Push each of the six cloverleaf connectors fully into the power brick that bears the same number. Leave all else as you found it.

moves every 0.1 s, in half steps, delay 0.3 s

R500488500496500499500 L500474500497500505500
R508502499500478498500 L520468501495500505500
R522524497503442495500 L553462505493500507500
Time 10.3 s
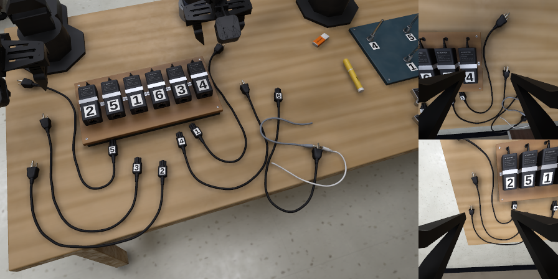C563 R415626339500600501597500525066 L508641393501600501597499525066

R536542495507410493500 L590452510
R542552494507392491500 L619440514
R546546494505386491500 L630444516
R545540490503384490500 L630454518491498507500
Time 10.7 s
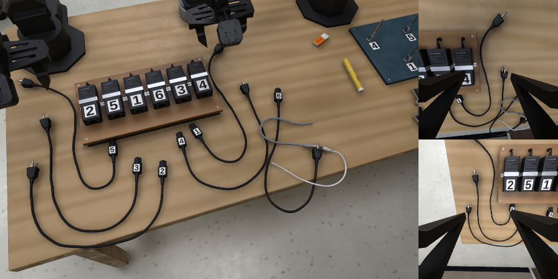C563 R416627339500600502591499541066 L512644394503600502597497524066

R547538489503384490500 L615460516
R547538489503384490500 L595464513493500505500
R549538489503384490500 L566466509493500505500
R549538491503384490492 L539468507
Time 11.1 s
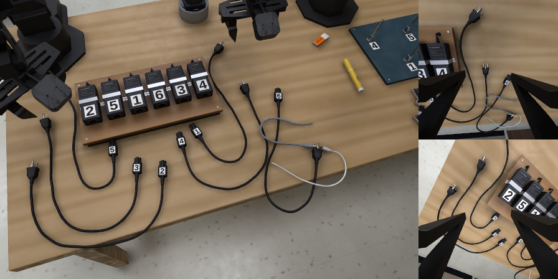C563 R422635338502600507548493587066 L530641396501600501597499524066

R549540491502384488500
R549540491504386483490
R549540489503386479500
R547540489503386479494
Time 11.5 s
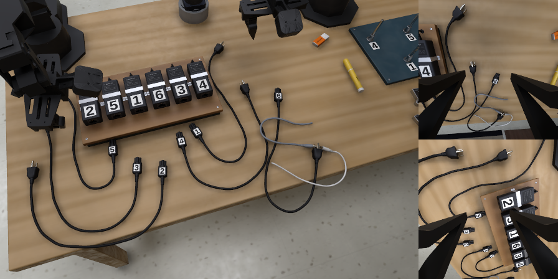C563 R429643337501599512484489598059 L540640397502600501597498524066

R547540491503386479500
R547540491505386479494
R547538491505388479500
R543536490505388479500
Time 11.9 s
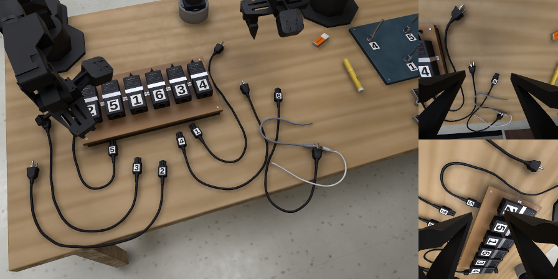C563 R435651337502599516427490567047 L540640398502600501597498524066

R537534493503402481500
R532534496504424485500
R524534497503452490500
R518536497501474494497
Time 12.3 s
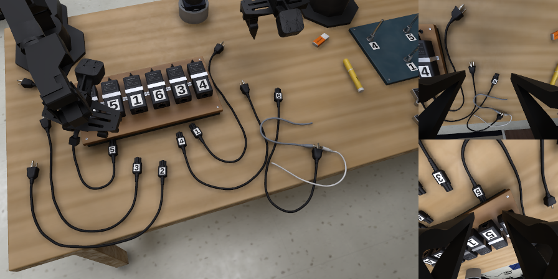C563 R441658336500598521400498510041 L540640398502600501597498524066

R512528496
hold
hold
R502500502
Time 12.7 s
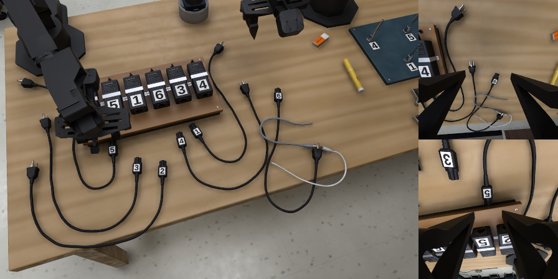C563 R444665336499597524402503482038 L540640398502600501597498524066

hold
hold
hold
R499520492
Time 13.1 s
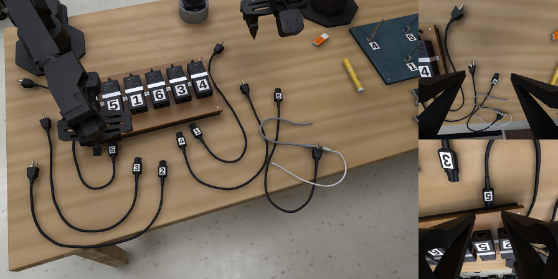C563 R444666335499597524402503482038 L540640398502600501597498524066

R498542484498500500500
R495558480
R495556478
R496546484
R498536488498500498500
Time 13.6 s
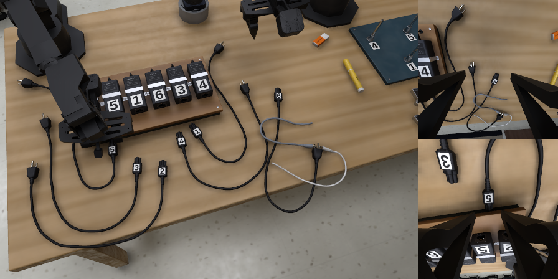C563 R444669335499597523402503481038 L541640398502600501597498524066

R499528492
R499522494
R499514496
hold
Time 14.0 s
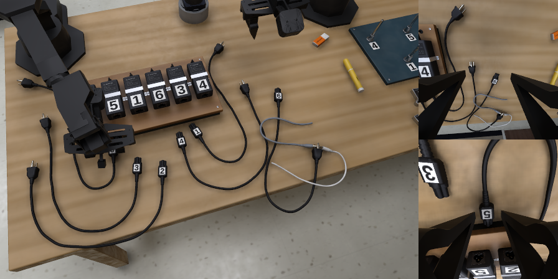C563 R444677332498597523402503482038 L541640398502600501597498524066

hold
R500498498500500498462
hold
hold
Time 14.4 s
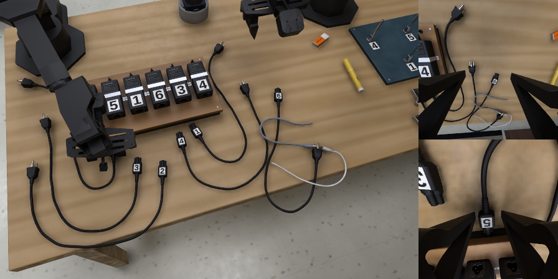C563 R444681332498597523402503482038 L541640398502600501597498524066

hold
hold
hold
R505476477496500499500
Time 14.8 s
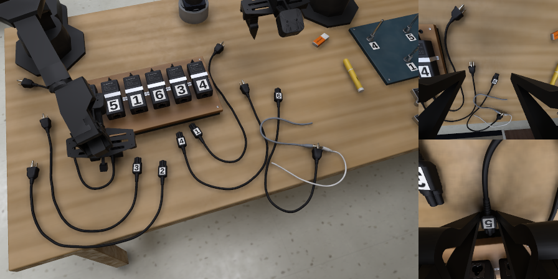C563 R444681332499597523402503481022 L541640398502600501597498524066

R513452460494500497500
R515412462
R516388482493498495500
R525400521493492495500
R539418551491486493500
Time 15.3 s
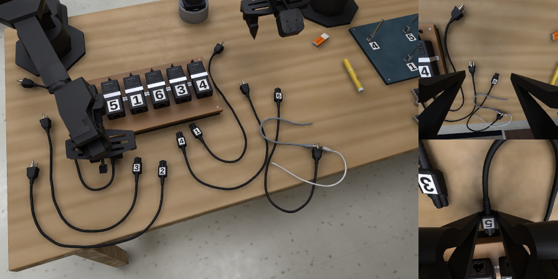C563 R445678329499597522402503481022 L541640398502600501597498524066

R542444567491486491500
R530474569493490493500
R515484552
R507484533
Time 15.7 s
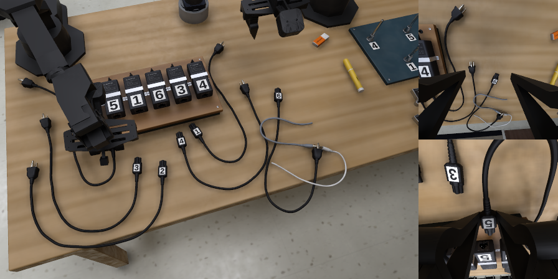C563 R448669333498597523403503477022 L541640398502600501597498524066

R503478522
R502474516
R503472510
hold
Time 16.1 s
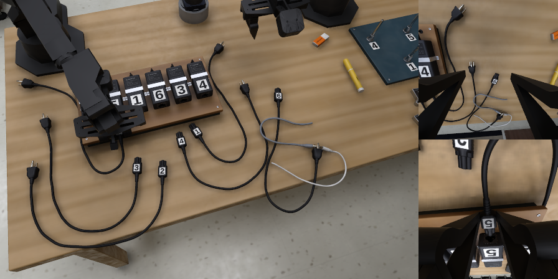C563 R450671341497597523404504474022 L541640398502600501597498524066

hold
hold
R505466503491500495500
R501464510
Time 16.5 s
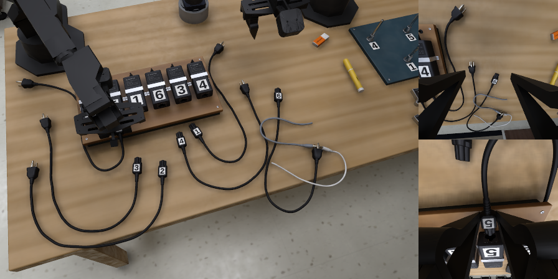C563 R449672343497597523404504474022 L541640398502600501597498524066

R502464512
R500468514493500495500
R500472516495500497500
R501476518
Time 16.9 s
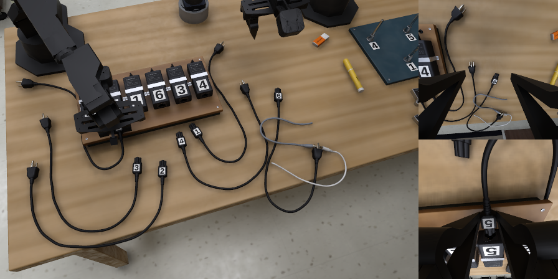C563 R449672344497597522404503474022 L541640398502600501597498524066

R502474514
hold
hold
hold
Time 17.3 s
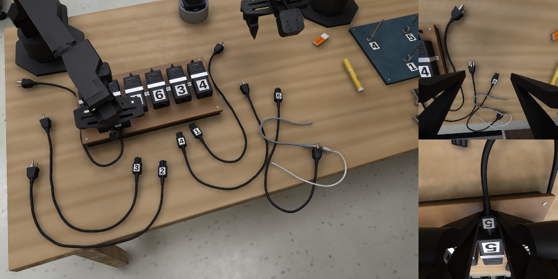C563 R448672347497597523404503474022 L541640398502600501597498524066

R502476514497498496500
R501480520500498498500
R498484531502498500500
R495490537504498501500
R492494544508496503500
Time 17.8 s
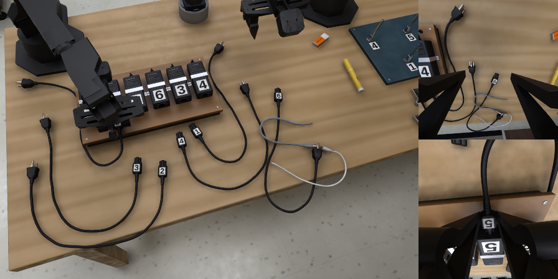C563 R448672347497598522403503474022 L541640398502600501597498524066

R493498549511494505500
R494500545
hold
R503486495497500496500 L500484500496500503500
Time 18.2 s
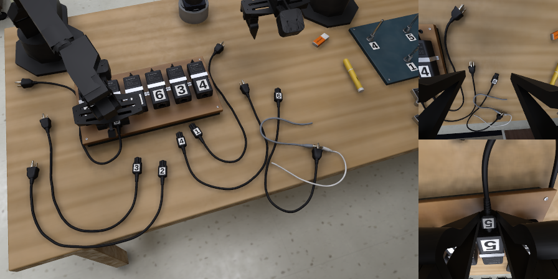C563 R447672349497598522403503474022 L541640398502600501597498524066

hold
hold
hold
hold
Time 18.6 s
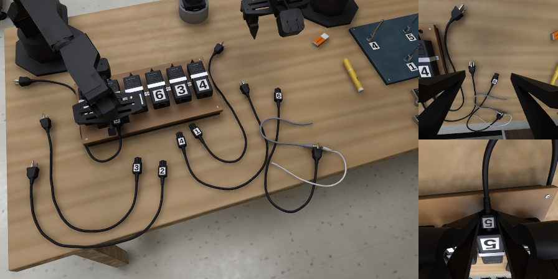C563 R447672350497598522404503474022 L541640398501600501597498524066

R507480489495500497500
R508474483493500495500
R507472481
hold
R507474481491502495500
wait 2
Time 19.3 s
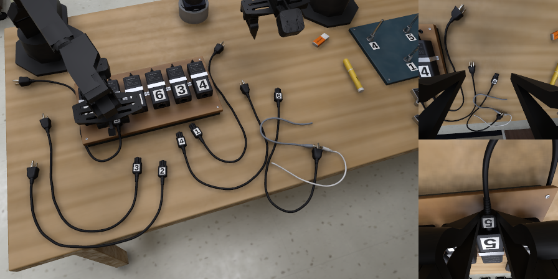C563 R447671350497597522404503473022 L541640398501600501597498524066

R508468483491502495516
R510460484
R510448482491502493500
R508438485
R513428480495502495500
R524420472497502496500
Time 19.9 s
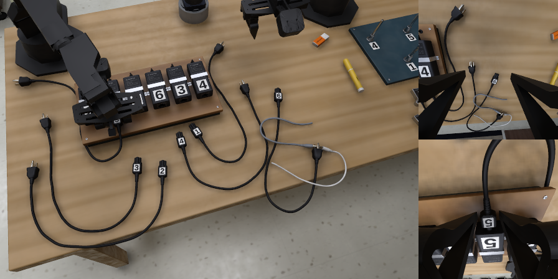C563 R448671349497598522404503474036 L541640398502600501597498524066

R550430451497510496500
R577452431495516497500
R597478414495522497500
R608488408494522497500
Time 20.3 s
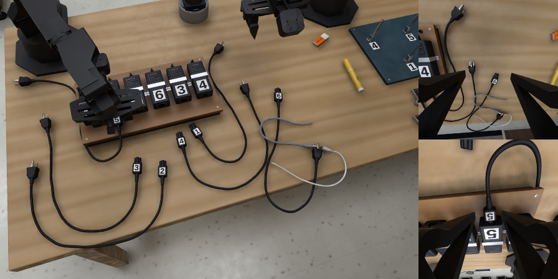C563 R449663346497598522403503474038 L541640398502600501597498524066

R607492410493522495500
R599494417493520495500
R581496430493516495500
R563500445494512497500
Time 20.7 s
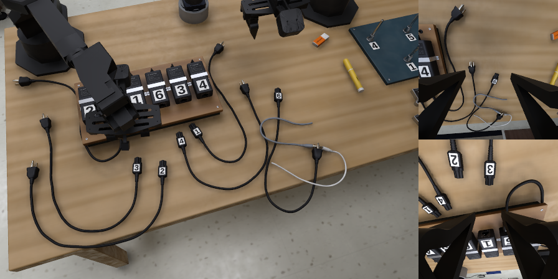C563 R463660333500598520401503486038 L541640398502600501597498524066

R543508460
R526514472495502497500
R516510482
hold
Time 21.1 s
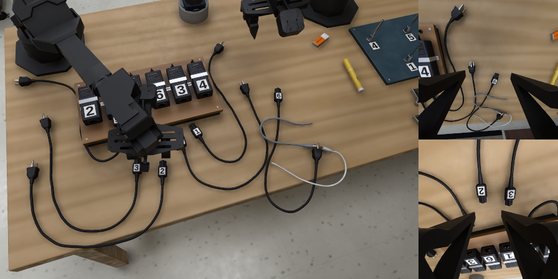C563 R475662322503598517400504495038 L541640398502600501597498524066

hold
hold
R503514492498500498500
R500542488498500500500
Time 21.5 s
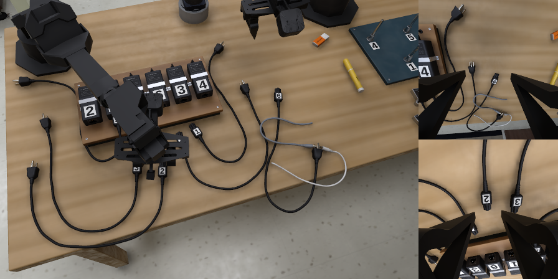C563 R477665320503599517400504495038 L541640398502600501597498524066

R500560488
R498562488
R498548488
R499534490
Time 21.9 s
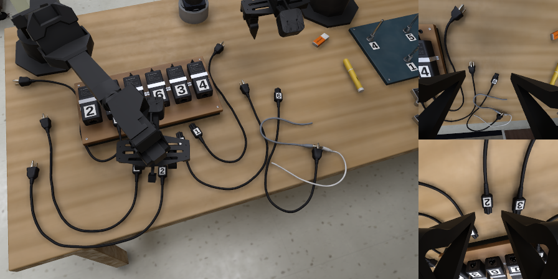C563 R477669319503599517400504495038 L541640398502600501597498524066

R499524490
R501518492
R501510492
R499502494
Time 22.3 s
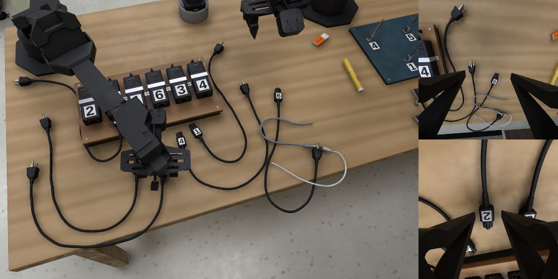C563 R477678318502599517400503495038 L541640398502600501597498524066

hold
R501490494498500498462
hold
hold
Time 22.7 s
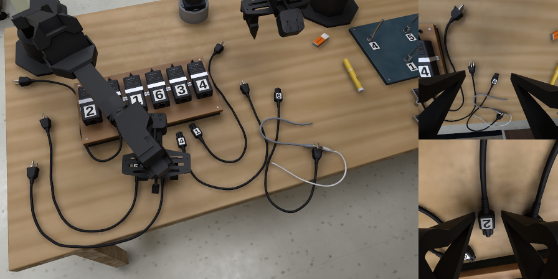C563 R477681318502598517400503495038 L541640398502600501597498524066

hold
hold
hold
R501440492495500497500
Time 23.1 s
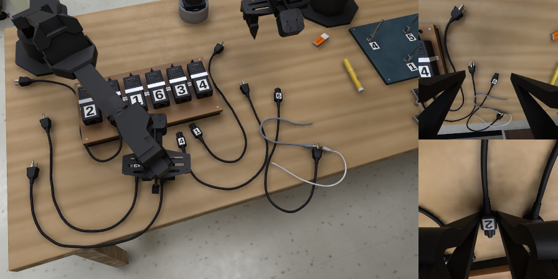C563 R477682318502598517400503495022 L541640398502600501597498524066

R497394492493500495500
R482358499491498493500
R458342506489494491500
R426358517486488490500
R391398531487484492500
R368438541487482494500
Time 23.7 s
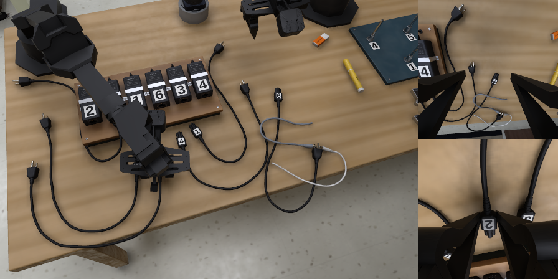C563 R476677319501598519400502495022 L541640398502600501597498524066

R359460546489480495500
R359468548490480497500
R367474547490480497500
R394488547
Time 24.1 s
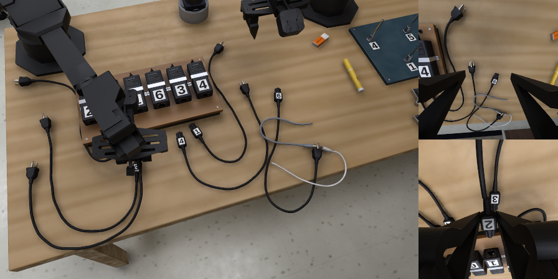C563 R462665323501599517401503486022 L541640398502600501597498524066

R424504545491492495500
R457508538
R478504531
R491492521
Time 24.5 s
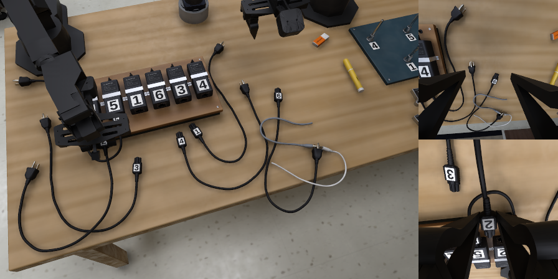C563 R442666331498599516403502475022 L541640398502600501597498524066

R496484517
L500482498
hold
hold
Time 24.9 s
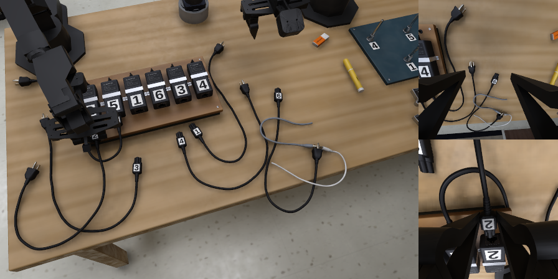C563 R436672338498599515404502474022 L541640398502600501597498524066

hold
R502472502493500495500
R499472506495498495500
R497472510
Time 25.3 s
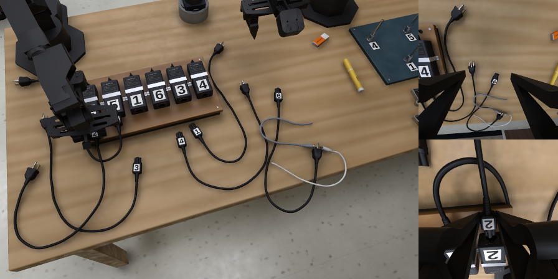C563 R435672339498599515404502474022 L541640398502600501597498524066

R496474513494500497500
R496476515495500497500
R496480517
R500478512495500497500
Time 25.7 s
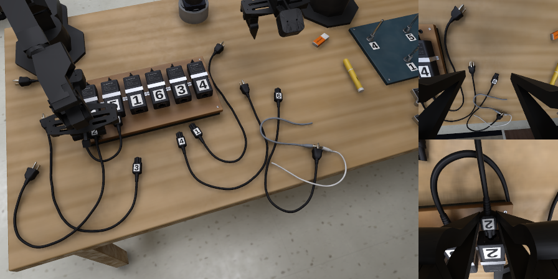C563 R434672341498599516404503473022 L541640398502600501597498524066

R501478508
hold
hold
R500482512498500498500
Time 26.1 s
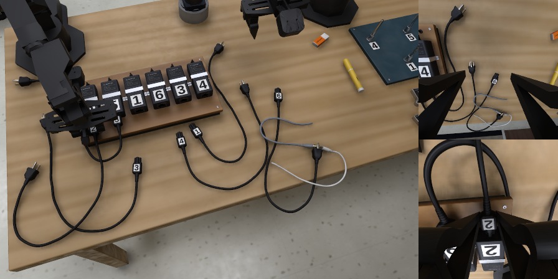C563 R433672343498599516404503473022 L541640398502600501597498524066

R497484519500500500500
R494490529502500502500
R491496538506498503500
R490500544508498503500
R489504550511498505500
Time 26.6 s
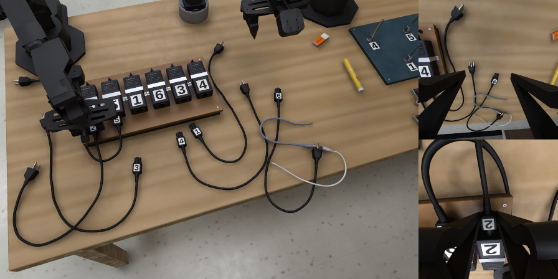C563 R433672344498599516404503473022 L541640398502600501597498524066

R490504544511498505500
R503488495496500499500
R503488494
hold
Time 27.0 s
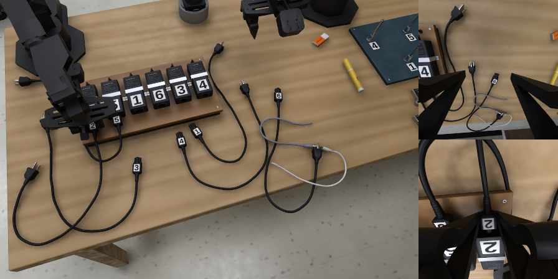C563 R433673345498599516404503473022 L541640398502600501597498524066

hold
hold
R503486494
R504482487494500497500
R507476481493500495500
R507474479491500495500
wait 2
R508470483491502495516
R508464485
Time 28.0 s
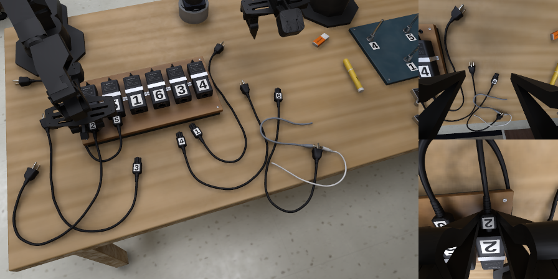C563 R433672345498599516404503473022 L541640398502600501597498524066

R508454487491500495500
R510442486493500495500
R522426485495500495500
R538418485497500496500
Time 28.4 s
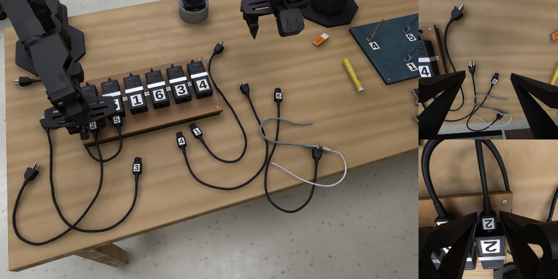C563 R433672345499599515404503473037 L541640398502600501597498524066

R577428487497500496500
R614448490
R641474494500498498500
R653488497
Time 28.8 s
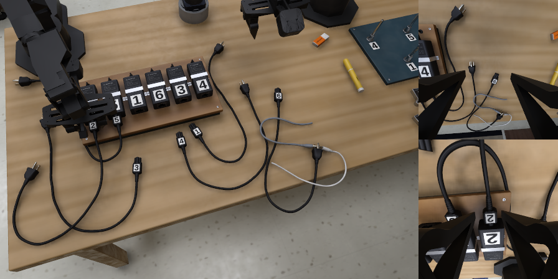C563 R435666344498599516404503473038 L541640398502600501597498524066

R657490496502498498500
R659490498
R653490499
R645490500
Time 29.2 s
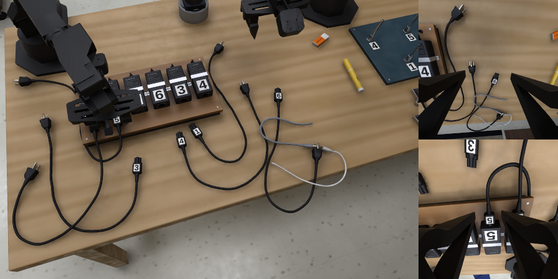C563 R453661342499599516404503473038 L541640398502600501597498524066

R621494499
R597498499
R566506495
R544514494497500494500 L500484500
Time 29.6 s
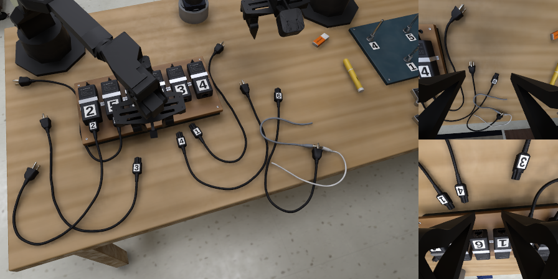C563 R476661341499599517404503473038 L541640398502600501597498524066

R525510494
hold
hold
R510486497497500496500
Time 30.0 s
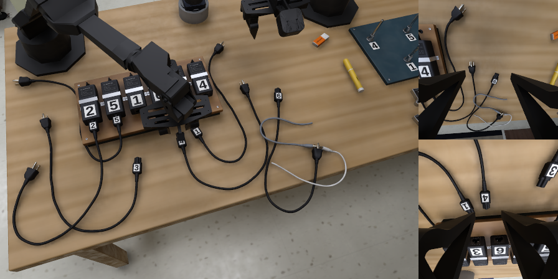C563 R488664341499599517404503473038 L541640398502600501597498524066

R508486497
R506490497
R502514498500500500500
R497542494
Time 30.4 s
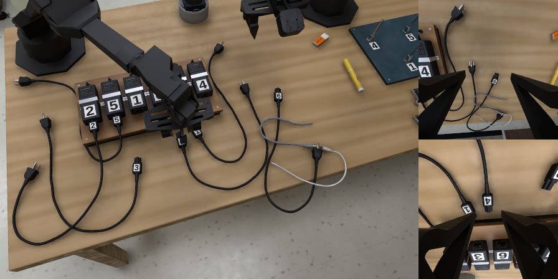C563 R489666341499599517404504473038 L541640398502600501597498524066

R495560493500498502500
R495562491
R497548490
R499534490
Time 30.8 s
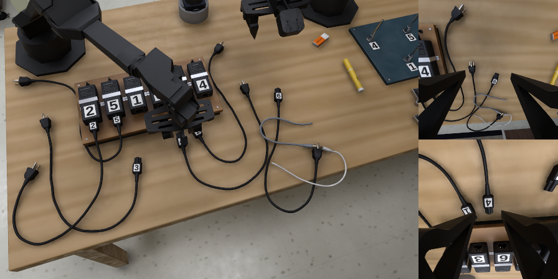C563 R489668340499599517404504473038 L541640398502600501597498524066

R499526492
R499520494
R501512494
hold
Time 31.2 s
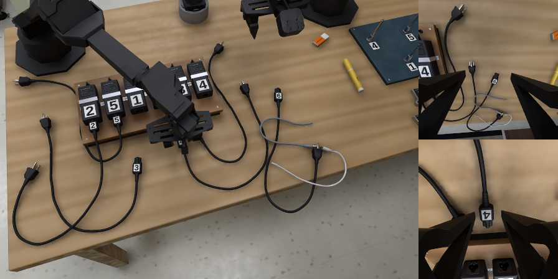C563 R488678339498598517404503472038 L541640398502600501597498524066

hold
R501492496498500498462
hold
hold
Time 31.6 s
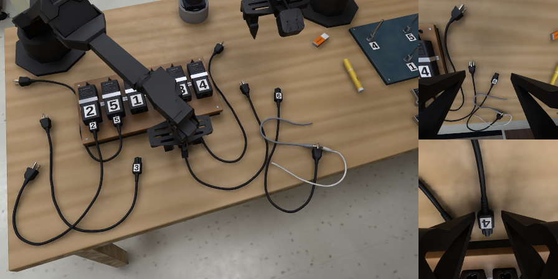C563 R488681339498598517404502472038 L541640398502600501597498524066

hold
hold
hold
hold
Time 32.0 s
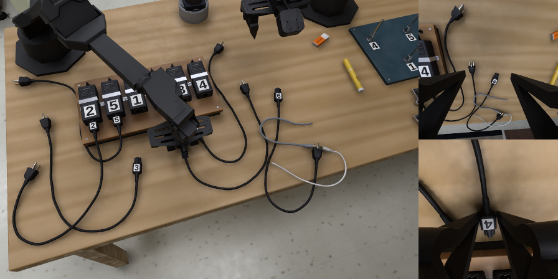C563 R488682339497598517404502472023 L541640398502600501597498524066

hold
R505442495495500495500
R509398495495500493500
R519374503495500495500
R536366515497500494500
R564390539
R590428564497500492500
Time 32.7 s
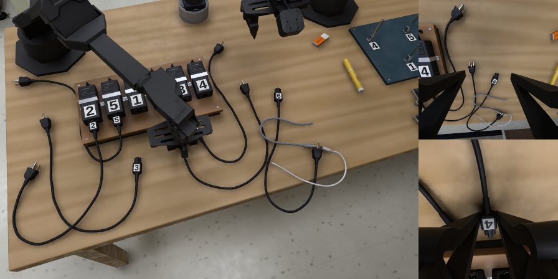C563 R488680339496598518404502472022 L541640398502600501597498524066

R602474581497502490500
R601498587496502488500
R578508580497500492500
R552510567499498496500
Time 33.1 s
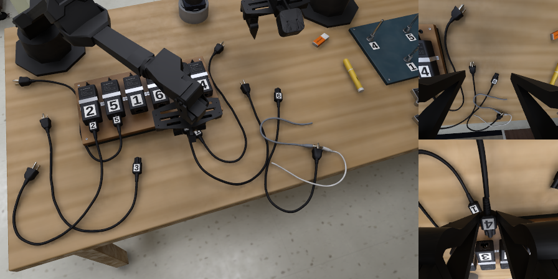C563 R495666343498598517404502473022 L541640398502600501597498524066

R531494550
R519472534497498494500
R510470525
R505466520497500492500
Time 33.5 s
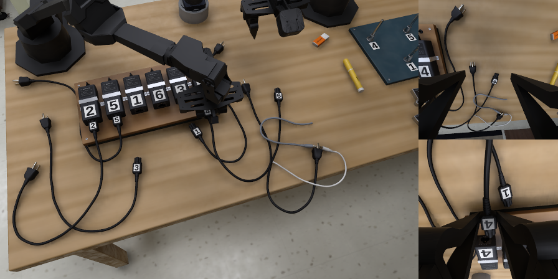C563 R507668356499599517403504474022 L541640398502600501597498524066

R506452513
hold
hold
hold
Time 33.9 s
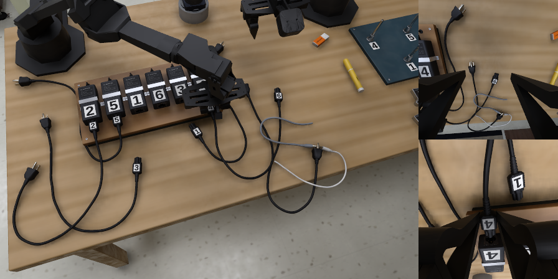C563 R508672361497598518403502474022 L541640398502600501597498524066

hold
hold
hold
R509446505
R508446511494498489500
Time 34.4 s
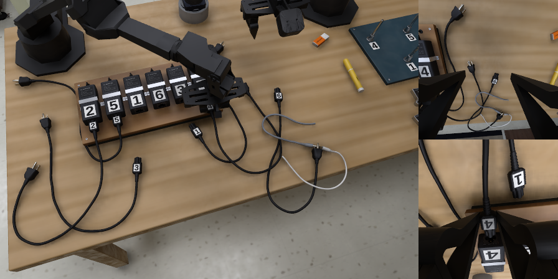C563 R508672361497598518403502474022 L541640398502600501597498524066

R506446513
R506444515
R506444513
R506446515
R507448519
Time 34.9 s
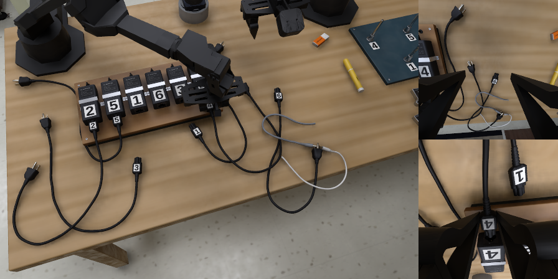C563 R507672363497598518404502474022 L541640398502600501597498524066

R507450523497498490500
R509450519
hold
hold
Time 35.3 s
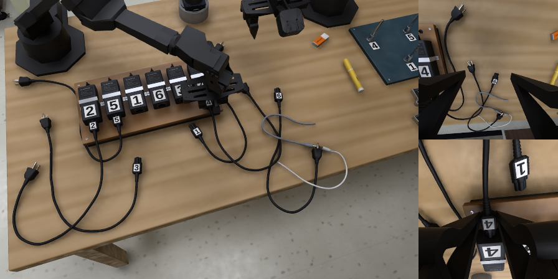C563 R507673365497598518404502474022 L541640398502600501597498524066

R510456525499496492500
R509462537501494494500
R508472557503492495500
R511482575506488497500
R512490585508488501500
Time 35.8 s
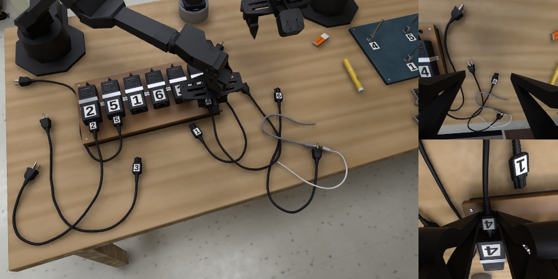C563 R507673366497598518404502474022 L541640398502600501597498524066

R511496595510484503500
R506474497497500494500
hold
hold
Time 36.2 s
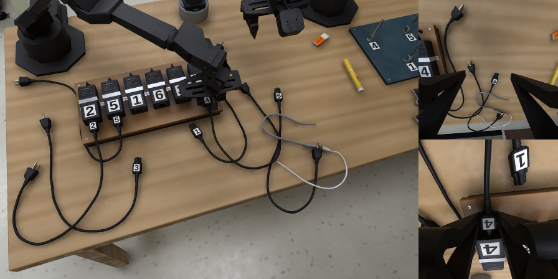C563 R506673367498598517404502474022 L541640398502600501597498524066

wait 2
R515466534497490492500
R524462571497482490500
R527464593499478490500
R527468607503478492500
R527470609507480495500
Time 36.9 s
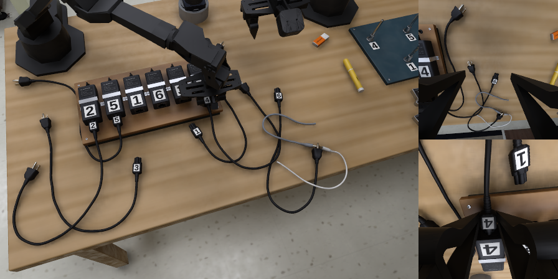C563 R506673367498599517404502473022 L541640398502600501597498524066

hold
hold
R506474497497500494500
hold
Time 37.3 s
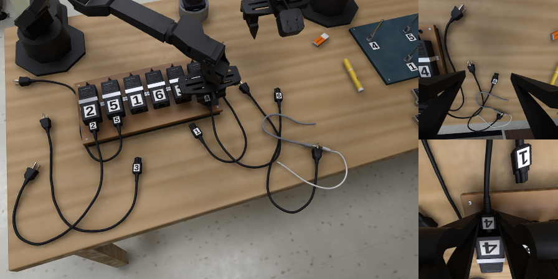C563 R506673368499599512405503470022 L541640398502600501597498524066

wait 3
R507468491497500492500
R508460485495502491500
R508460483
hold
hold
R510460488495500491516
R511460492497500490500
R511456492497500492500
R509452491
R506436487499500496500
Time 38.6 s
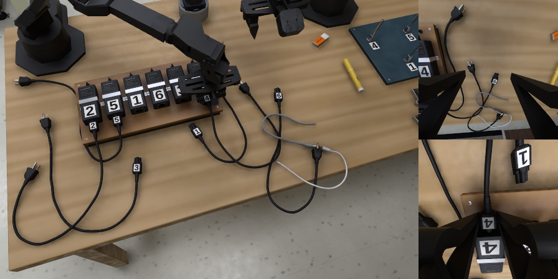C563 R506672368499599512405503470027 L541640398502600501597498524066

R503424479499498496500
R492426461501490496500
R480442442502480498500
R467460422504470497500
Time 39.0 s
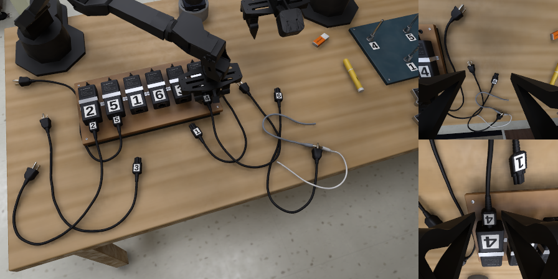C563 R506668367499599512405503470038 L541640398502600501597498524066

R461474413504468497500
R462488418504472497500
R471498435502480498500
R482510456502488500500
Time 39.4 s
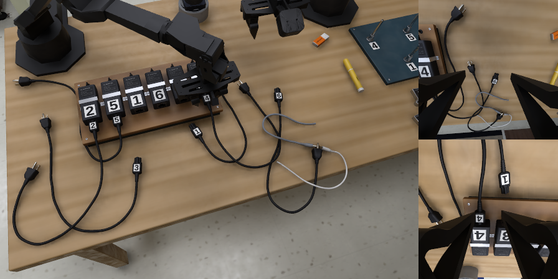C563 R503661359498599514409504458038 L541640398502600501597498524066

R492518475
R498512486
R501502492
R501496494
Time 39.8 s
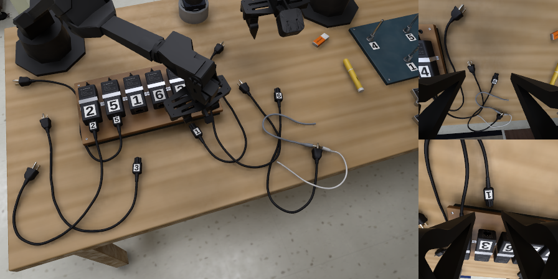C563 R498663350495599516414504449038 L541640398502600501597498524066

hold
R501496496
R503516492498500498500
R507538489
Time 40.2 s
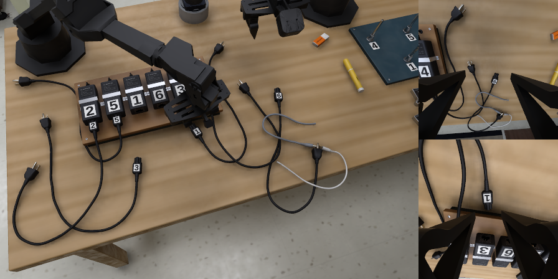C563 R498665349495599516415504448038 L541640398502600501597498524066

R508554487
R506556487498500500500
R505546489
R503534492
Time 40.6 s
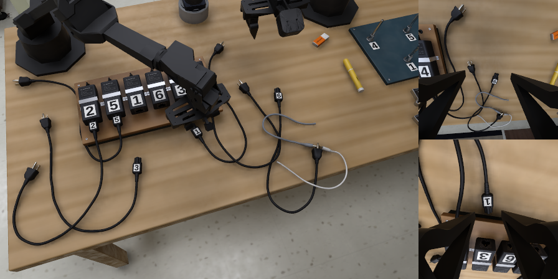C563 R499669348495599516415504448038 L541640398502600501597498524066

R503526492498500498500
R503520492
R503512494
hold
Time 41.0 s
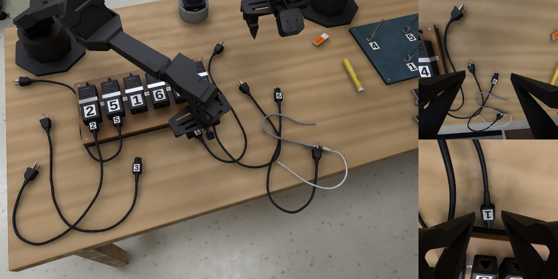C563 R499678347494599516415503448038 L541640398502600501597498524066

hold
R501494496498500498462
hold
hold
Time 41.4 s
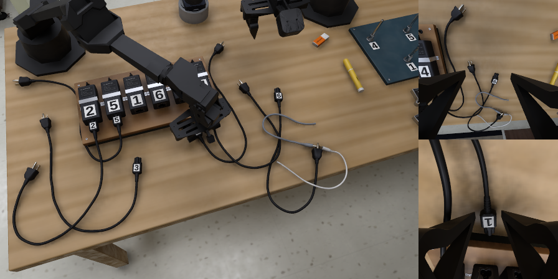C563 R500681347495599515415503448038 L541640398502600501597498524066

hold
hold
hold
hold
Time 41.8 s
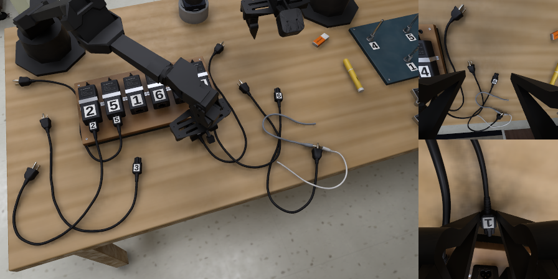C563 R500681347495599515415503448022 L541640398502600501597498524066

hold
R507446489497500494500
R510400482495500491500
R504360483492502487500
R486352486494506489500
R452374487494514489500
R417392481494522489500
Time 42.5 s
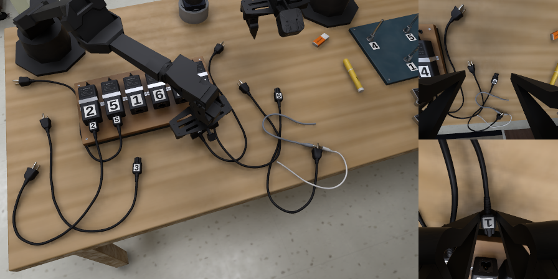C563 R500675346495599514415504448022 L541640398502600501597498524066

R384424480492528489500
R370448478493530491500
R368464482495530491500
R379472489495528491500
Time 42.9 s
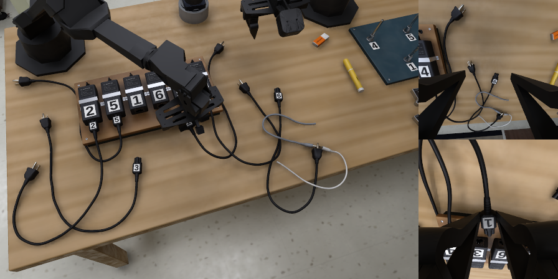C563 R492665345497599515411504454022 L541640398502600501597498524066

R408488503
R438500517493512493500
R467500523
R485492520
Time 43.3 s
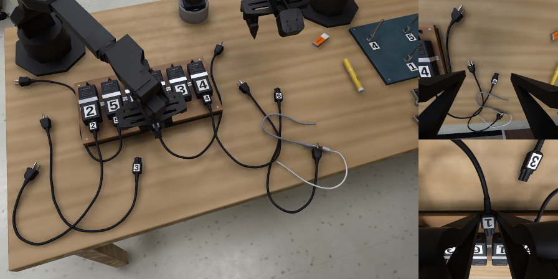C563 R472665343500599516406505467022 L541640398502600501597498524066

R494480517
R500472514
R501468510
hold
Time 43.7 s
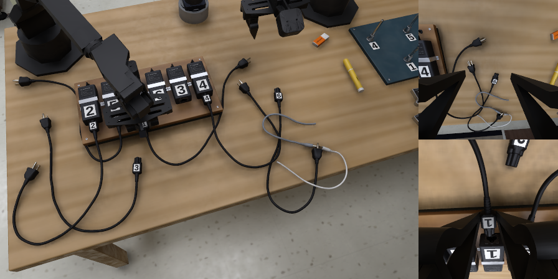C563 R465671346500599516405505470022 L541640398502600501597498524066

hold
hold
R502466502493502495500
R499466506
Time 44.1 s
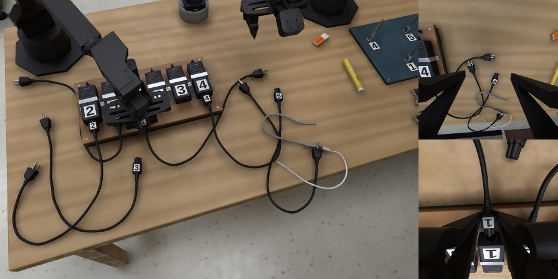C563 R464671348500599516405504471022 L541640398502600501597498524066

R497466510
R498466512
R500468516495500495500
R501470518
R502470516
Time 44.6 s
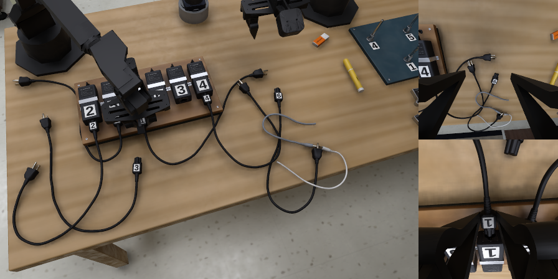C563 R464672349499599516404504471022 L541640398502600501597498524066

hold
hold
R505472507
R505472507497498496500
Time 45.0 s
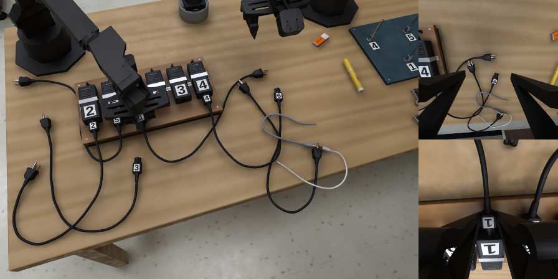C563 R463671352499599515404504472022 L541640398502600501597498524066

R502474514
R501478522500498498500
R499484533502496500500
R495490539504496501500
R495494547506494503500
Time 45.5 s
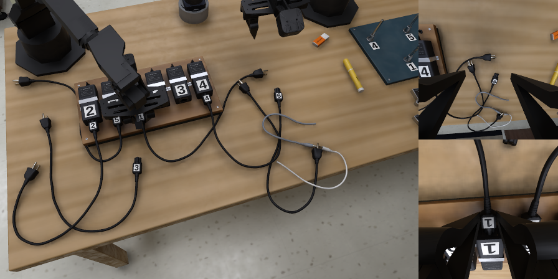C563 R463671352500599515404504472022 L541640398502600501597498524066

R493498551511494505500
R493500549
hold
R503484495497500496500
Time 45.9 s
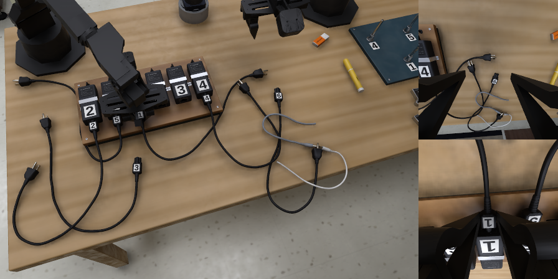C563 R462671354499599515404504472022 L541640398502600501597498524066

hold
R505484495
hold
hold
R507478489495500495500
R508472483493500495500
R507470481
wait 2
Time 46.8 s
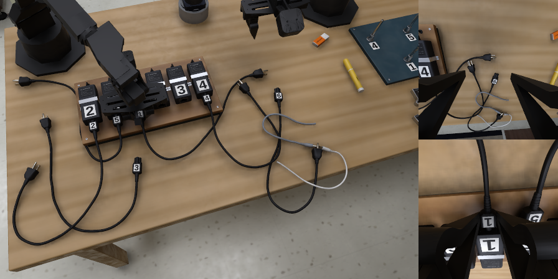C563 R462671354500599515404504472022 L541640398502600501597498524066

R508466485493500493516 L513512478497510505492
R510458486493500491500 L528540458497518505482
R508448487 L545568435495526505500
R508438485 L556586423495530505488
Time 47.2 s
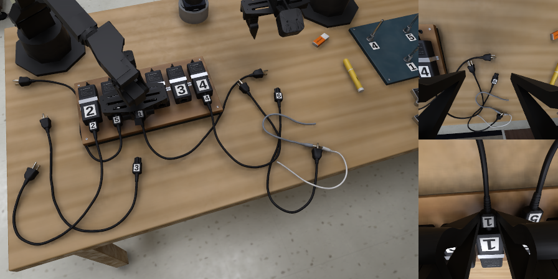C563 R462671354499599515404504472022 L541640398502600501597498524066

R509424475497502494500 L556584423495532505500
R508418458499506496500 L552576428497528505497
R506428424504516497500 L541562444497520505500
R501452391508524499500 L529550460496514503500
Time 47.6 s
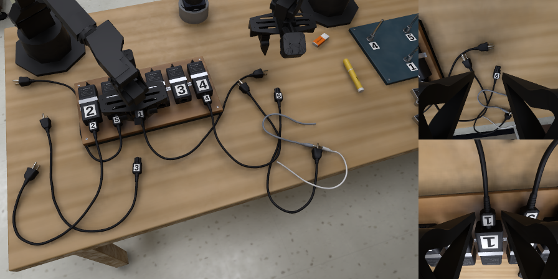C563 R462669353499599515404504472038 L547650388499600498600501508041

R496478369510530501500 L516542473
R493490366510530501500 L508534485
R494498384508526499500 L503524492
R495504408506520499500
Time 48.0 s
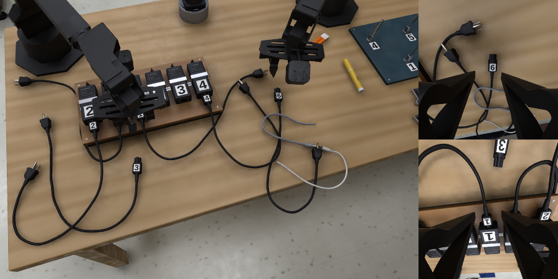C563 R463660342501598518402505479038 L553661380498600497600502496038

R498516440504514499500
R497526464 L502498498
R497520482500502500500
hold
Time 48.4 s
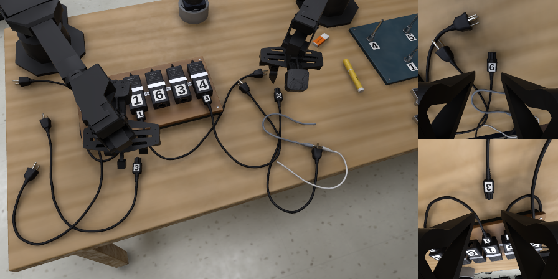C563 R461662325502597523400504493038 L553665379498600497600502496038

hold
hold
L507522495500496500500
L511546492498492500500
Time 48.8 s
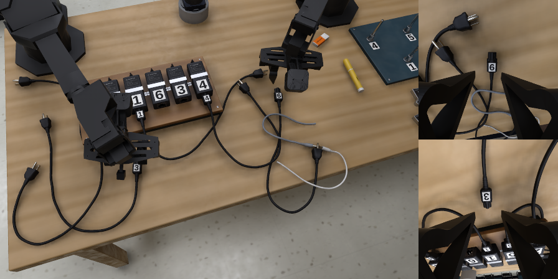C563 R461666323502597525400503495038 L553665379498600497600502495038

L515564492498490500500
L515564492498490500500
L511554494
L507540495
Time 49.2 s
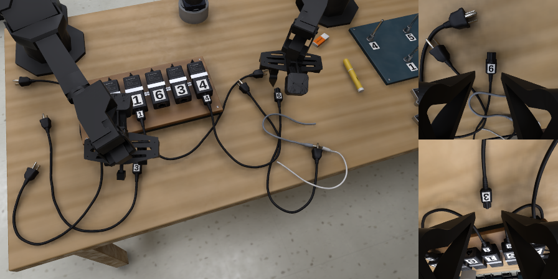C563 R461667323501597525400503495038 L554669378498600497600502498038

L505532495
L503524494
L501516494
hold
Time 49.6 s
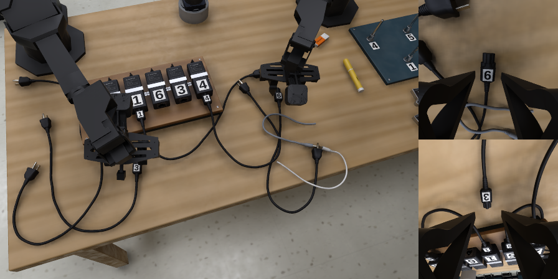C563 R461667323501597525400503495038 L556678378498600497600502501038

hold
L502498498498500500462
hold
hold
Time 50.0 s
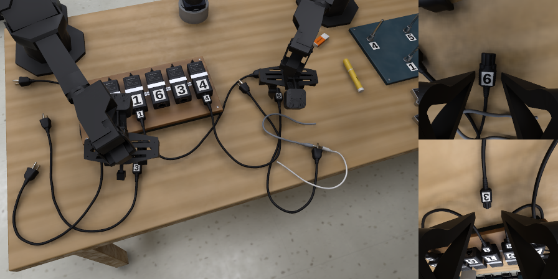C563 R461667323501597525400503495038 L556681377498600497600502501038

hold
hold
hold
hold
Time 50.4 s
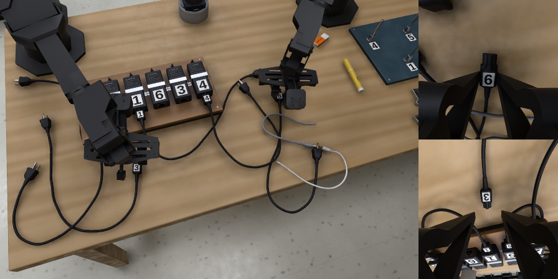C563 R461667323501597525400503495038 L556681377498600497600502501022

hold
R503488494 L495446491494500503500
L490406485493498505500
L479398483493492505500
L464406477493484505500
L448430475495474505500
L434448473495466507500
L427470472499460504500
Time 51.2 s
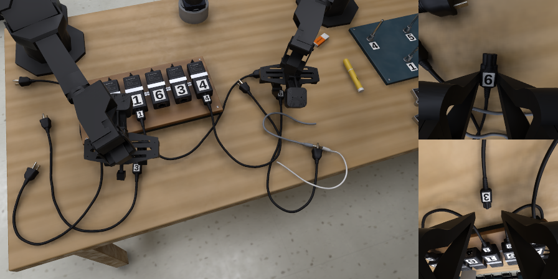C563 R461667323502597525400503495038 L556677377499600499600501502022

L423484470499458504500
L421486471499456504500
L419486471499456504500
L419484473499456504500
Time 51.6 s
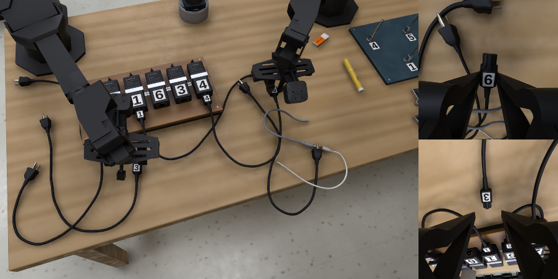C563 R461667323502597525400503495038 L548670374498600497598503520022

L421486473501458504500
L428496476499462504500
L439512482499468504500
L456532492498478502500
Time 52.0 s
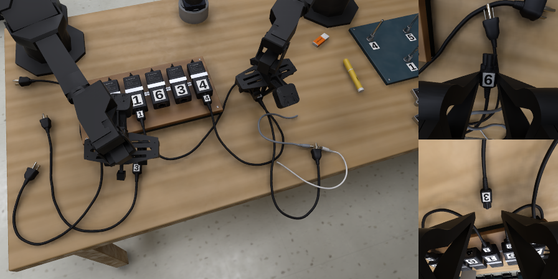C563 R461667323502597525400503495038 L537670370498600498590503544022

L474546500500490502500
L484544502
L490532501
L494520503
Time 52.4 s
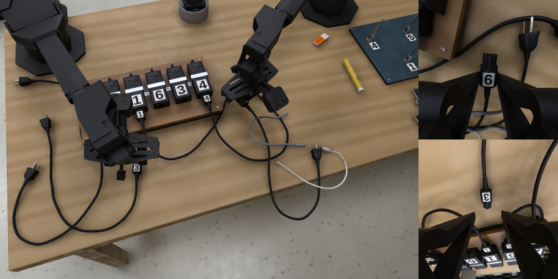C563 R461667323502597525400503495038 L528674368498600498579503561022

hold
hold
hold
R502512488495500497500 L493474495497500505516
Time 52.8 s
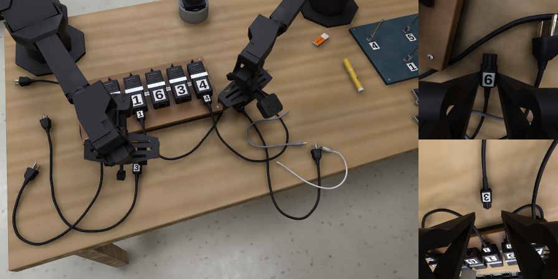C563 R461667323502597525400503495038 L526681368497600499579503562022

R504536483 L492454487493500507500
R501552482496500499500 L494434483491500507500
R500552484496500499500 L495412478489500508500
R500542488 L503394479
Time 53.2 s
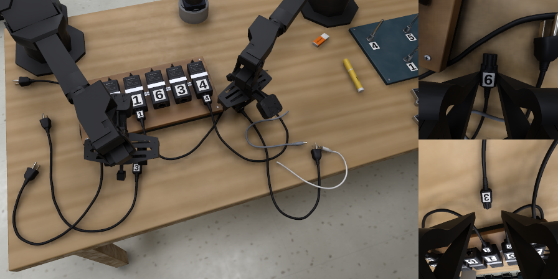C563 R461667322502597525400503495038 L526681368497600499579503562026

R501530490 L514382484491500505500
R499524492 L540374498
R499520494498500500462 L568376513
L597386529
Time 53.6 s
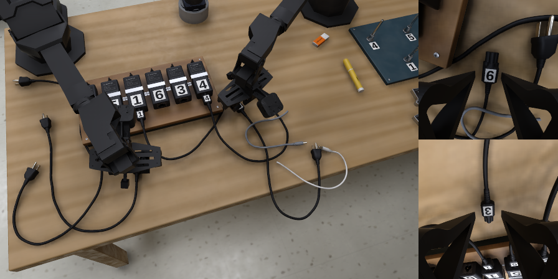C563 R461675320502597523400504494038 L526678367497600499579503562038

R499504496 L612400539
L619408542
L622414546491498505500
L622418548490498503500
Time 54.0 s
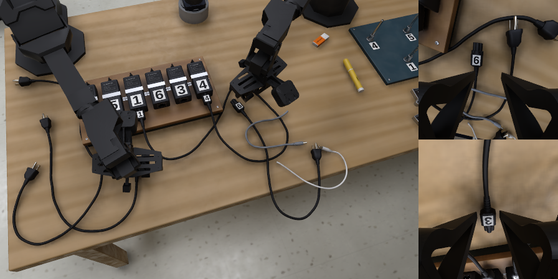C563 R461680320502597523400503494028 L535667369497600499579503561038

L622422548
L620426548492500501500
L614430547
L594438539
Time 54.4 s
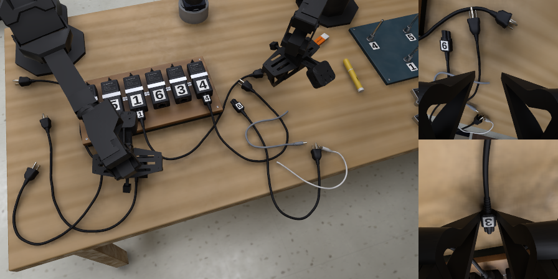C563 R461680320502597523400503494022 L554659377497600498579503561038

L573446532
L547456522
hold
hold
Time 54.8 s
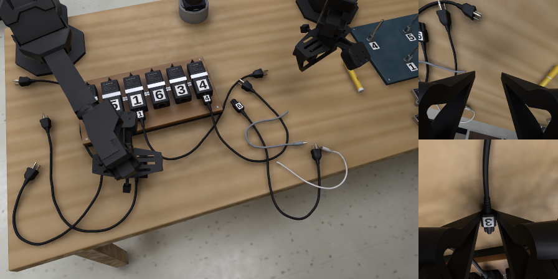C563 R461680320502597523400503494022 L571652384498600498579503561038

hold
R505448493495500495500
R511400492491500493500
R522354499489498491500
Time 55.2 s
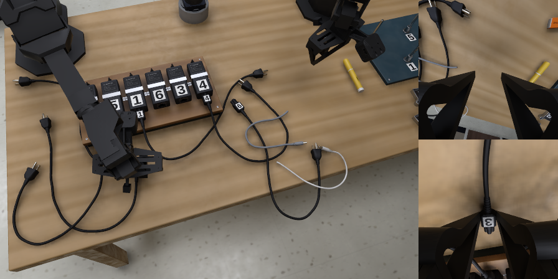C563 R461680320502597523400503494022 L577650386498600498579503561038

R536328511486496490500
R562356538488490490500
R584410563493484493500
R601454585495480495500
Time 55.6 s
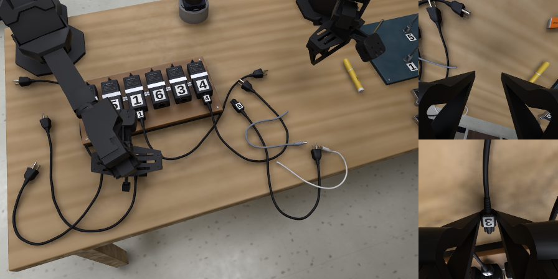C563 R461676320501597524400503494022 L577650386498600498579503561038

R608474594497478496500
R611478598497478496500
R611482598497478496500
R602484595497478496500
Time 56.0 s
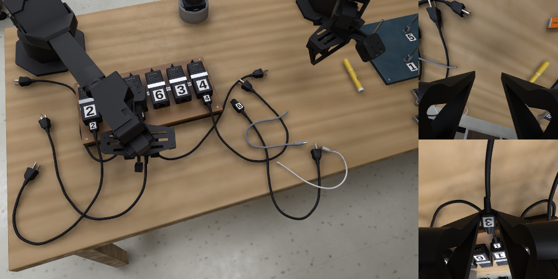C563 R471664328500597523401503488022 L577650386498600498579503561038

R591482588495480495500
R565486576495486493500
R539494561495492491500
R518498544
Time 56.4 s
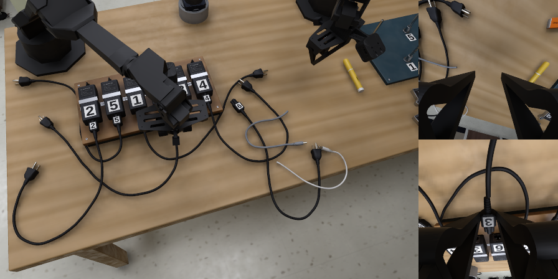C563 R487664342498597523403504477022 L577650386498600498579503561038

R506480529
R505460522
R504454518
hold
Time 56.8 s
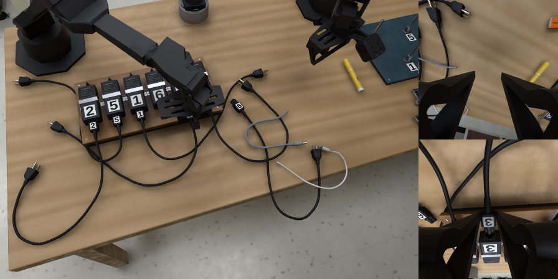C563 R495669353496597523405503470022 L577650386498600498579503561038

hold
hold
hold
R503454504
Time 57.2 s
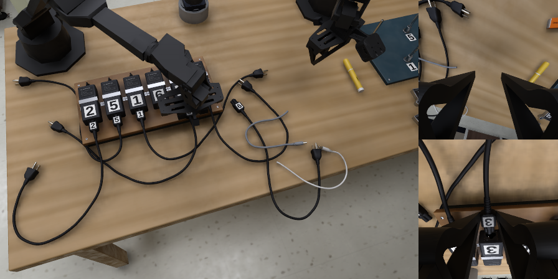C563 R494670356497597522405503470022 L577650386498600498579503561038

R499456508495500493500
R500456512
R502454514
R502454514
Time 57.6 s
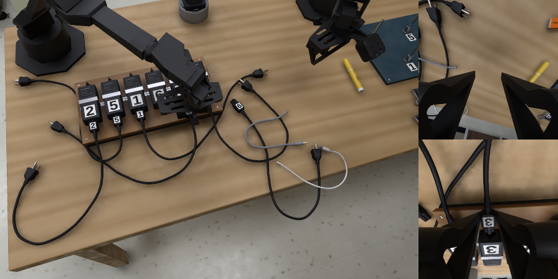C563 R494670357497597522404503471022 L577650386498600498579503561038

R504454514
R502456516495500491500
R505456520497500492500
R504456518 L502474502
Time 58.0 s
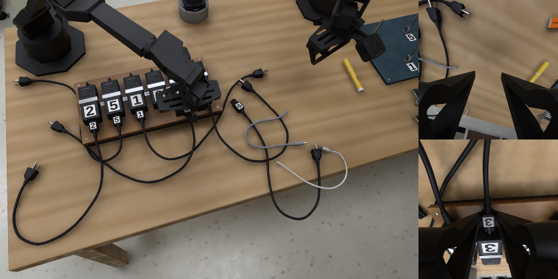C563 R493671359496597523405503470022 L577650386498600498579503561038

hold
hold
hold
R507462519
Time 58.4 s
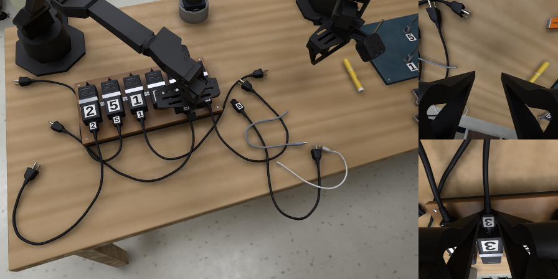C563 R492671361496597523404503471022 L577650386498600498579503561038

R506466529499496494500
R504474544502492498500
R506480556504492499500
R505488566506490501500
R506492574508488503500
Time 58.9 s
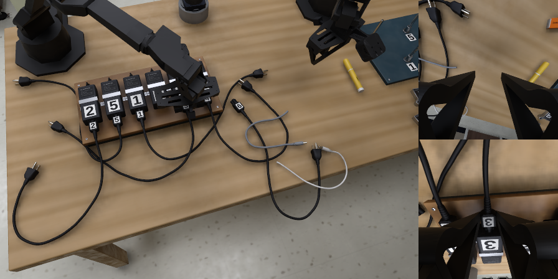C563 R492671362496597522404503472022 L577650386498600498579503561038

R508494574510488503500
hold
R506478497497500494500 L500486498496500501500
hold
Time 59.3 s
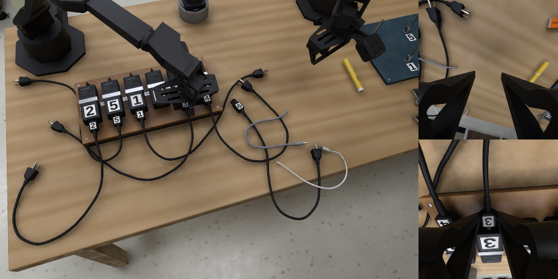C563 R491671363496597522404502471022 L577650386498600498579503561038

hold
R506478497
hold
R505476495
R507470489495500495500
R508464483495502493500
R508462483
hold
R507466481493502491500
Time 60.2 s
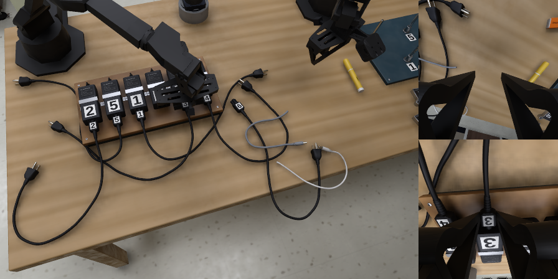C563 R491671364496597522404502471022 L577650386498600498579503561038

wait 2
R510458486495502491516
R511452490
R513442490
R511436490495500493500
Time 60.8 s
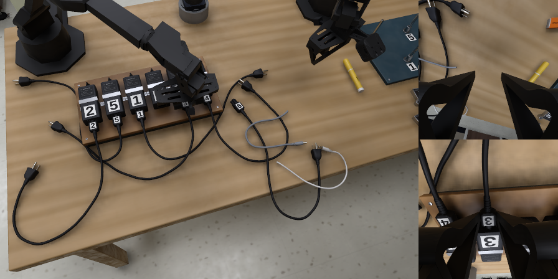C563 R491671364496597522404502471022 L577650386498600498579503561038

R513428490497500494500
R517426492495498497500
R536434495489494491500
R559450502480490487500
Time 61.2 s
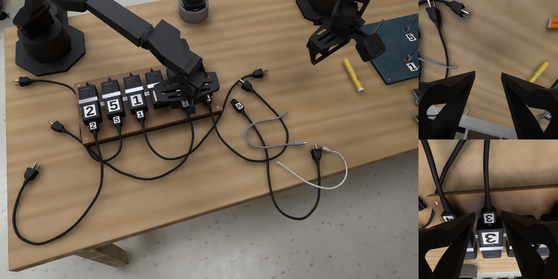C563 R492668363496598522404503471038 L577650386498600498579503561038

R583470515471484484500
R602480522465480481500
R611486527463478479500
R613488529460478477500
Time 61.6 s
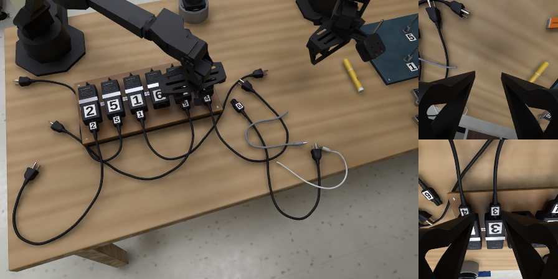C563 R497660362498599516405504468038 L577650386498600498579503561038

R613488527460478477500
R609488525462480477500
R594490521467482480500
R575496516473486484500
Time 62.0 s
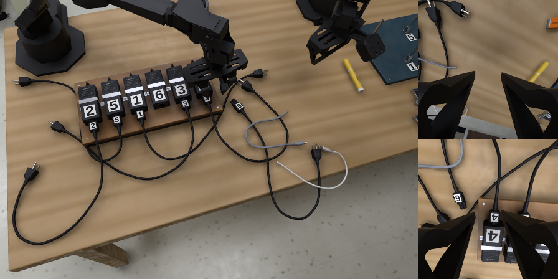C563 R512660366506600497410504456038 L577650386498600498579503561038

R548508511
R527520506491496495500
R512514502
hold
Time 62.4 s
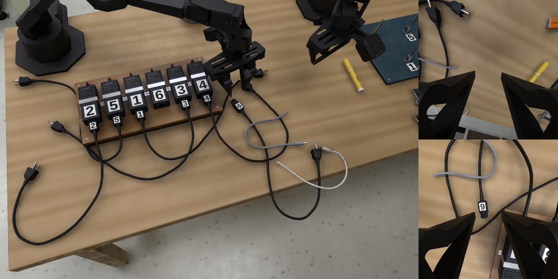C563 R526662369515597482415503447038 L577650386498600498579503561038

R506494499
hold
hold
R506512497495498497500
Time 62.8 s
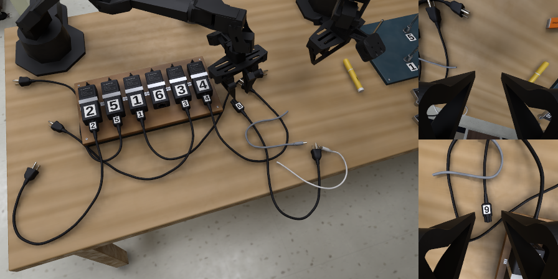C563 R527666369515597480416503446038 L577650386498600498579503561038

R509534495493496495500
R511550494491496495500
R512548496
R509540495494498497500
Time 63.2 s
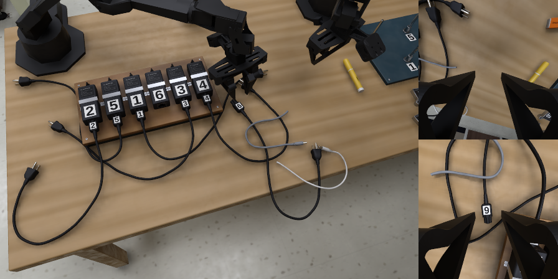C563 R528668369515597480416502446038 L577650386498600498579503561038

R507528495
R505520493
R503516494
R503508495
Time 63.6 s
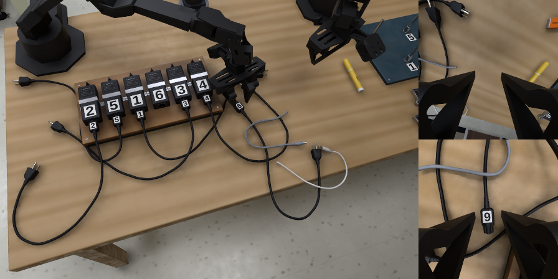C563 R529676368517596477417501445038 L577650386498600498579503561038

hold
hold
R501492496500502498462
hold
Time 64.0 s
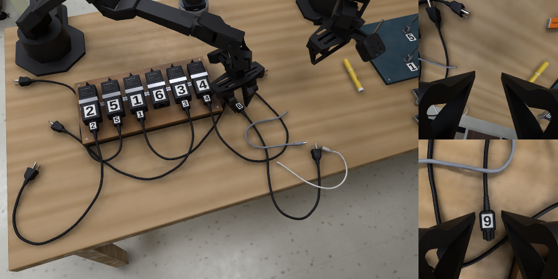C563 R529680368517596477417501444038 L577650386498600498579503561038

hold
hold
hold
hold
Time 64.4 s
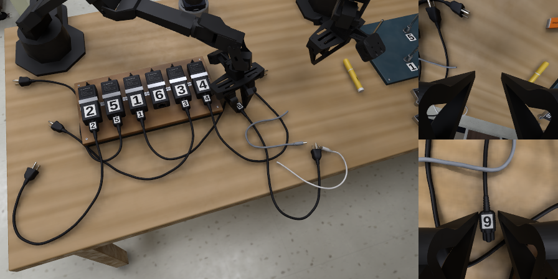C563 R529681368516596477417501444024 L577650386498600498579503561038

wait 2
R505438495497500492500
R507392493497500490500
R494346485496502488500
R478310473498508484500
R446322449497514482500
R414360431498520484500
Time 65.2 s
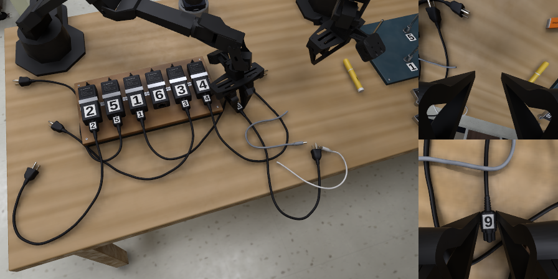C563 R528680368515596477417500444022 L577650386498600498579503561038

R384408425498524486500
R371440427498526488500
R366454434496524488500
R362462441497524490500
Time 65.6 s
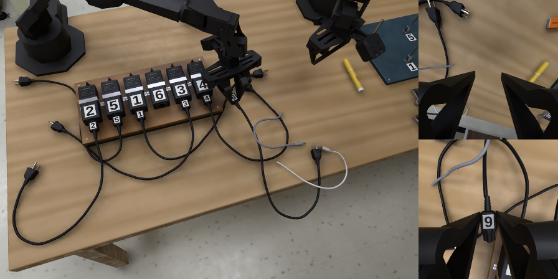C563 R521663363516596477414502449022 L577650386498600498579503561038

R363468447495522491500
R370474454495520491500
R398488476495516491500
R429500498
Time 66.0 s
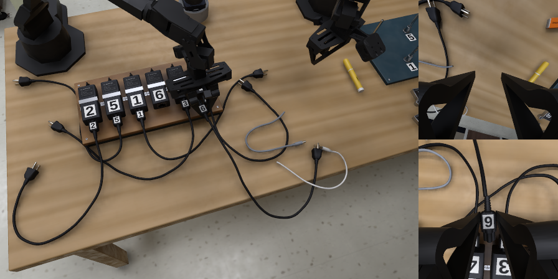C563 R501663353513596476408503460022 L577650386498600498579503561038

R460502514
R478494517
R490482516
R496472515
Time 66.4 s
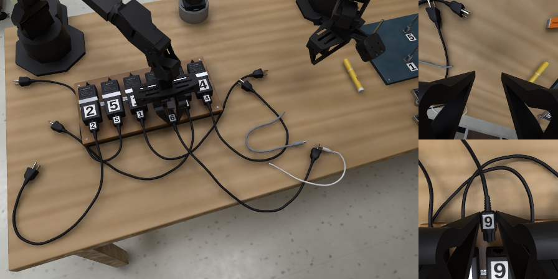C563 R483666349511596475405503469022 L577650386498600498579503561038

R502468512
hold
hold
hold
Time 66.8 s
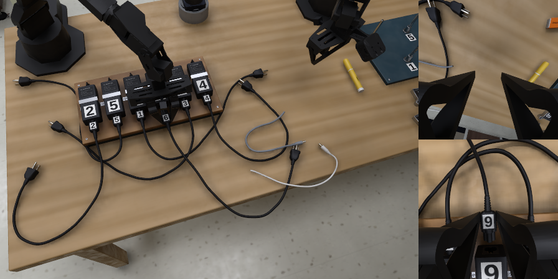C563 R479671352511596475405503470022 L577650386498600498579503561038

hold
hold
hold
R503464504495502493500
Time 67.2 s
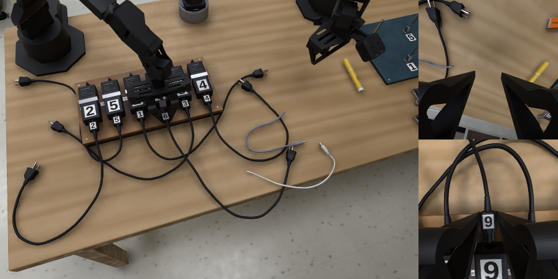C563 R479671353511596475405503470022 L577650386498600498579503561038

R499466508497502494500
R500466512
R500466514
R501468518
R499470520497500494500
R500470514
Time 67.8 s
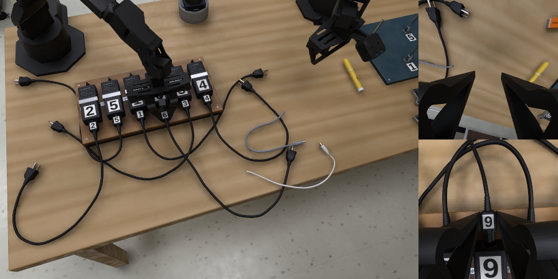C563 R478671354510596475405502470022 L577650386498600498579503561038

hold
hold
hold
R502474512497498496500
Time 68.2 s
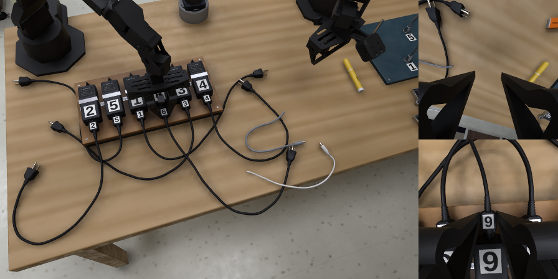C563 R477671356510596475404502471022 L577650386498600498579503561038

R499478520
R494486531500498500500
R491496540504496501500
R488504546507496505500
R487510550507494507500
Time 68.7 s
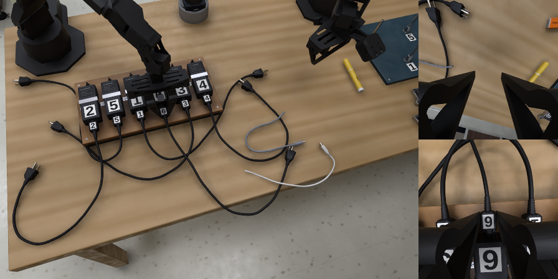C563 R477671357510596475404502471022 L577650386498600498579503561038

R487512550
R488510544507496507500
hold
R506482497497500496500
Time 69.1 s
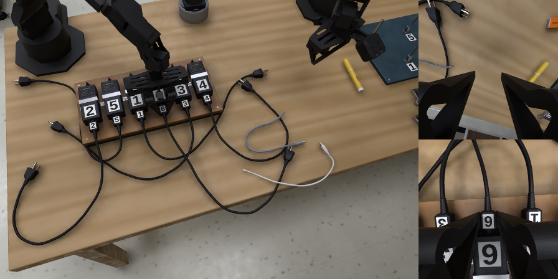C563 R476672359510596474405502470022 L577650386498600498579503561038

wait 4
R509476491497500494500
R512470486495500493500
R512468484
hold
hold
R514462486495500491516
R514454488494500489500
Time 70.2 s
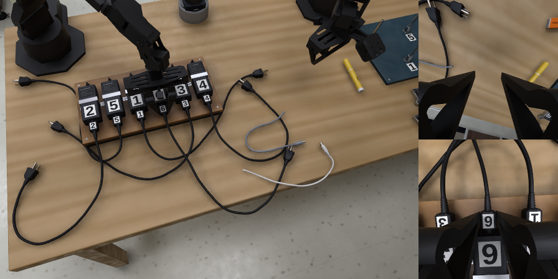C563 R476671359510596474405502470022 L577650386498600498579503561038

R514444488
R512430488
R512404484
R511380478
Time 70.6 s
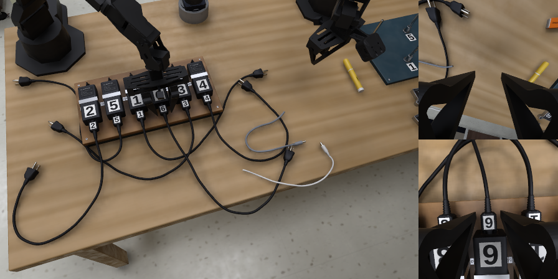C563 R477671358511596474405502470038 L577650386498600498579503561038

R512362470
R511358462495500491500
R511378464495500495500
R510404468497500496500
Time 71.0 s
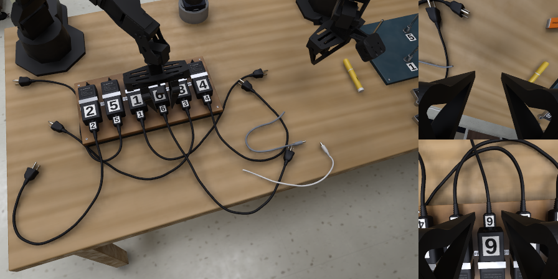C563 R478662357511596474405502469038 L577650386498600498579503561038

hold
R506456487
hold
hold
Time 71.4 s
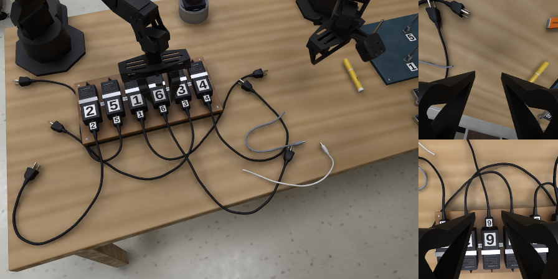C563 R479649352511596474405502469038 L577650386498600498579503561038

hold
hold
hold
hold
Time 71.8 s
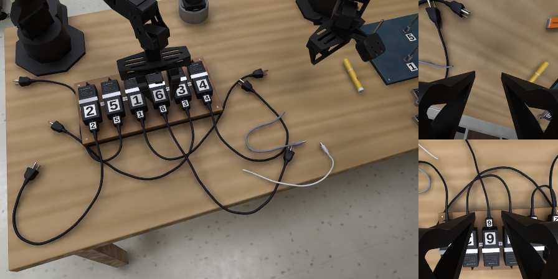C563 R479647351511596474405502469038 L577650386498600498579503561038

hold
hold
hold
hold
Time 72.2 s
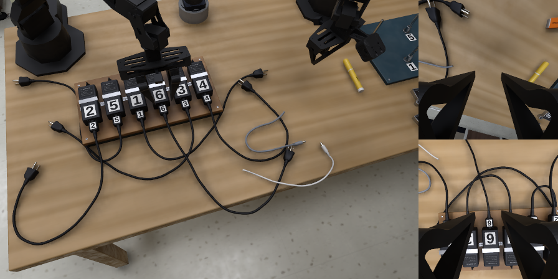C563 R479647351511596474405502469038 L577650386498600498579503561038

hold
hold
hold
hold
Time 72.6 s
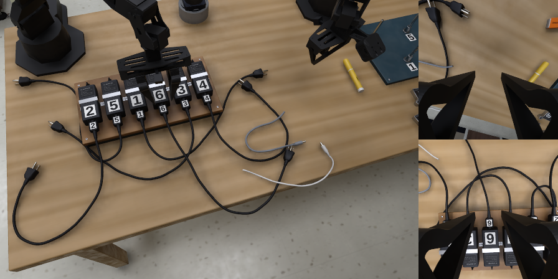C563 R479647351511596474405502469038 L577650386498600498579503561038

done
